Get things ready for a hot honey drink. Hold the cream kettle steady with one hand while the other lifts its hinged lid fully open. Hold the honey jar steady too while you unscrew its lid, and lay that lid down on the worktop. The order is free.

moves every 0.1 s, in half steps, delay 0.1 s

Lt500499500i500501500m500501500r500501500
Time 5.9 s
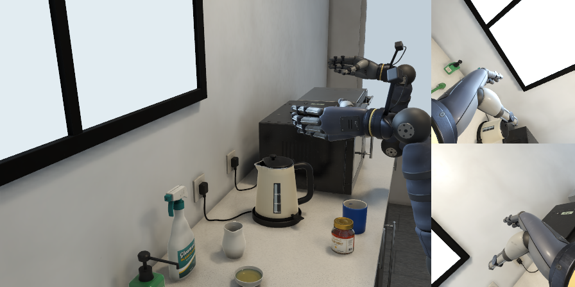C517 R607547635401506487486473595096t515488623i521606624m504606625r487607622l472604602e667627646 L558553496479497598597489521096t515512623i521394624m504394625r487393622l472396602e617629445

R496500502507494497500 L501502502499506503500
R488502503517486495500 L500508504497516503500
R485506505525482491500 L500516509496524506500
R485508500528480490500 L500526515494526507500
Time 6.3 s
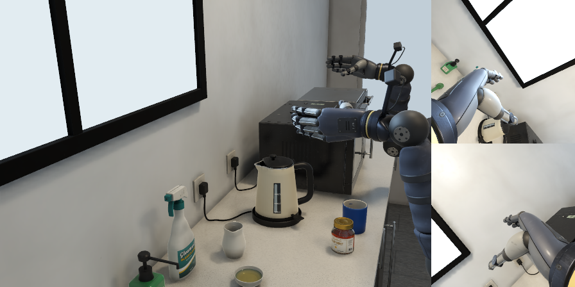C517 R605548635402511481479465591096t515488623i521606624m504606625r487607622l472604602e669627648 L558555496487498599599491513096t515511623i521396624m504395625r487394622l472396602e617630446

R485512496530478489500 L502538519496526506500
R485514491527478488500 L505548522496526506500
R485516487527478488500 L507556525495526504500
R485520480528478490500 L507562532495524504500
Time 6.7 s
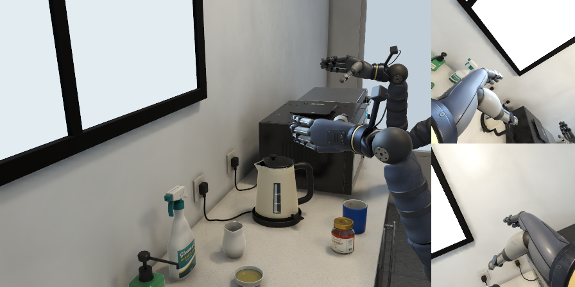C517 R602551634408524470462450577096t515488623i521606624m504606625r487607622l472604602e677626654 L560563501507501600600496494096t515511623i521395624m504395625r487394622l472396602e618634450

R485526476527480488500 L508564534496524506500
R484530474527480488500 L511566535496522506500
R484532468528478485500 L510566533495520504500
R484536463528478485500 L510568533496520502500
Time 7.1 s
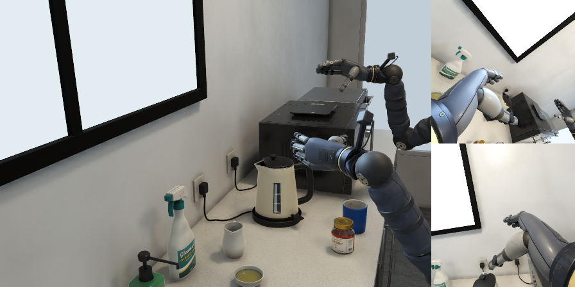C517 R599558628416539463446439558096t515488623i521606624m504606625r487607622l472604602e683624659 L562578508523504597597499477096t515511623i521395624m504395625r487394622l472396602e622641455

R485540456527480486500 L510566533497520503500
R483546453527480486500 L510566533497520503500
R484550448528480485500 L510566533497518503500
R483556442528480483500 L510568533496518502500e517522528
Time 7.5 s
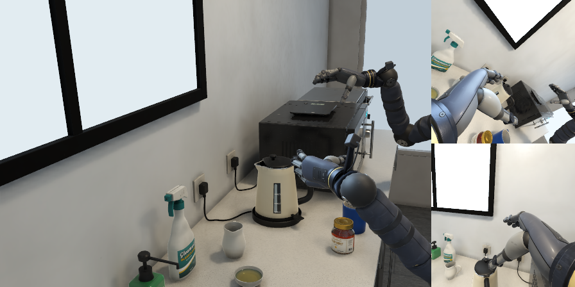C517 R596568618427556461432436535096t515488623i521606624m504606625r487607622l472604602e684621661 L565592515537507592593501462096t515511623i521395624m504395625r487394622l472396602e626647460

R484562435527480482500 L510568533496518502500
R484566430525482482500 L510566533497516503500
R484570429525482482500 L512566532497516503500
R484572424525484482500 L512568532496518502500
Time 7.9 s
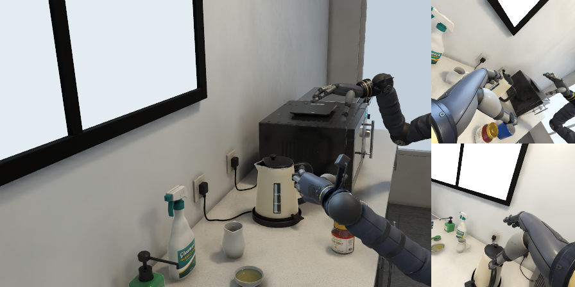C517 R593582604441572464420441512096t515488623i521606624m504606625r487607622l472604602e680620660 L568607522549510587587502451096t515511623i521395624m504395625r487394622l472396602e629651466

R486572425523486483500 L512568532496518502500
R488572424521486482500 L512566532499518503500
R488574424521488482500 L512566532499518503500
R490576423519490483500 L514566531496518502500
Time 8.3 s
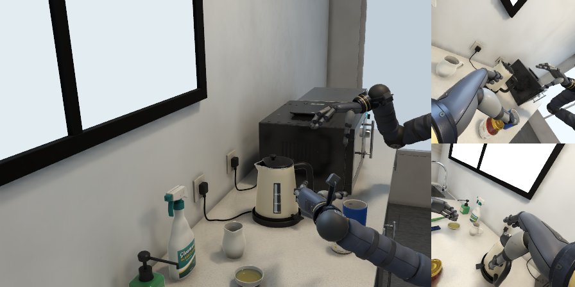C517 R590599588455585472413452494096t515488623i521606624m504606625r487607622l472604602e672621655 L571622528560511579579502439096t515511623i521395624m504395625r487394622l472396602e632653469

R491576425519492483500 L514566531496518502500
R491576425516494482500t500501500i500499500m500499500r500499500 L514568531497518503500
R493576424516496482500t500505501i500498501r500498500l500498501 L514568531497518503500
R494578426516496482500t500518504i500491503m500494501r500495500l500496502 L516568530496520502500
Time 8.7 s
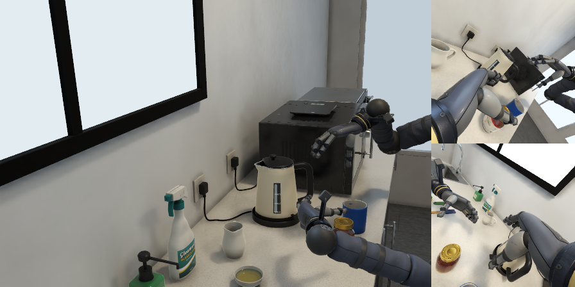C517 R589616572468593482408465483096t515489623i521605624m504606625r487606622l472604602e662623645 L574637535570514570570502429096t515511623i521395624m504395625r487394622l472396602e632655473

R495580430513498481500t500505501i500496501m500499500l500497502e463508446 L515564528496520502500
R498582431513502479500t500508501i500494501m500498500r500495500l500497502 L514562527496520502500
R499578435513506479500t500496498i500499499m500497499l500501500 L515556524496520502500
R501574443510508478500t500498499i500499499m500496500r500497500l500497501 L515552520498520501500
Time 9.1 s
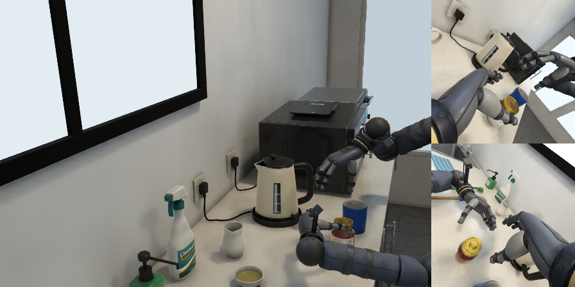C517 R589633557483598492404482480086t515500625i521598626m504603626r488600622l472600605e654626633 L578651541580516558558501419096t515511623i521395624m504395625r487394622l472396602e630654477

R505566456508510479500t500499499i500498499m500495500r500496500l500496502 L514544516498520501500
R509558470508516479500t500505500i500498500m500498500 L512538512496518502500
R509540485506514484500t500516501i500493501m500496500 L509526509496512502500
Rt500499500i500499500 L504512505498506501500
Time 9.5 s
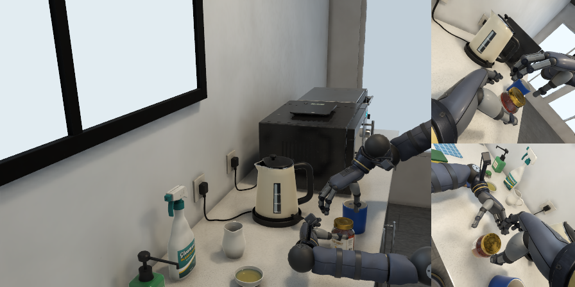C517 R590647549499600500401499489081t515501625i521595625m504598625r488596622l472596607e650629620 L581660543587517546546500411096t515511623i521395624m504395625r487394622l472396602e626653481

Ri500501500
R500498500
hold
hold
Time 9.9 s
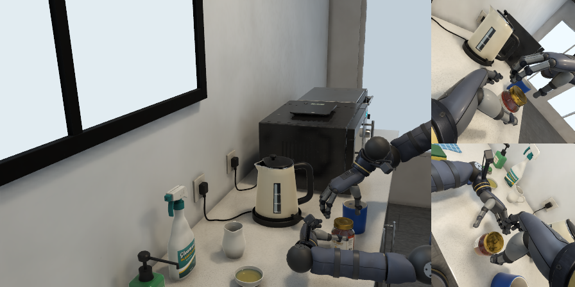C517 R591648549500600500401500490082t515499625i521595626m504595625r488596622l472596607e650629618 L581661544588517544545500411096t515511623i521395624m504395625r487394622l472396602e625652481

hold
hold
hold
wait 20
L513508505t500497501i500503501m500504500r500504500l500503502
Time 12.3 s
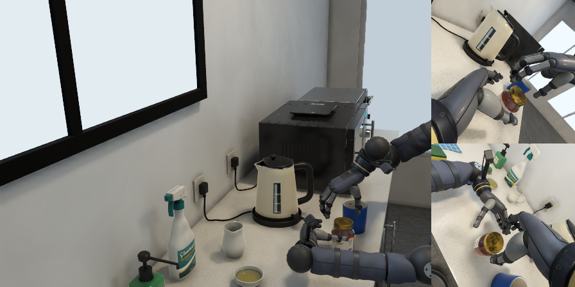C517 R591648548500600500401500490082t515498624i521595626m504595625r488596622l472596607e650629618 L581661543588517544545500411096t515511623i521395624m504395625r487394622l472396602e625652481

L527516512t500495501i500505501
L538522516t500495501i500505501m500505500r500505500l500503502
L541524519t500490502i500505501m500501500r500506500l500505502
L536522517t500472502i500514502m500506501
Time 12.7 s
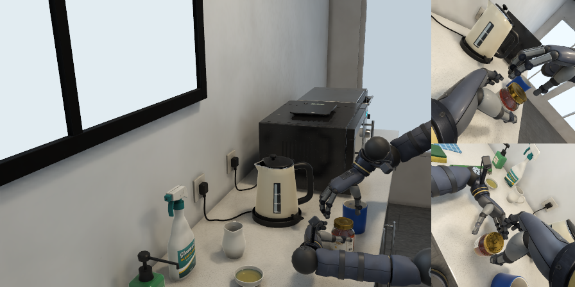C517 R591648548500600500401500490082t515498624i521595626m504595625r488596622l472596607e650629618 L586664546588517544545500411092t515506624i521400625m504399625r488398622l472399604e629655481

L527516512t500496500i500502500m500501500
L514508507t501482500i500509501m500507500
Lt501469496i499515501m500510500r500503500l500502501
Lt499510499i500496499m500501500r499500500l501502501
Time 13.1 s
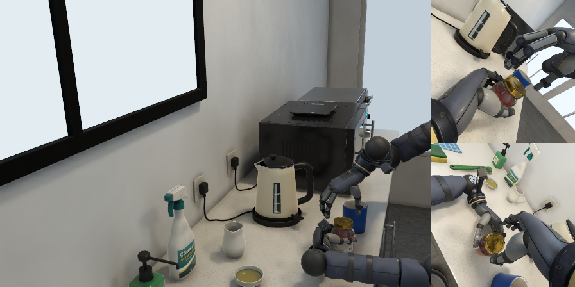C517 R591648548500600500401500490082t515498624i521595626m504595625r488596622l472596607e650629618 L592667548588517544545500411072t516492626i521407626m504403626r488403622l472403606e634657482

L500500500t499513498i500493498m500502499r500504500l501511503
Lt500501499i500500499m500503500r500505500l500504502
Lt502469495i500515501m500511499
Lt504446486i499529500m500516498r500503500l500498500
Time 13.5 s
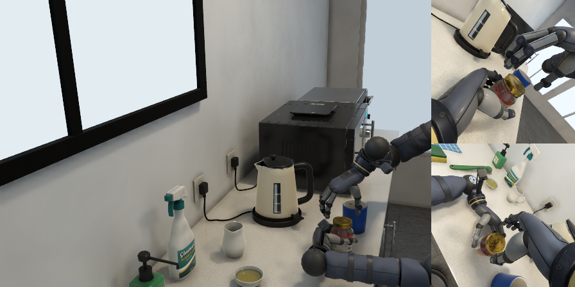C517 R591648549500600500401500490082t515498624i521595626m504595625r488596622l472596607e650629618 L592667548588517544545500411075t515496625i521405625m504408625r487407622l473411608e634657482

Lt505448482i499529499m500517498
Lt505447478i499533495m500524496r501510500l500501501
Lt505446476i500537493m501526495l500509501
L501506502
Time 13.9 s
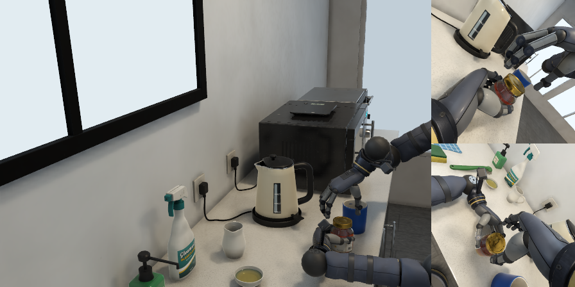C517 R591648548500600500401500490082t515498624i521595626m504595625r488596622l472596607e650629618 L592667548588517544545500411061t516485625i520409626m504409625r487409622l472408608e635657481

L501512502t505445475i500535494
Lt505443474i499532494m500522496r500508500l500501500
Lt504442475l500502500
hold
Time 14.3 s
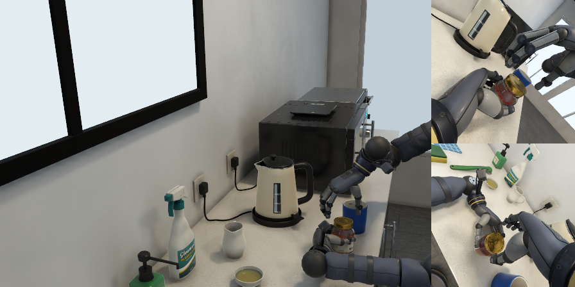C517 R591648548500600500401500490082t515498624i521595626m504595625r488596622l472596607e650629618 L592668548588517544545501411060t518488625i522413626m505413625r488413622l473416609e634657482

hold
R500518504t500502500i500498500m500498500r500498500l500499501
R501536506t500510501i500496501m500497500r500495500l500496502 Lt500442475l501500500
R501542506t500503500i500498500m500497500r500497500l500498501
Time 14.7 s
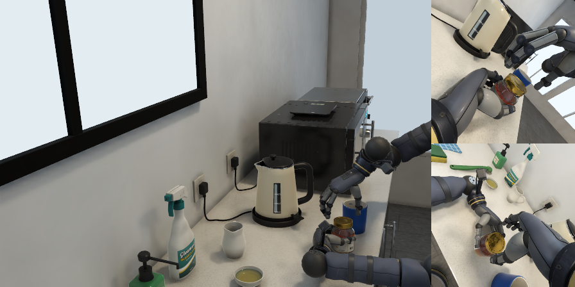C517 R591649548500600500401500490081t515499624i521595626m504595625r488596622l472596607e650630619 L592668548588517544545501411060t520488625i522412626m505413625r488413622l473418609e634657482

R502536504t500512501i500494501m500496500r500497500l501498501
R499522503t502533496i499482499m500490499 Lt500442475m500520496l499503500
R498508501t500501500i500501500m500499500
Rt501516498i500495500m500496500r500496500l500496501 Lt499442475i499532495l500501500
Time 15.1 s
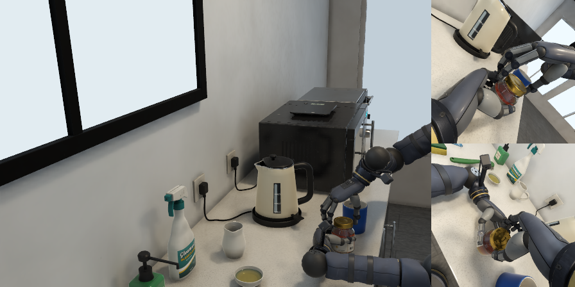C517 R592657549500600500401500490061t515512625i521586626m504589625r488591622l473593608e653633620 L592668548588517545545501411060t519488625i522412625m505413625r488413622l473418609e634657482

Rt500496499i500503499m500496500 L501510502l501498500
Rt500496499i500506499m500495500r500495500l500495501
Ri500508499m500495500r500495500l500494500 Lt499442475l501500500
Rm500495500r500495500 Lt499443475l499504501
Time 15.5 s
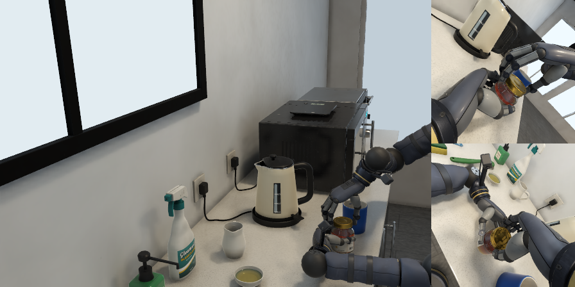C517 R592657549500600500401500490060t515510624i521587626m504584625r488587622l473588609e653633620 L592668548588517544545501411060t518488625i522412626m505413625r488413622l473417609e634657482

Rm500495500r500495500l500496500
Rm500495500r500495500l500495500
Rm500495500r500495500l500495500 Li498531495l501502500
Rt500512500i500494501m500498500r500499500l500501500
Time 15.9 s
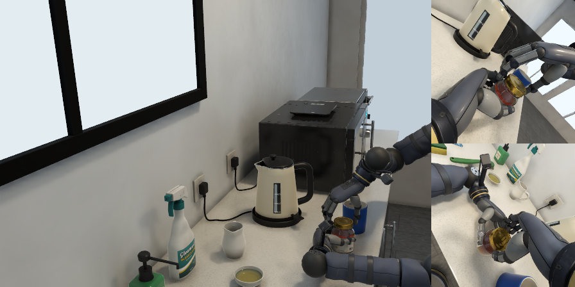C517 R591657549500600500401500490063t515508624i521592625m504579625r488581622l473582609e653633620 L592668548588518544545501411061t517488625i522413626m505413625r488413622l473418610e634657482

Rt502535494i500481500m500492498l500503500
Rt505553482i500470497m500486496
Rt506555477i499472495m500481494
Rt507556475i499471493m501474492r500499500l500498500
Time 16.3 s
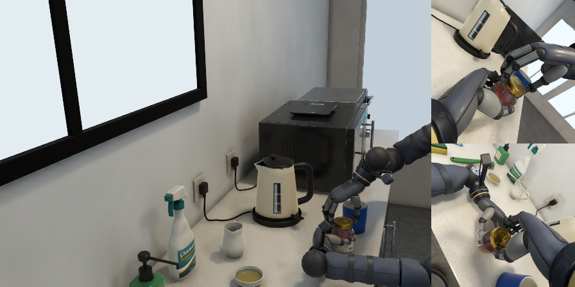C517 R592657549500600500401500490051t514515624i521582626m504580626r488580622l473582609e653633620 L592668548588518545545501411060t517488625i521413626m505413625r488413622l473418609e634657482

Ri499470493m501473492r500494500l500494500 Lt499443475l501502500
hold
Rt508556474
R494502501500494500500
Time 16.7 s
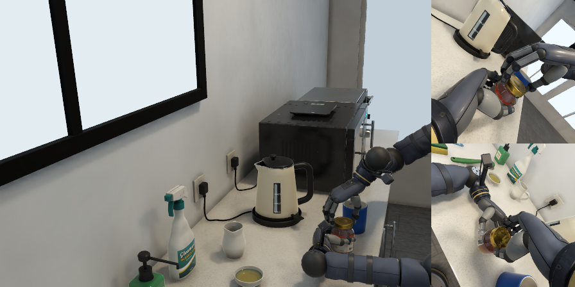C517 R592657549500600500401500489050t514515624i521581626m503580626r488575622l473577609e653633620 L592668548588517544545501411060t517488624i521413626m505413625r488413622l473418609e634657482

R494502501500456500500e500480535
R494502501500416500500
R496502500497398499500
R498502495497394499500 Lt499442476l502502500
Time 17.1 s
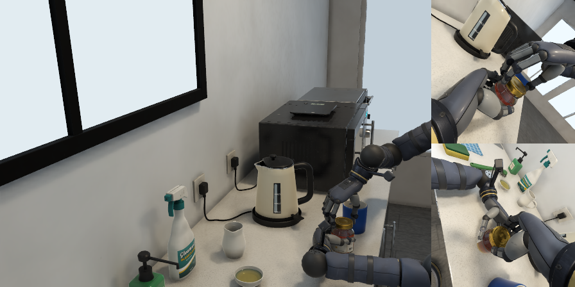C517 R592657550500600501408501460048t524516624i519582626m502576625r488574622l473576609e653629626 L592668548588518545546501411061t517489624i521413625m505413625r488413622l473418609e634657482

R501500488497392499500t490554474i502468492m504480493e478452520
R504500485497392499500t483552475i504467492e463432510
R506500484497422497500t479551475i505466492e466440502 Lt505441475i499531495m499520497r500508499l498501501
R508500488497462497500e483472497
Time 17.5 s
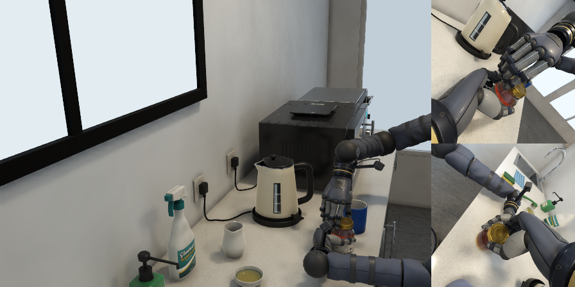C517 R590657551499600501458501409043t535520623i516583625m501573625r487573622l473576609e649618633 L592668548587518547547501412061t516490625i522414625m505414624r488414622l475418609e636658481

Rt492554474i501468492m503476492 Ll498503501
Rt502553475i499470493 Ll500502500
R497500499500496500500t507551478i498472494m501476493
R496500500502472499500t511544484i497478496m499478494
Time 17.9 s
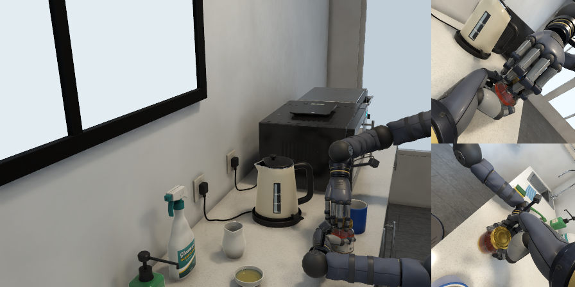C517 R592657549500600499474499404048t503518623i524581625m506581626r488573622l473576609e647615632 L592668548587517545546501411060t518489625i522414625m504414625r488414621l473418610e635657482

R496500500502438499500t512537489i496482497m499480495
R496500500502420499500t512529493i496486498m499483496
R496500500500414500500t510526495i497488499m500484497
R499500498500414500500t507524495i498488499m500482496e453452433 Lt502441476r500508500l501502500
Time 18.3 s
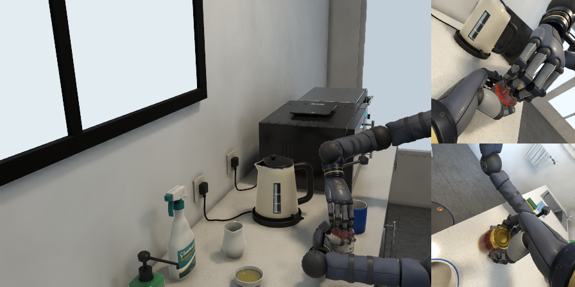C517 R591657549500600500510500401050t508517623i523582625m505580626r488574622l473576609e643613626 L592668548588517545545501411060t518490625i522414625m505414625r488414621l473418609e634657482

R502500499502414499500t504523496i498489499e453436429
R499500503503416501500t504523496m501484496
R499500503500418500500t503520497i499492499m501487497
R499500503500444500500t500509499i500497500m501495499
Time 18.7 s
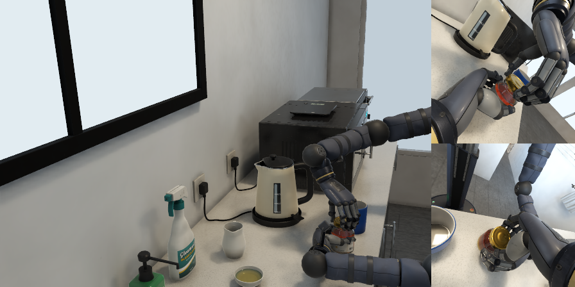C517 R591656549500600500567500426051t513515624i521582626m503578626r488574622l473576609e634604610 L592668549588517545545501411060t519489625i522414625m504414625r488414622l474418609e635657482

R500498504t499499500i501501500m500502500r500501500l500501500 Lt501442475m500520496l501501500
R501498506503530501500t499498500i501503500m500503500r500503500l500503500e508500542
R502498505503576501500t499497500i500504500m500504500r500505500l500505500
R502498505500600500500t501493499i500506500m500505500r500509500l500509500e532514617
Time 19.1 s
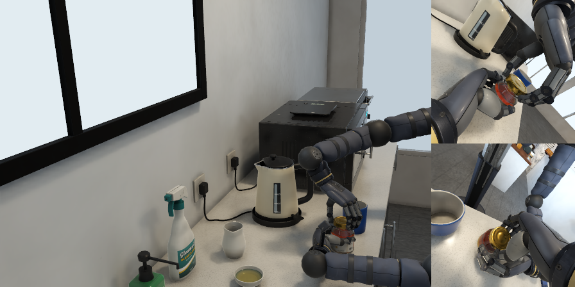C517 R591656549500600500578500438055t512512624i522583626m503581626r488575622l473577609e633602605 L592668548588517545545501411060t518489625i522414625m505414625r488414622l474418609e634657482

R501498502498606501500t502489500i499508500m501510500r500514500l500510500 Lt500442475
R499498498498604501500t502493500i499504500m501508500r500511500
R500498496498600501500i499500500m500503500e535492579
R501498497496592502500t501501500l500503499
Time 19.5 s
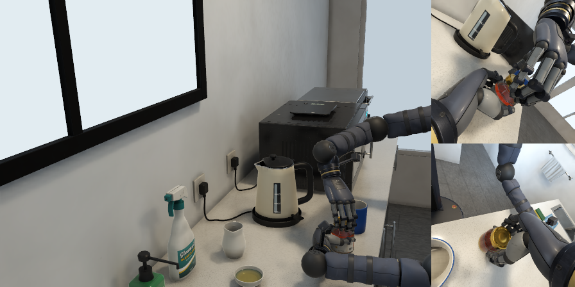C517 R592656550500600502516502401073t514503624i521591626m504591626r488588622l472589609e640604627 L592668548588517545545501411060t517489625i522414625m505414625r488414622l474418609e634657482

R501498497496584502500
R501500497497580499500e518506527
R499500498497582499500e518542507
R497500499498586501500e515552494
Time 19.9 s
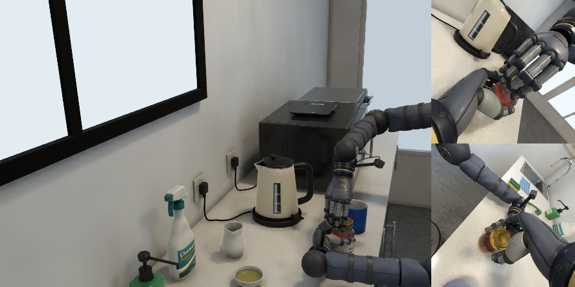C517 R592656549500600501453501412071t514504624i521590626m504590626r488590622l472592608e645602637 L592668548588517545545501411060t517489625i522414625m505414625r488414622l474418609e634657482

R496500500500592500500
R495500498500598500500
R495500498500604500500
R496500500500606500500t501502501r500499500l500498501
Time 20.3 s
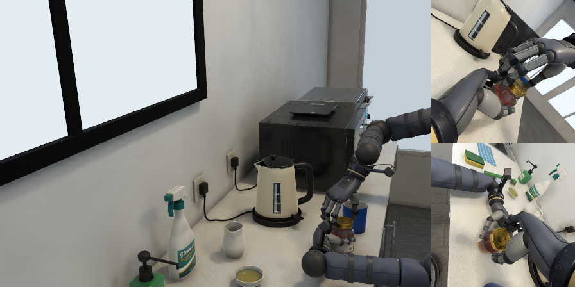C517 R592656549500600500408500460071t514504624i521590626m503590626r488590622l472592608e646611633 L592668548588517545545501411060t517489625i522414625m505414625r488414622l474418609e634657482

R496500500502604499500t501504501r500498500e471520414
R496502502502604499500t501510500i500496500m501498499l500498501e460484415
R498502501502578499500t500501500i500499500m501499500e463464437
R499500503504536498500t500508500i500495500m500497500
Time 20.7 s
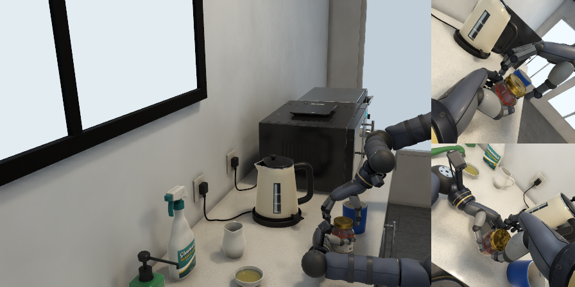C517 R591656548500600499407500536066t515508625i521589626m504589626r488588622l472590609e640615617 L592668548588517545545501411060t517489625i522414625m505414625r488414622l474418609e634657482

Rt500497500i500499500m500498500
Ri501500500m500499500r500499500 Lt500442476l502502500
R498500501500500500500i500496500m500495500r500495500l500496500
Ri500496500
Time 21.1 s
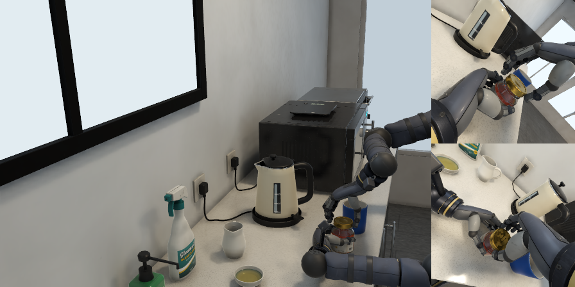C517 R591655549500600500413500550063t515508625i521586626m504587625r488588622l472590609e638612613 L592668548588517545545501411060t517489625i522414625m505414625r488414622l475418609e634657482

Rt500499500m500495500r500495500l500496500
Ri500495500m500495500r500495500l500496500
Rm500495500r500495500l500495500 Lr501508499l500503501
Rt500499500i500495500m500495500r500495500
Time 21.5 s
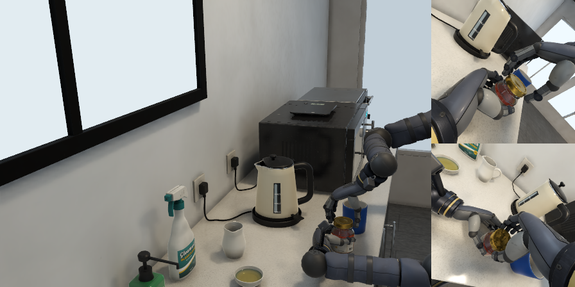C517 R591655549500600500414500550059t515507625i521581626m504581626r488582622l472584609e638612613 L592668548588517545545501411060t517489625i522414625m505414625r488414622l475418609e634657482

Rt500502500i500499500m500499500r500495500l500495500
Rt500509500i500496499m500498499 Ll500502500
Rt501516499i500493499m500496499
Rt501519498i500490498m500494498
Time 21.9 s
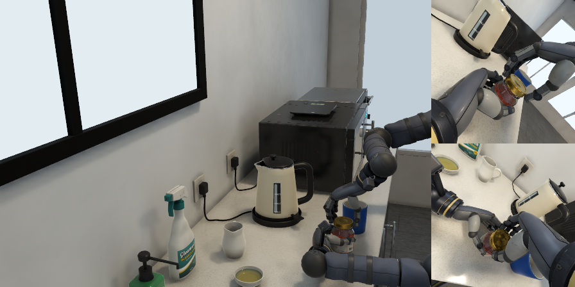C517 R591655549500600500414500550056t515509625i521579626m504579626r488575622l472578609e638612613 L592668548588517545545501411060t517489625i522414625m505414625r488414622l475418609e634657482

R500502500500474500500t501517498
R498502501500432500500t501520497i499486498m500490498r500496500l500496500
R499500503500404500500e520472585
R502500504500398500500m501491499
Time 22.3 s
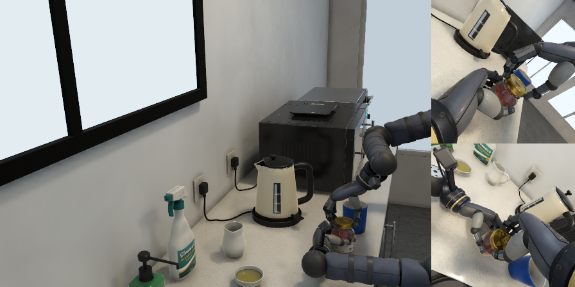C517 R591656548500600500404500529053t516511625i521578625m503579625r488574622l472576609e639610619 L592668548588517545545501411060t517489625i522414625m505414625r488414622l475418609e634657482

R502500504500396500500t499520497e525466576
R502502504499396498500
R500500504499402498500e513454544
R500500504497414499500t497519497e502450525
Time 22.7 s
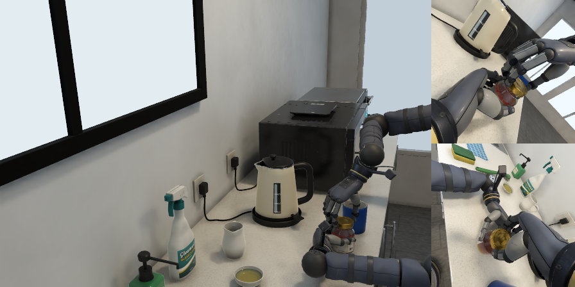C517 R592655548500600501411501454052t517512624i521578625m504579626r488571622l472573609e644603635 L592668548588517545545501411061t517489625i522414625m505414625r488414622l475418609e634657482

R498500505497422499500
R496498506500424500500
R496498506500426500500
R496498506499424498500
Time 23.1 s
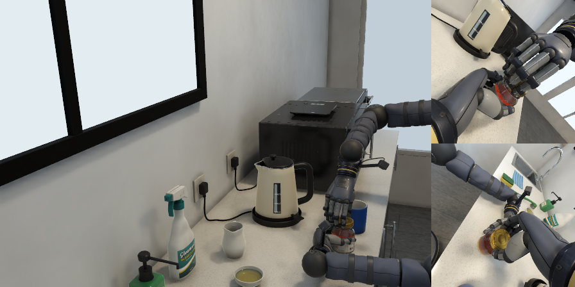C517 R592655548500600500453500412052t516511624i521578625m504579626r488571622l472573609e644596637 L592668549588517545545501411060t517489625i522414625m505414625r488414622l475418609e635658482

R496498506499418498500e480516459
R495496504500412500500
R495496504502406499500
R495496504502400499500t497519498m501490498
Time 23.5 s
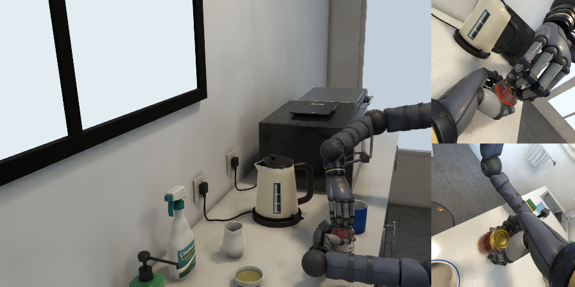C517 R592655549499600500511500401052t516512624i521579625m504579626r488571622l472573609e640600630 L592668549588517545545500411060t517489625i522413625m505414625r488414622l475418609e634657482

R495496504502396499500e461484393 Lt499442476m501521496l500503500
R495496502502398499500
R495496502502430499500r500497499
R495498504502470499500 Ll500501500
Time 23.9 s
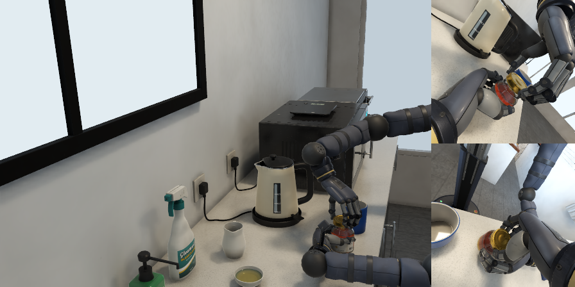C517 R592654549500600499576500435052t515512624i521579625m504579626r488572622l472573609e633599608 L592668549588517545545500411060t517489625i522414625m506414625r488414622l475418609e634657482

hold
hold
R495490502
R495478502500504500500
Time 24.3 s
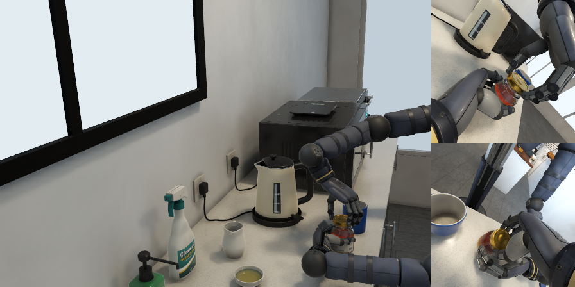C517 R592654550500600499584500446052t514512625i521578625m504579626r488571621l472573609e632598604 L592668549588517545545500411061t517489625i522414625m506414625r489414622l475418609e634657482

R487474510498514501500
R479480518498524501500
R479484518496532502500t501521497r500499500e505492537 L502504499
R484488514495536502500e508494547 L502500499t499454486i498524497m500516497r500506500l500501500
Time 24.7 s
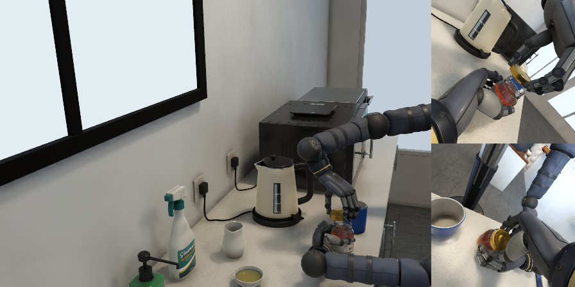C517 R590649551499600499578500438052t513510625i521577625m504578626r488570621l472573609e632596607 L592668549588517545545500411061t517489625i522414625m506414625r489413622l475417609e634657482

R485490511495538502500 Lt498483498i499508500m500506499r500502500
R484490509494538501500 Lt501501500i501499500m500499500r500499500l500499500
R484492509496536500500 Lt501502500i501498500m500498500r500498500l500498500
R483492510496536502500
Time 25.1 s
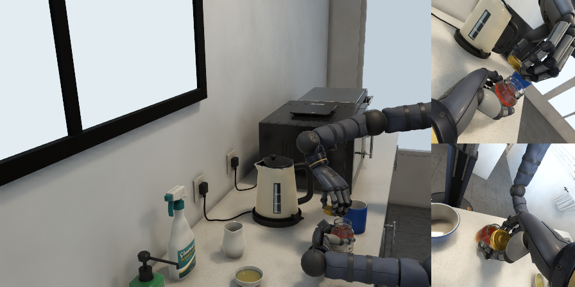C517 R586647554497600495558498419052t514510624i521577625m504578626r487570621l472573609e634596617 L592668549588517544545500411063t516491625i522412625m506412625r488412622l475417609e634657482

R482494508496536502500t502521497i499488498 Lt500502499i500498500m500498500r500497500l500497500
R480494509496538502500 Lt500511498i500489500m500489500r500490500l500493499
R479496507498538501500 Lt499511499i499489500m499489500l499494500
R479498507497536499500e508494523 Lt498507500m499492500
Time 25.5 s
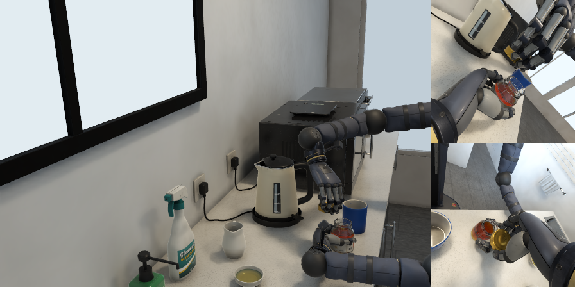C517 R581645556495600494534496406052t514510624i521577625m504578626r487570621l472573609e637597624 L592668548588517544545500411072t517495624i523407626m506408625r488408622l475412608e634657482

R476500506497536499500 Li499498500r499498500l499497499
R474502505498538501500 Lt499502501i499499500m499499500r499498500l498494498
R476506504500536500500 Li499501500m499501500r499501500
R475510502499536498500 Lt500504500i499500500m499500500r500499500l499494497
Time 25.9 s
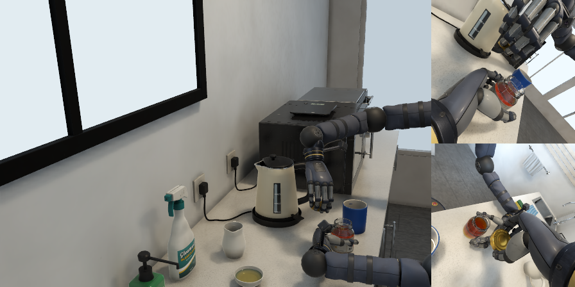C517 R576645557494600494506495400052t515510624i521577625m504578626r487570621l472573609e639596628 L592668548588517544545500411088t515503624i521399625m505400625r488401622l473406607e634657482

R472514501501536497500 Li500501500
R473520499503536497500 Lt500504500i500498500m500497500r500496500l500496498
R472526497502536495500
R472534495502536495500e494498487 Ll500499500
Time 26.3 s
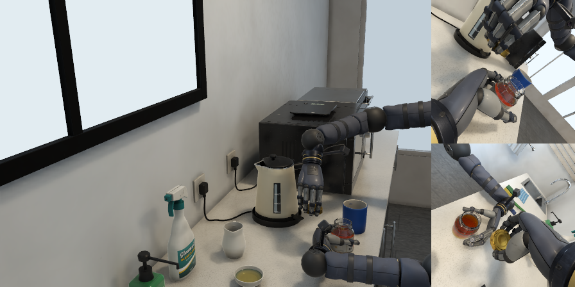C517 R571648557495600497479496402052t515510624i521577625m504578626r487570621l472573609e639596629 L592668549588517544545500411093t515507624i521399626m504399625r487399622l472400604e634657482

R472546491504534494500
R473556488504530494500t502521497
R476568485502518495500
R479576483
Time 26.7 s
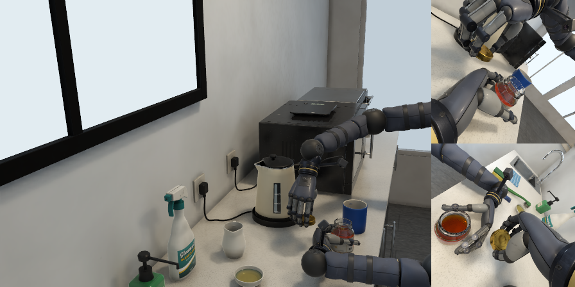C517 R565656556499600499458499409052t515510624i521577625m504578626r487570621l472573609e637598624 L592668549588518544545500411096t515509624i521398625m504397625r487397622l472399604e634657482

R484570483
R489558485501500502500
R495544489
R499532492t501516499i499491499m500493499
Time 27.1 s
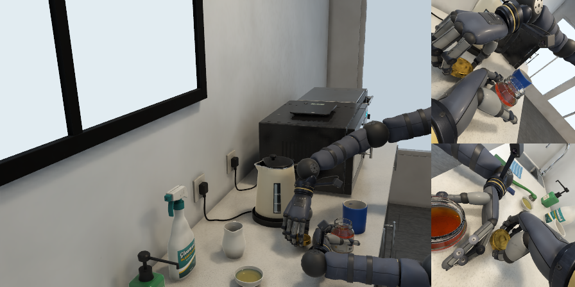C517 R561673552501600500453500412052t516510624i521577625m504578626r487570621l472573609e636607613 L592668548588517544545500411096t515509624i521398625m504397625r487397622l472399604e634657482

Rt500505500i500497500m500498500
R499502498t500499500i500501500m500501500r500501500l500501500
Rt500498500i500502500m500503500r500503500l500503500
Rt500498500i500504500m500504500r500504500l500504500
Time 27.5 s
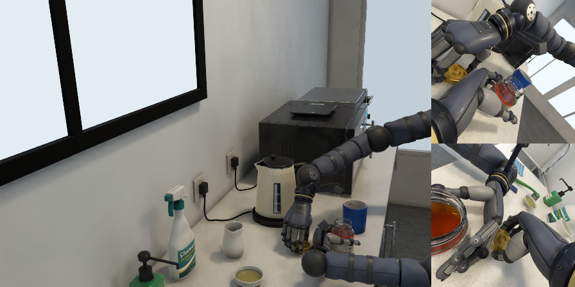C517 R561677551500600500453500412054t516509625i521578626m504578626r487570621l472573609e636609611 L592668548588518544545500411096t515509624i521398625m504397625r487397622l472399604e634657482

Rt500497500i500504500m500505500r500505500l500505500
Rt499491500i500514500m500515500r500518501l500515499
Rt499494500i500515500m500516500r500518500
Rt499497499i500509499m501514499
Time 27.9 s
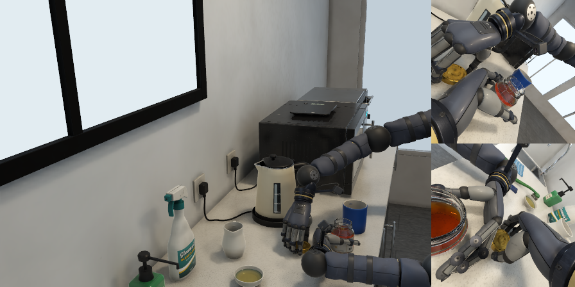C517 R560677551500600500453500412065t516504625i521584626m504584625r487578622l472582610e636609611 L592668548588517544545500411096t515509624i521398625m504397625r487397622l472399604e634657482

R498500501t500501500i500501500m501508499 Lm500501500
R490482502i500497500l500502499e494484496 L494492496
R479460507m500499500e490472493 L485480491
R476436519m499495501l500501500e492462506 L476472486
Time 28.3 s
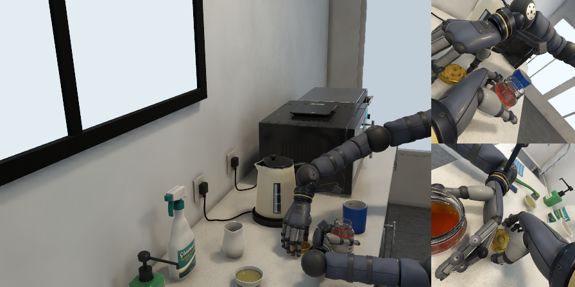C517 R560676551500600500453500412079t515502624i521592626m505598624r487591621l472591608e636608610 L591667548588517544545500411096t515509624i521398625m504398625r487397622l472399604e634657482

R482422528498502501500m499494501l501499501e493458525 L472468486
R493420534496510506500l501500500 L468460486
R505428537493520510500m500498500l500501500 L463454486
R515434539489528514500 L461452487499498503500e461476482
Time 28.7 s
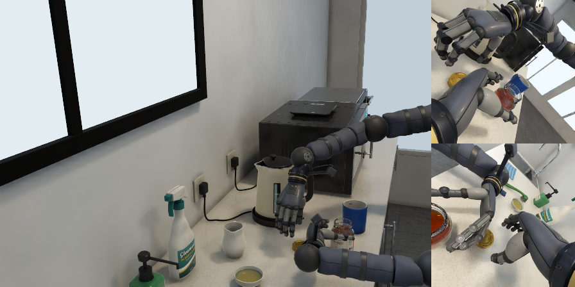C517 R556660556498600499450498413075t515502625i521591626m504592625r487592621l473591608e635599616 L585660545588517544545500411096t515509624i521398625m504398625r487397622l472399604e629655481

R522438540487530515500 L461450487497498503500e462474479
R529440542486530513500 L459448487495496504500e464474488
R534442542485532511500 L460448489493494505500
R537444545483532510500 L460448494492494506500
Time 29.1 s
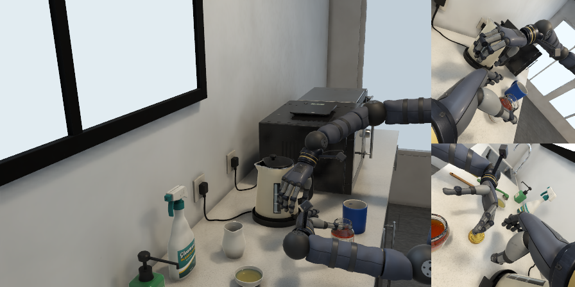C517 R560647565487599492434485427075t515502625i521591626m504592625r487592621l473592608e642590637 L576650542587520545547499411096t515509624i521398625m504398625r487397622l472399604e621649478

R541444548482530508500 L462448497492494506500
R543446549482530508500 L461446502492492506500
R546450550481530506500 L460446504491492509500
R546454550481530506500 L463446510491492509500
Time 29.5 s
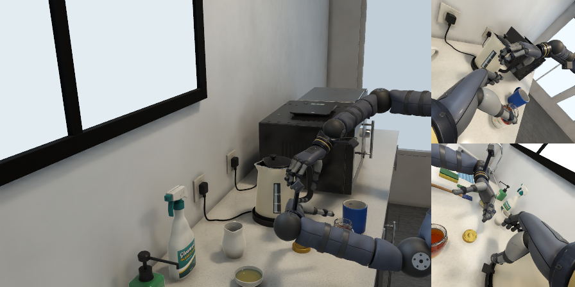C517 R568634575476596484421471447075t515502625i521591626m504592625r487592621l473592608e654583652 L568639541583527548551495414096t515509624i521398625m504398625r487397622l472399604e614644477

R546458550480530504500 L463448516491492509500
R547460551479530503500 L465450524491492509500
R547464551477530503500 L467452530489490509500
R546470550477528503500e567518534 L472454536490490511500
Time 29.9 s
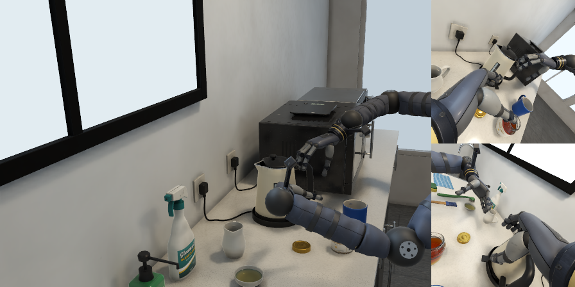C517 R577624586468592476412462471075t515502625i521591626m504592625r487592621l473592608e669588664 L559628545579536551556493418096t515509624i521398625m504398625r487397622l472399604e606637479

R543474549477526502500 L475456542490490511500
R540478546476526500500 L478462549490492511500
R537484545476526500500 L480466553491492510500
R535490544476526500500 L484472557491490510500
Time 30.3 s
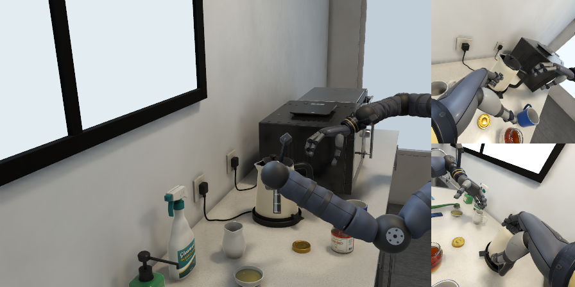C517 R586618596460586468410457497075t515502625i521591626m504592625r487592621l473592608e684593671 L553619554572546552562491422096t515509624i521398625m504398625r487397622l472399604e600630483

R532494543473526499500 L487476560491490510500
R526500539473524499500 L490478561492492512500
R523504536473524499500 L490480561492492512500
R517510534472522497500 L491484563493492510500
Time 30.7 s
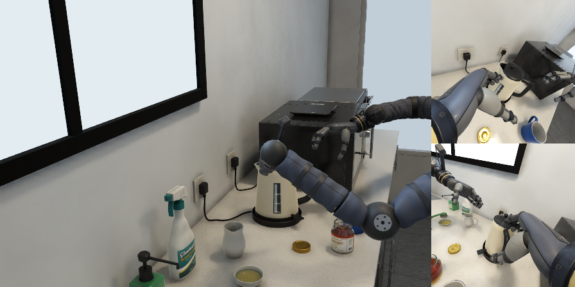C517 R593616605454579460411460522075t515502625i521591626m504592625r487592621l473592608e696597674 L550614567564555553568491427096t515509624i521398625m504398625r487397622l472399604e596625490

R512514532472522497500 L493488564493494510500
R506520528471522498500e529514500 L493490564494494511500
R502524525471522498500 L491490563492492512500
R497532523470520496500 L493490562494492511500
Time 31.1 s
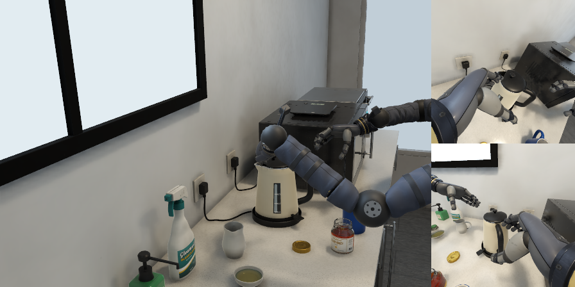C517 R595619612448570452416468545075t515502625i521591626m504592625r487592621l473592608e704600674 L547611580557562553572493431096t515509624i521398625m504398625r487397622l472399604e594620499

R492536521470520496500t500502500i500499500m500498500r500499500l500501500 L492492561494494511500
R486540517470520496500t500504500i500498500m500499500 L489492555495494513500
R482546513470518496500t500501500m500498500r500497500l500497501 L487492550497494512500
R474550510470518496500t500502500r500497500l500497501 L488494542496496511500
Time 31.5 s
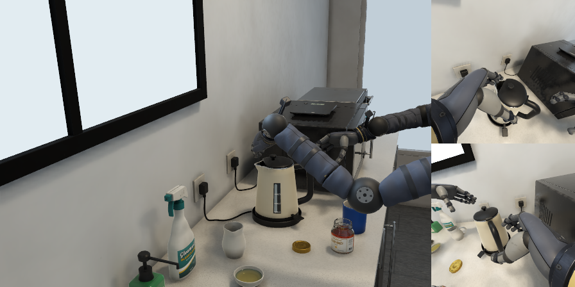C517 R594626616442560445424483563072t515503625i521590625m504591625r487591621l472592608e706607673 L545609594549570552575496434096t515509624i521398625m504398625r487397622l472399604e592615507

R469552505472518497500t500508500i500496500m500497500r500495500l500495501 L488492536495496509500
R469550503479512498500t500504500i500495500m500495500r500496500 L485492531499496507500
R472542501t500503500m500495500e481526487 L484494523500498504500
R483526501497502499500t500505500i500497500m500497500 L492496512
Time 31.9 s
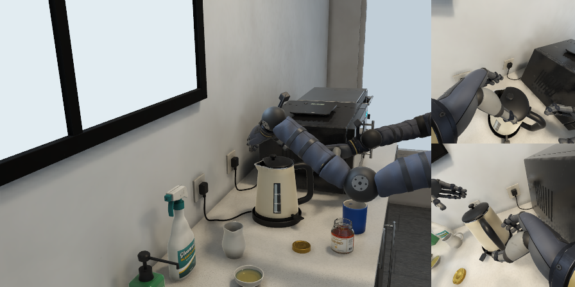C517 R587637617437550441431499573063t515509625i521586625m504588625r487586621l473587609e704616669 L542608602543574552577500437096t515509624i521398625m504398625r487397622l472399604e592610513

Rt500501500i500499500 L497498503
hold
Rt500498500
hold
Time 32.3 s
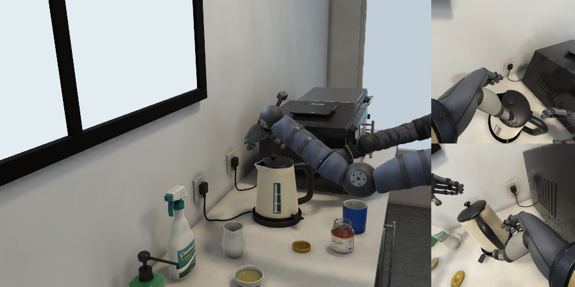C517 R585640618436550441432500573059t515511625i521584625m504585625r487585621l472587609e702618668 L540608604542574552577500437096t515509624i521398625m504398625r487397622l472399604e592608515

hold
hold
Li499499500m500514499r500507500l500501500
Lt500502499i497498499m500541487r500532496l501517505
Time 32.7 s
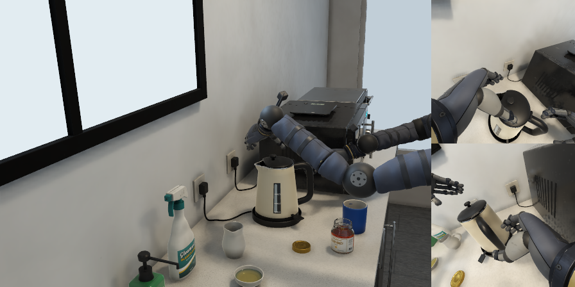C517 R585640618437550441432500573060t515510625i521584625m504585625r487585621l472587609e702618668 L540608604542574552577500437096t515509624i521398625m504398625r487397622l472399604e592608515

Lt500503499i495497498m502553463r501554475l505547498
Lt500503499m502540457r503552451l506558471
Lm502517468r504529451l505541450
Lt500501500m501504486l501512460
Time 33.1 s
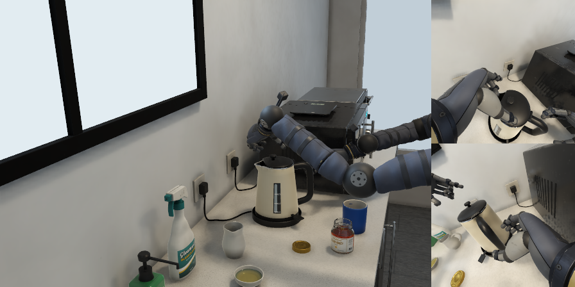C517 R585640618437550441432500573060t515510625i521584625m504585625r487585621l472587609e702618668 L540608603542574552577500437071t515511623i516399625m505452592r488452597l477449602e592608515

Lm500502493l500499484
Lm500501495r500500497l501500497
Lm500500497l501499497
R496502495t500502500i500499500m500499500r500497500l500498500 Lt500496501i499502500
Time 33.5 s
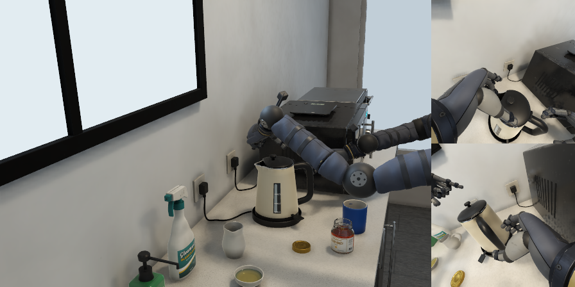C517 R585640618437550441432500573060t515510625i521584625m504585625r487585621l472587609e702618668 L540608603542574552577500437069t515512623i516399625m506457576r490460567l478462563e592608515

R486508484t501514499i500492500m500496500 L501502502
R476514476t500504500i500495500m500495500r500495500l500495500 L501504502t500492501i499503500l500500499
R470514472t500508499i500495499 L501506502i500499499
R468512473t501520496i500488498m500491499r500495500l500495500 L503506503t500494500
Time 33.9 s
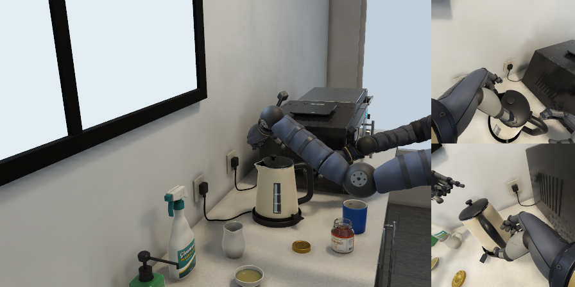C517 R582642615437550441432500573047t516518624i521579626m504581625r487582621l473584609e699620666 L541608604542574552577500437061t515507624i515405627m506457575r490460566l479461560e592609515

R471508478t499499500i500499500m500499500 L504508505t500496500i500495498
R478504486t500511498i500493499m500495499r500492500l500492500 L505510507t500487502i500505501m500500499r500499499l500500499
R490502493t499495502i500500501m500498501r500498500l500498500 L505514507t500498500i500494498m500500499r500499500l500500499
Rt500500501i500497501m500495500r500495500l500496500 L507514506t500497500i500501498m500500499l501500500
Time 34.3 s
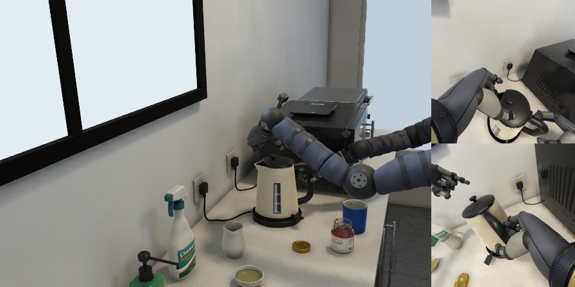C517 R576644610437550441432500573035t515525623i521573625m504577625r488576621l472578609e692624662 L541610605542574552578500437052t515499625i515408627m506456574r490460566l479461560e592610515

Rt500499501i500498501m500496500r500495500l500495500 L507514506t500502499i500501498m500500501
Rt500503500i500496500m500495500r500495500l500495500 L505514507t500498499m500500501
Ri500494500m500495500r500495500l500495500 L505516507t500497500i500506499
Rt500503500i500495500m500495500r500495500l500495500 L505516507t500496500i500503500r500501500
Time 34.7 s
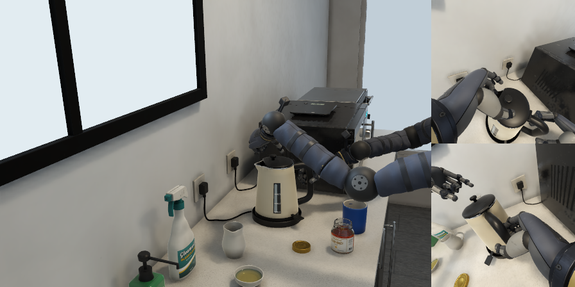C517 R576644610437550441432500573028t515527624i521569625m504571625r488570621l472572609e692624662 L542613606542574552577500437048t515496625i515410626m506457574r490459566l479461560e593612516

Rt500503500i500495500m500495500r500495500l500495500 L504516505t500495500i500504500
Rt500503500i500494500m500495500r500495500l500495500 L504516505i500504500
Rt500503500i500495500m500495500r500495500l500494500 L503516503t500497500
Rt500503500i500494500m500495500r500495500l500494500 L503516503t500496500i500504500
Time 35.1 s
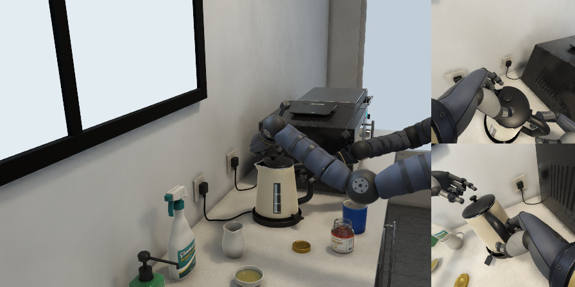C517 R576644610437550441432500573018t515530624i521562626m504564625r488564621l472566609e692624662 L543617607542574552577500437040t515491624i515415626m506456575r490460566l479461560e594614516

Rt500504500i500494500m500495500r500501500l500494500 L503514503i500505500
Rt500504500i500494500m500495500r500501500l500494500 L503512503t500491500
Rt500504500i500494500m500495500l500494500 L501510502t500497500i500505500
Rt500504500i500495500m500495500l500495500 L501508502t500496500i500505500
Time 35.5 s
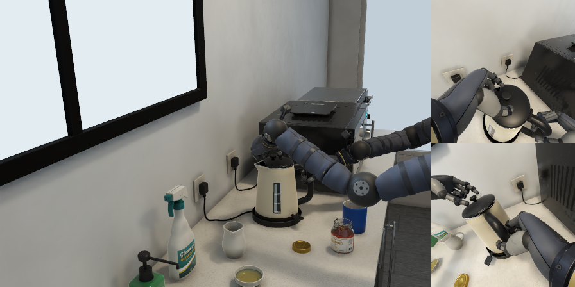C517 R576644610437550441432500573007t515534624i521555626m504558625r487563622l472558609e692624662 L544620608542574552577500437033t515486624i515421626m506456575r490460566l479461560e595616516

Rt499500500i500498499m500495500 L501506502t500497500i500505500
Rt500508498i499491497m500498499r500499500l501496500 Li500505500
Rt503531487i498479491m501494496r500496499l501495500 L502500499t500496500
Rt507550470i497471485m501489493r501493498 Lt501489498i501512498m500500498r500500499l500500499
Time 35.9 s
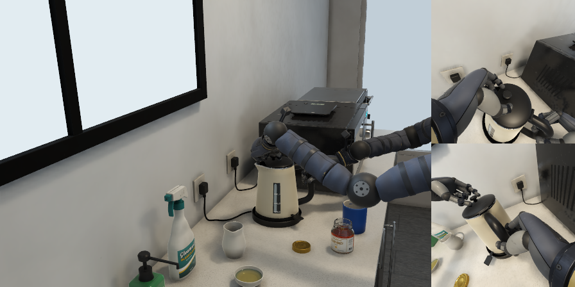C517 R576644610437550441432500573007t515532625i521554627m504553625r487563622l472553610e692624662 L544621608542574552577500437025t515481625i515426626m506456575r490460566l479461560e595616516

Rt509555461i498467481m501488493r501492497l501496498 Lt501479495i502522494m500500497r500500497l500500497
Rt509551464l503495498 Lt499500500i499498500m500500501r499500500l499500500
Rt508548466i498472483r500494498 Lt499507502m500500502l500500501
Rt508547467i497473484l504494498 Lt499506502i499490502m500500502r500500502
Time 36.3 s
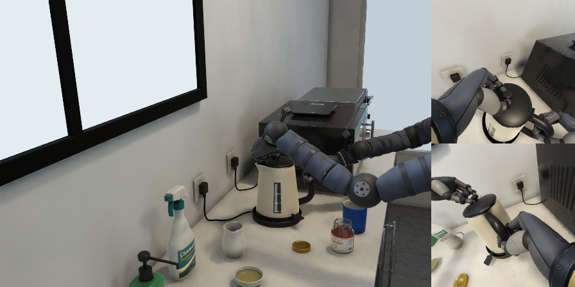C517 R576644610437551442432499573000t516539622i521549625m506548622r488558621l471552610e692624662 L544621608542574552577500437009t516472623i516438624m506457573r490460564l479461558e595616516

L503500501t500502501i500497501
L505502502t500495500i500503500
Lt500492500i500506500
Rt508546468r501493497l504493497 Li500506500
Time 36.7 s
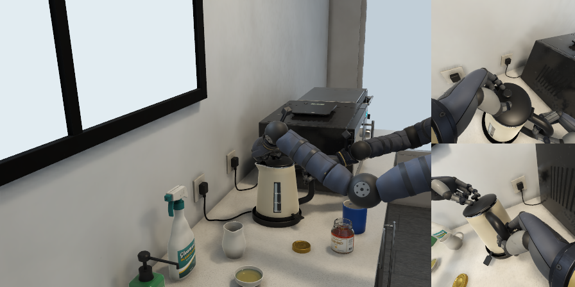C517 R576644610436551442432499573000t516539622i521549625m506548622r487559621l471553610e692624662 L545621609542574552578500437019t515477625i515429626m506457575r490460566l479461559e595617516

Lt500493500i500506500
Lt499494500i500506500
Lt499494499i500506499
Rt507546468i497474485l505493497 Lt499497499i500503499
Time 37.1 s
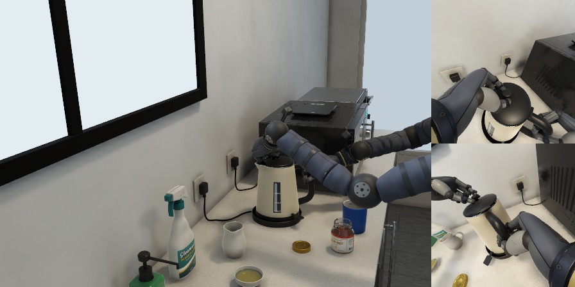C517 R576644610436551442432499573000t516539622i521549625m506548622r488558621l471552610e692624662 L545621609542574552577500437008t516469625i515436626m506457574r490460566l479461559e596617516

L501502502t501483494i503516494m500500498r500499498l500500499
Lt503469487i506530487m500500497r500500497l500500497
Lt503463481i507535481m500500497
Lt503461479i508537479m500500497r500500497l501500497
L498494501t500464480m500500497r500500497l501499498
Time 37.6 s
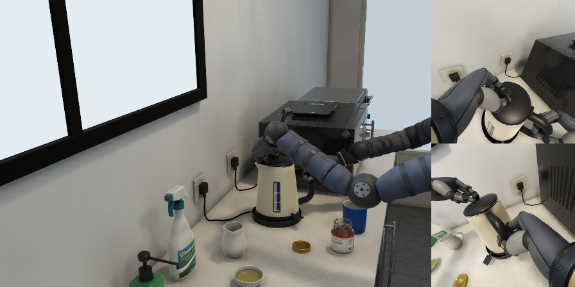C517 R576644610436551442432499573000t516540622i521550625m506548622r488559621l472552610e692624662 L545622609543574551577499437001t519464624i516440625m506456572r490460564l479461557e596617516

Rt507545469l506493497 L497490499m500500497r500500497l501499498
L497484499500500509500m500500497r500500497l500500498
L499480498499500518500
L501476497501500526500i508536479m500500497r500499497l500500498
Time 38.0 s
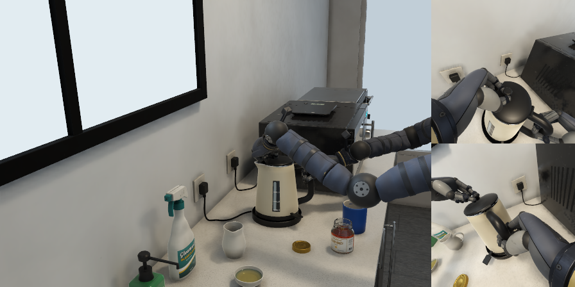C517 R576644610436550442432499573000t516540622i521550625m506548622r488559621l472553610e692624662 L545621609541576551577500437000t519463623i516441625m507456568r491460560l479460554e595617516

Rt506544471r501492497l505494497 L503472497500500530500
L503474497501498522500t498466481m500500497l500499498
Lt501471483i506529482m500500497r499499499
L503502501501500502500t501471484m500499498r499499499l500499499
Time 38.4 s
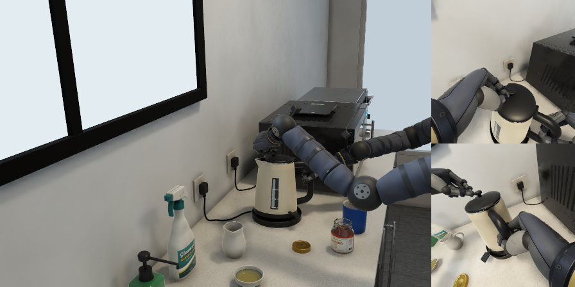C517 R576644610436550442432499573000t516541621i521550625m506548622r488559621l472552609e692624662 L545617609528582550576513437000t520456621i517448622m507456565r491459558l479460552e595618514

R500498500 Lt495504504i499496503m500500510r500501509l500501508
Lt495503504r500501509
Rr500491496l505496497 Lt495501503i499499502
Li500503501
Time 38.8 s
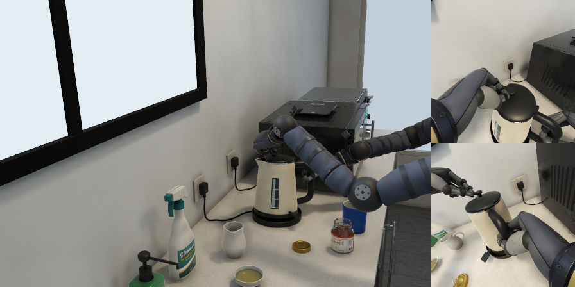C517 R576644610436550442432499573000t516541621i521550625m506548622r488559621l472552609e692624662 L545618609527582551576514437000t517458624i516445625m507457572r490460564l479461558e596618514

L501500497i501505500
Rt507542472l505497498 L499502494t501489496i502511496
Lt503474488i505526487m500500497r500500498l501500498
Lt504466482i507533481r500500497
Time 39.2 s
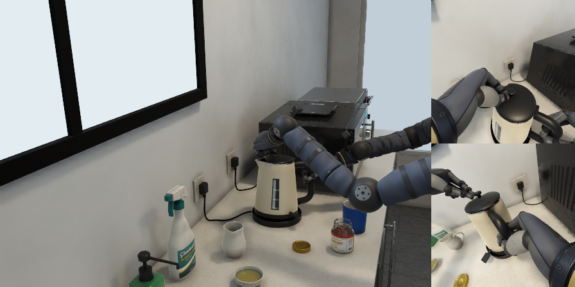C517 R576644610436550441432499573000t516541621i521550625m506548622r488559621l473552608e692624662 L544618608527582551576514437000t515458625i516446626m507456574r490460566l478461560e596619513

R500500500500500500500l505498498 Lt503474486i505527486m500500497r500500497l501499497
L500500496t503483492i504519492m500500497r500500497l501500497
L500502489t502493496i502510496m500500497r500500497e495500485
Rt506542473r501490496l503500499 L498504486t501500499i501502499m500500497r500500497l500500498e493498479
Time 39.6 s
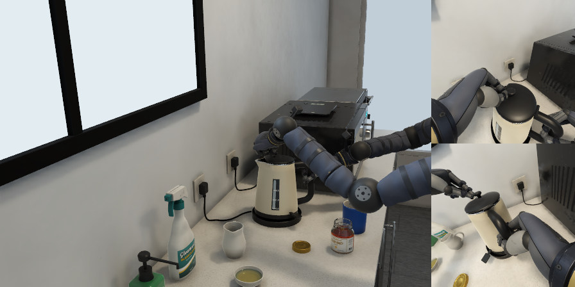C517 R576644610436550442432499573000t516541621i521550625m506548622r488559620l473553607e692625662 L544618608527582550576514437000t513455624i516447626m507456570r490460563l479460556e596619513

L497506484m500500497l500500498e493498479
Ri497474486r501491496l502500500 L498504486t501500499i501501500m500500499e494498481
L496498486t500502499i500499500m500500503r500500502l500500502e494498487
L496490491495506504500t500510500i499492501m499500506r500500504l501502503
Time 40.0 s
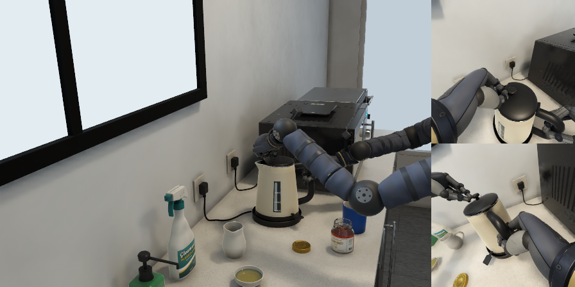C517 R576644609437551442432499573000t516541621i521550625m506547622r488559620l473555607e691624662 L544619604527582551576514437000t514458623i517446626m507456567r490460560l479460554e594619508

L497482497489516509500i499493501m499500506l500501505
R501498502 L499478503485522511500t501511501i499491500m500500504r500500502
L500480504484524514500t500504501i499497500r500500502
L501484506482524514500t501506501i499493500r500500502
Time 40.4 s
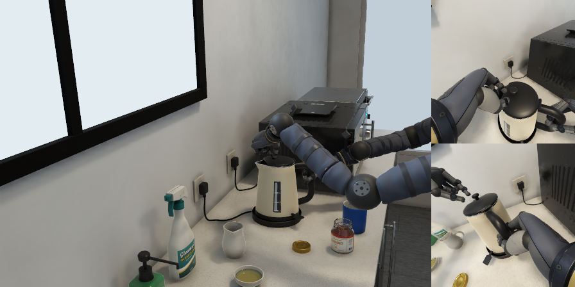C517 R576644609437551442432499573000t516542621i521551625m506547622r488559620l473555608e691624662 L543616603527586542569513429005t514468624i516439626m506456574r490460564l479461559e592613510

L501486508482524514500t500501500i499497500
L503486512484522514500t500506500i499493500
L504490514484522514500t500501500i500498500
Rt506541474i497473485r501490495l502499500 L505492515484524514500t500506500i500493500
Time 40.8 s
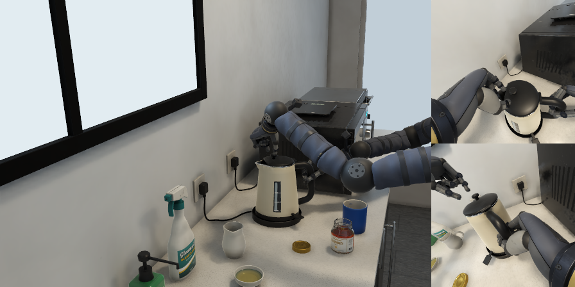C517 R576644609437551442432499573000t516542621i521551625m506547622r488559620l473555608e691624662 L543613604524593526554510416012t515472624i515433626m507456574r490460566l479461559e590604515

L505494517484524514500t500501500i500498500
L507498521484522514500t501506500i500494500
L508500523482522514500
Rl502498499 L505500517488516512500t500504500
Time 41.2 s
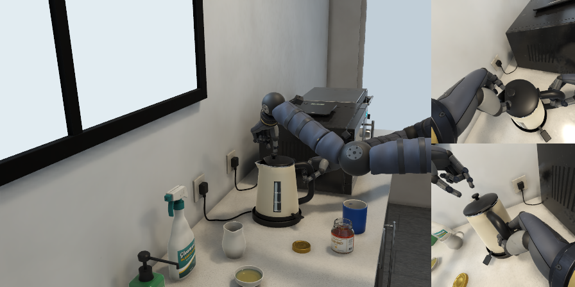C517 R576644609437551442432499573000t516542621i521550625m506547622r488559620l472555608e691624662 L544613607518598511538504407019t515476624i515428626m507456574r490460566l479461559e591594523

hold
L500500500498502501500i500500499
Li500501499
hold
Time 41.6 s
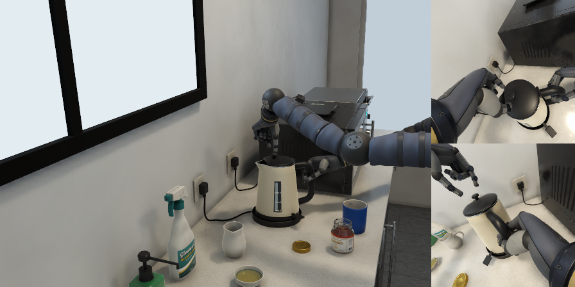C517 R576644610437551442432499573000t516542621i521550625m506547622r488559620l472554607e691624662 L544613609513599504530500405024t515480624i515425626m507456574r490460566l479461559e592590527

hold
hold
Rt506540475r501490495 Li500501500
L501500502
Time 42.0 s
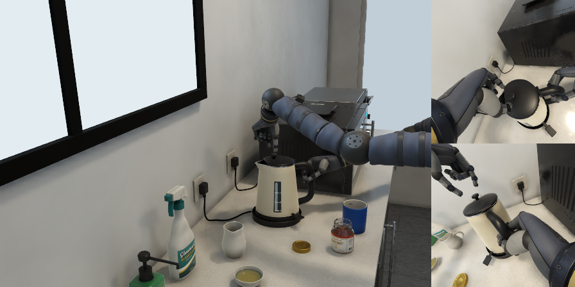C517 R576644610437551442432499573000t516542621i521550625m506547622r488559620l472554607e691624662 L544613609513599504530500405024t515480624i515426625m507456574r490460566l479461559e592590528

hold
hold
L503502501
L506512504t500497500i500503500
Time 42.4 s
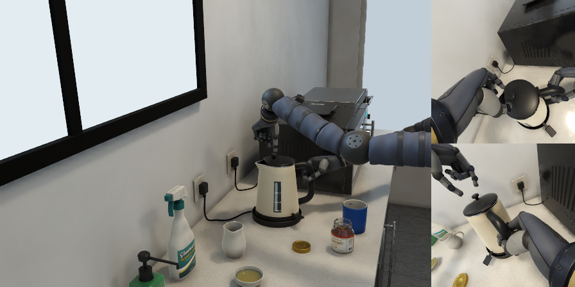C517 R576644610437551442432499573000t516542621i521550625m506547622r488559620l472554607e691624662 L544613609513599504530500405024t515480624i515427625m507456574r490460566l479461559e592590528

L509524505t501491499i501509499m500500498r500499498l500499499
L509528505t500495499i500505499m500501500r500499500l500499500
L506524504t501490498i501510498m500500497r500500498l500499498
L503518503t499504501i499496501m500500501r500500502l500500501
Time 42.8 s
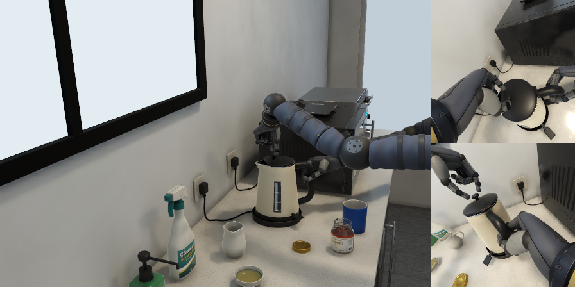C517 R576644609437551442432499573000t516541621i521550625m506547622r488559620l472554607e691624662 L546617610513599504530500405014t515474623i516433625m507457573r490459565l478460559e593593527

L501512502
L501506502t499507501i499493501r500500502
Lt500503500
L502500499t501495500i500505500
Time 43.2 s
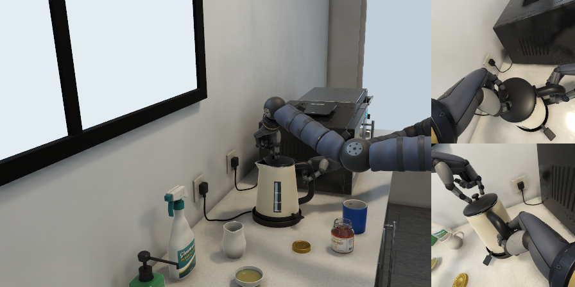C517 R576644609437551442432499573000t516541621i521550625m506547622r488559620l472554607e691624662 L546620611513599504530500405020t515478624i515429626m507456574r490459566l478461560e593595527

Li500505500
Lt500495500i500505500
Lt500496500i500506500
Lt500496500
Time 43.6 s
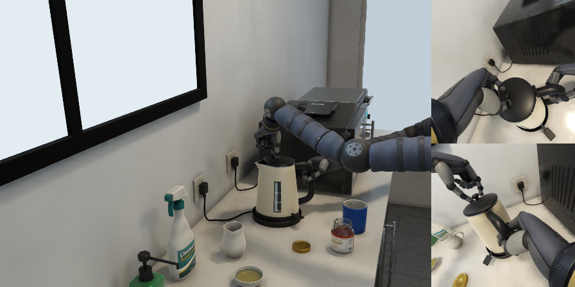C517 R576644609437551442432499573000t516542621i521550625m506547622r488559620l472554607e691624662 L546620611513599504530500405013t515473624i515434626m507456574r490460566l478461560e593595527

Lt500496500i500506500
Lt500492498i501510497r500500499
Lt502473489i505528487m500500497r500500497l501500498
Lt505457477i509541475
Lt507453472i510544470m500500497r500500497l501500497
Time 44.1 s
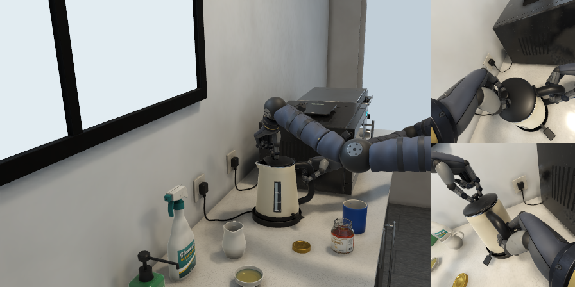C517 R576644609437551442432499573000t516541621i521550625m506547622r488559620l472554607e691624662 L546620610513599504530499405007t515470624i516439625m507456573r490460565l478461559e593595527

Lt506455473i509544470m500500497r500500497
L500486500t507458475m500500497l500500498
L499480498t507460476m500500497r500500497l500500498
L499476498502500505500m500500497l500500498
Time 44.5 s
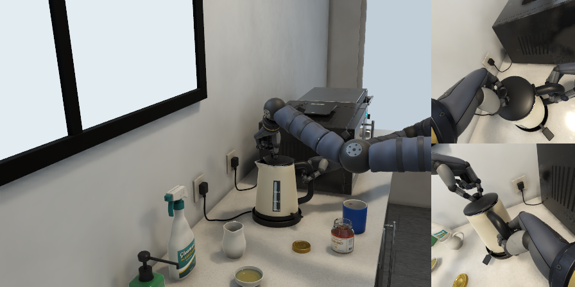C517 R576644610437551442432499573000t516542621i521550625m506547622r488559620l472554607e691624662 L546621611514599503530499405002t515464622i516439624m507456569r490460562l479460556e593595527

L499474498502500510500m500500497r500500497l500499498
L502472499500498515500
L504472498501498517500t506460476i510545470m500500497r500499497l500499498
L504476498501500513500
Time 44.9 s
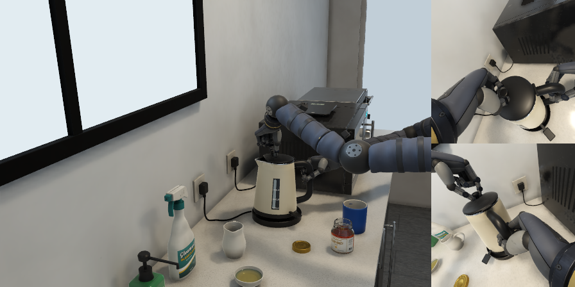C517 R575643610436550441432498573000t516542621i521550625m506547622r488560620l473555607e691624662 L546619611508600503530500405002t516465622i516439624m507456566r491460559l479460554e593596526

hold
Lm500499499r499499499l500499498
hold
L497480499t507458474i511547467r499498499
R508508499500500496500 L499478498502498504500t507456472i511548465
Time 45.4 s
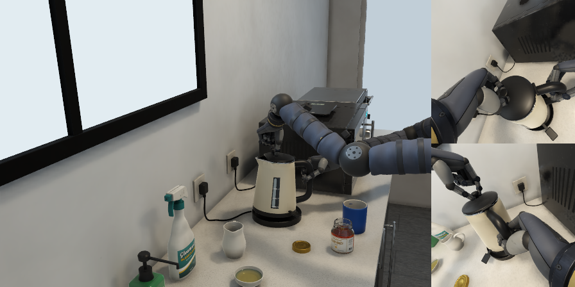C517 R575643610436550441432498573000t516542621i521550625m506547622r488560620l473555607e691624662 L547618611503600502530501405002t516465622i516439624m507455563r490458556l478458551e592597525

R511510500499500492500 L501474497502498505500t507456471i512549464
R513512499499502492500 L501474497502500505500
R512512497500502491500t505539476i497473485r501488494l501499500 L499476498501500506500t507458472
L497488499500498504500i512548466
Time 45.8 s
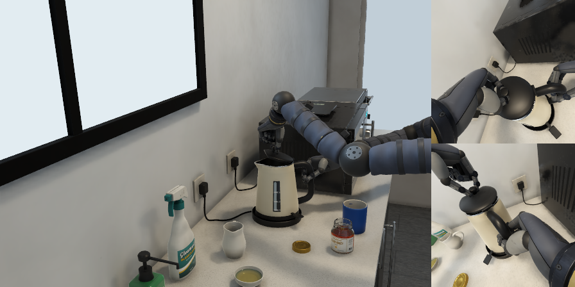C517 R576644610437552442432500573000t516542621i521551625m506547622r488559620l472555607e691623662 L547616611501600503530502404001t517463622i516439624m507455563r490457556l478458551e592597524

hold
hold
hold
R506506499498500501500t504537479i497474486m499494496r500490495l502498500 L505484496506500508500t505459474i511546469
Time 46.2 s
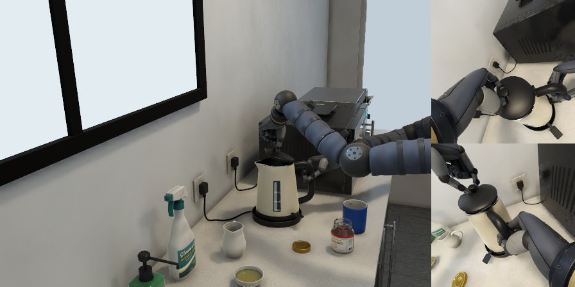C517 R576644610439554442432501573000t516542621i521551625m506547622r488560620l472555608e690623663 L548615611499600503530503404001t517463622i516439624m507455563r490457556l478458551e592597524

R504506500497500503500t503532483i497477488m499495497r500491495 L515478495510502517500t504463479i509543474
R504504498498502505500t502530486i497479490m499496498 L520476496507502521500t503466482i508541477
R501500497501502506500t502528487i498481491m499497498r501492496 L522476495503500523500t503469484i508539479
Rt502527487i497482491 L523476498503500521500t503470485i508537481
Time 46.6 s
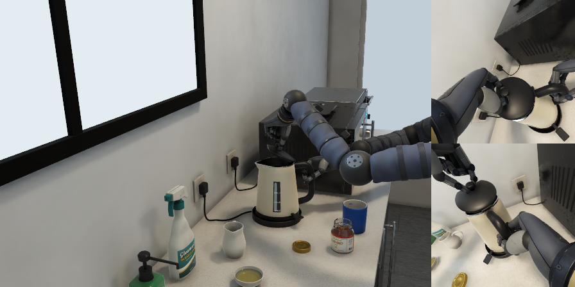C517 R576644610437552442432499573000t516541622i522551625m506548622r487560619l472555608e691624662 L550613610487599507527510404002t517464622i516439624m507455563r490457556l478458551e591601520

R502498499t501526488i497482491 L524478500503502521500t502470485i507535482
Rt501525489i498482492m499497498r501493497 L527478501501504522500
R502498499499500503500t501524489i497485493 L527482501500504520500t502469485i507533482e496500486
L529484500500502520500t502469485i507532483
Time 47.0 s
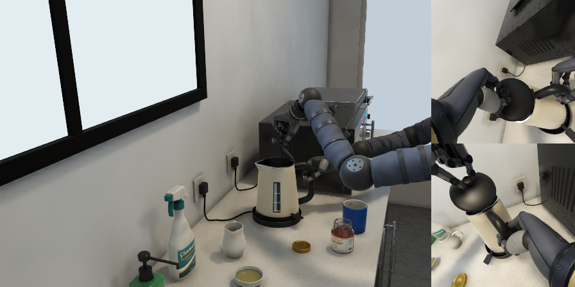C517 R576644609437552443432498573000t516541622i522551625m504548622r488559619l472555608e691625662 L555609611470595508524515404003t517466623i516441624m507455563r490457556l478458551e590604516

Rt501523490i498483492 L529486500500502520500
Ri498484493 L529490502500504520500
Rr500494497 L529492502500504520500
Ri499483492 L530494500501504522500
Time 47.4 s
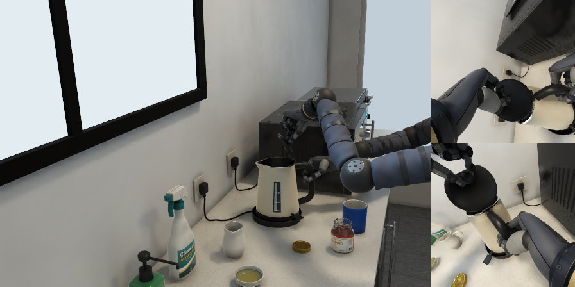C517 R576644609437552443432497573000t515541622i519551625m504548622r488559619l471554608e691625662 L560606611455589508519519404002t517466623i516442624m507455563r490457556l478458551e590605514

Ri500481491 L530496500499504522500t502470486
L529500502497502523500i506531484
Ri499484493m501496497 L526502504497500523500
Ri498485494 L517502503498500516500
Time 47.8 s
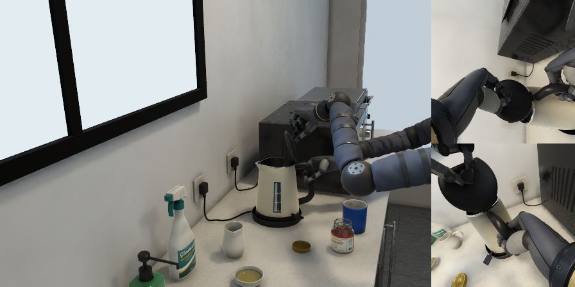C517 R576644609437552443432497573000t515541622i522550625m504548622r488559619l471554608e691625662 L565606611440580508514521403002t517466623i516443624m507455563r490457556l478458551e590606513

hold
Rt501523490i499482491
Ri500479490
Ri499481491r501495498 L498506501t500477490i504523489
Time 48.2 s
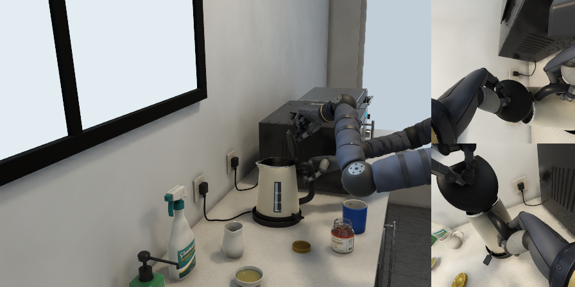C517 R576644609437552443432497573000t515541622i521550625m505547621r488559619l471554608e691625662 L566605611436576508513521403002t517466623i516443624m507455563r490457556l478458551e591607513

Ri498485493l504499500 Lt500492497i501508497
Lt500501500i500499500
Ri498486494m500496497 Lt500502500i500498500
Ri497488495 Lt500503500i500497500
Lt500504500i500496500
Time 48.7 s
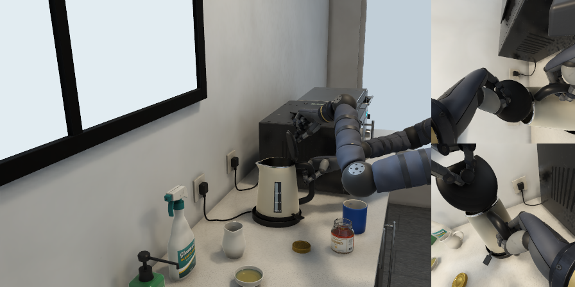C517 R576644609437552443432498573000t516541622i524549625m505547621r488559619l472554608e691625662 L566606611436576508514521403004t517468623i516441624m507455563r490457556l478458551e591607513

Lt500512501i500487501m500502503r500502504l500502504
Lt499513501i499486501m500502505r500501504l500501503
Ri495487494m501495496 Lt499512501i499491501m499501509r500502507l501502506
Lt499504500i499498500m499500506r500500504l501501503
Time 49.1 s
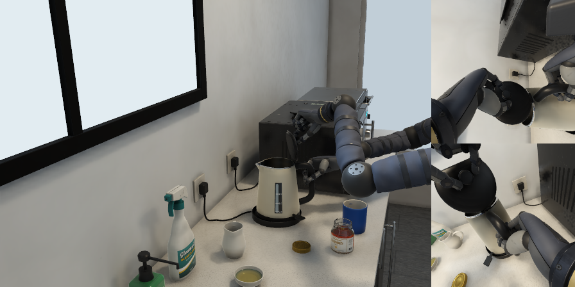C517 R576644609437552443432497573000t516541622i525550625m504547621r488559619l472555608e691625662 L566606612436577508513521403020t516478624i516430625m507457566r490459559l478460553e591607513

Rt500518493i497490496m500496497r500496498l503499500 L502498499i500499500m500499505r500500504l500500502
Rt500506498i501496498m500499499r500499499l501500500 L504498500t500498500m500500502r500500502l500500502
Rt501499500i504501500m500501500r500501500l501501500 L507498501t500500501i500498500m500500502r500500502
Rt501498500i502502500m500503501r500502500l500502500 L512498501
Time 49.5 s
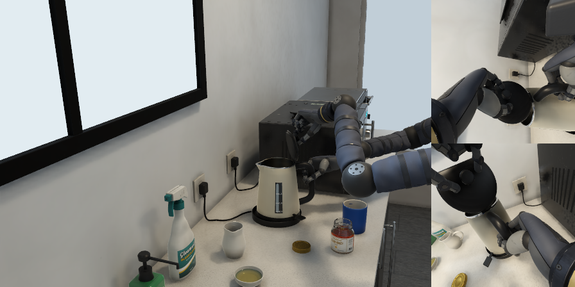C517 R576644609437552443432497573000t515540622i522551625m504547621r488559619l471555608e691625662 L567606612436577508513521403026t515482624i515426625m506457573r490459564l478460557e591607513

Rt500500499i501501500m499501500r500501500l501500500 L520496500t500503500i500496500r500500501l501500501
Rt500500499i501502500m500502500r500501500l500501500 L529486491r500501501l501500501
Rt500496500i501505500m499505500r500504500l501504500 L534472483500500496500t500503500i500497500
Rt500486501i500515500m499516502r500512502l502513500 L530460469503500483500t500504500i500496500l500500501
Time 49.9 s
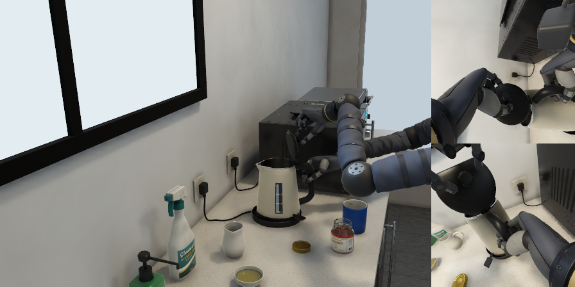C517 R576644609436551443432497573000t516538622i524552625m504550622r488561619l470557608e692625662 L571605611436577508513521403029t515484625i515422625m506457574r490459565l479461559e591607514

Rt500490502i499509500m499512503r500506502l502508501 L524452456505502472500
Rt500488502i499512501m500514503r500511502l501511501 L516448447505502467500t500505500i500495500
Rt500496501i498505500m501506501r500504501l501504500 L511446445504500465500t500503500i500497500
Rt500494500i498509500m500509501r500507500l500508500 L505448447502500466500t500505500i500495500
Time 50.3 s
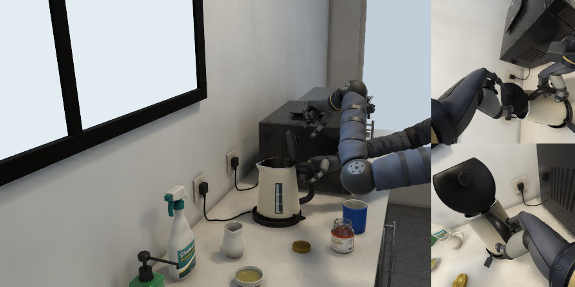C517 R576644609436551442432497573023t515526624i524564625m503564624r488570621l472568609e692625662 L577596603451586511516522404036t515488625i515418625m506457574r490460566l478461559e589604511

R501500502t500499500i498503500m500503500r499500500l500503500 L499454454502500466500
R507500506t500494500i499507500m500507500r500505500l500507500 L495466469500500465500t500505500i500495500
R512500512t500497500i499504500m500504500r500501500l500504500 L495476485499500468500
R520496520t500493500i500507500m500507500r500504500l500507500 L498486496498500481500
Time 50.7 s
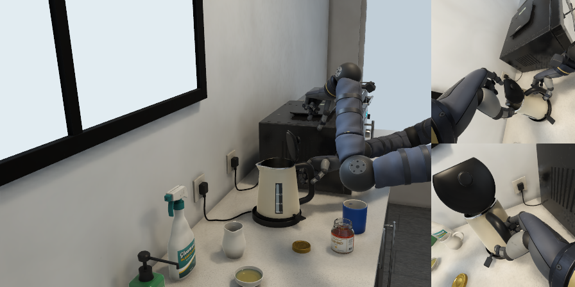C517 R577644610436551442432497573036t515521624i521572626m504572625r487576621l472575609e692625662 L578586593474596513521519404043t515493625i515413625m506457574r490460566l478461559e588600508

R530492528t500497500i500503500m500503500r500501500l500503500 L500496500499500494500
R541490534500504500500t500493500i500506500m500506500r500505500l500506500
R550488535500510500500t500497500i500503500m500503500r500503500l500503500e550480519
R557490525500518500500t500493500i500506500m500506500r500506500l501504500
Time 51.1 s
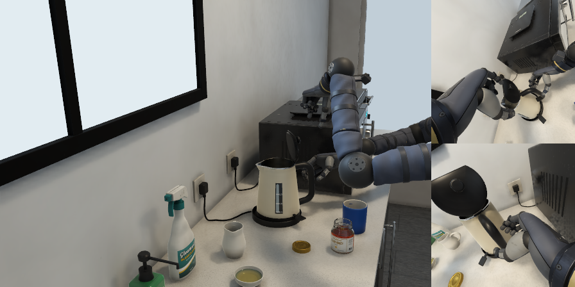C517 R583643616436551443433497574048t515515624i521578625m504578625r487579622l472581609e700622665 L578585593483598513523516404046t515495625i515411625m506457574r490460566l478461559e587599509

R557494516500522500500t500497500i500503500m500503500r500503500l500503500
R553498505500526500500t500494500i500506500m500506500r500506500l501504500
R544500496500528500500t500497500i500503500m500503500r500503500l500503500
R532502488500528500500t500492500i500508500m500508500r500507500l501505499
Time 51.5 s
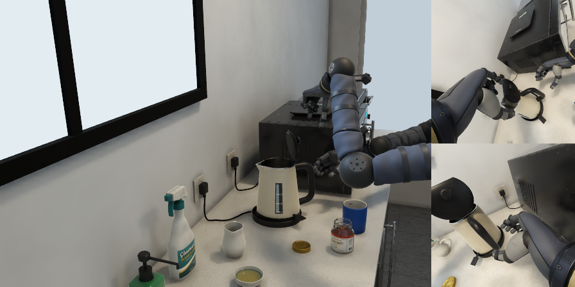C517 R594641620427551454445497584059t515510624i521584625m504584625r487585622l472587609e709622666 L578585593483598513523517404046t515495625i515411625m506457574r490460566l478461559e587599509

R521502488500526500500l500506498e485530480
R509500491500516500500
R501500497500506500500
hold
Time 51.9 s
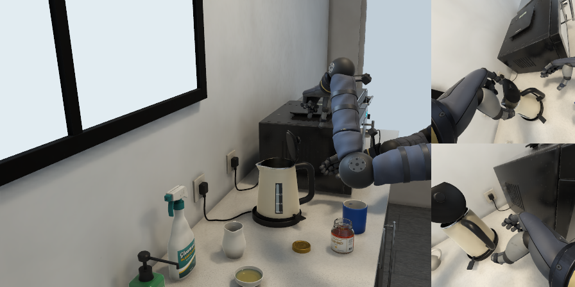C517 R599641619421551468461497592074t515502624i521592626m504591625r487592622l473593608e708628663 L578585593483598513523517404046t515495625i515411625m506457574r490460566l478461559e587599509

hold
hold
hold
hold
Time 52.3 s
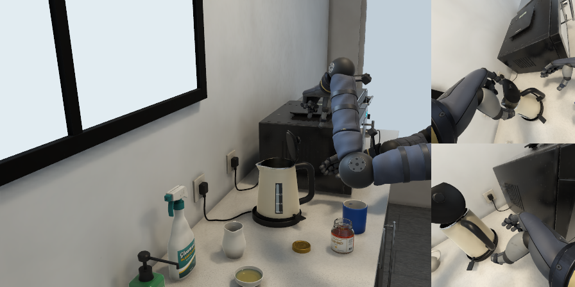C517 R599641619420551468461497592075t515502624i521592626m504592625r487592622l473594608e708628663 L578585593483598513523517404046t515495625i515411625m506457574r490460566l478461559e587599509

hold
hold
hold
hold
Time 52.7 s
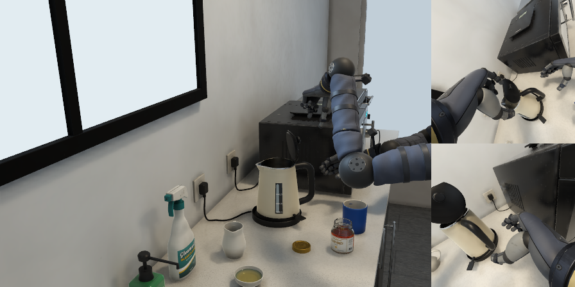C517 R599641619420551468461497592075t515502624i521592626m504592625r487592622l473594608e708628663 L578585593483598513523517404046t515495625i515411625m506457574r490460566l478461559e587599509

hold
hold
hold
hold
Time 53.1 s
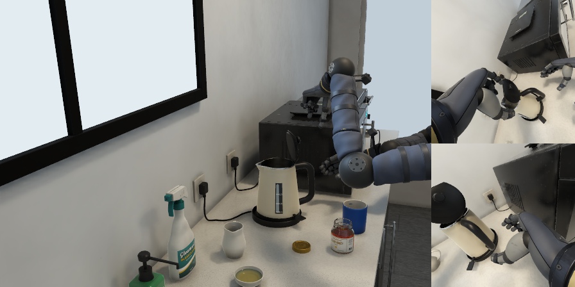C517 R599641619420551468461497592075t515502624i521592626m504592625r487592622l473594608e708628663 L578585593483598513523517404046t515495625i515411625m506457574r490460566l478461559e587599509

done
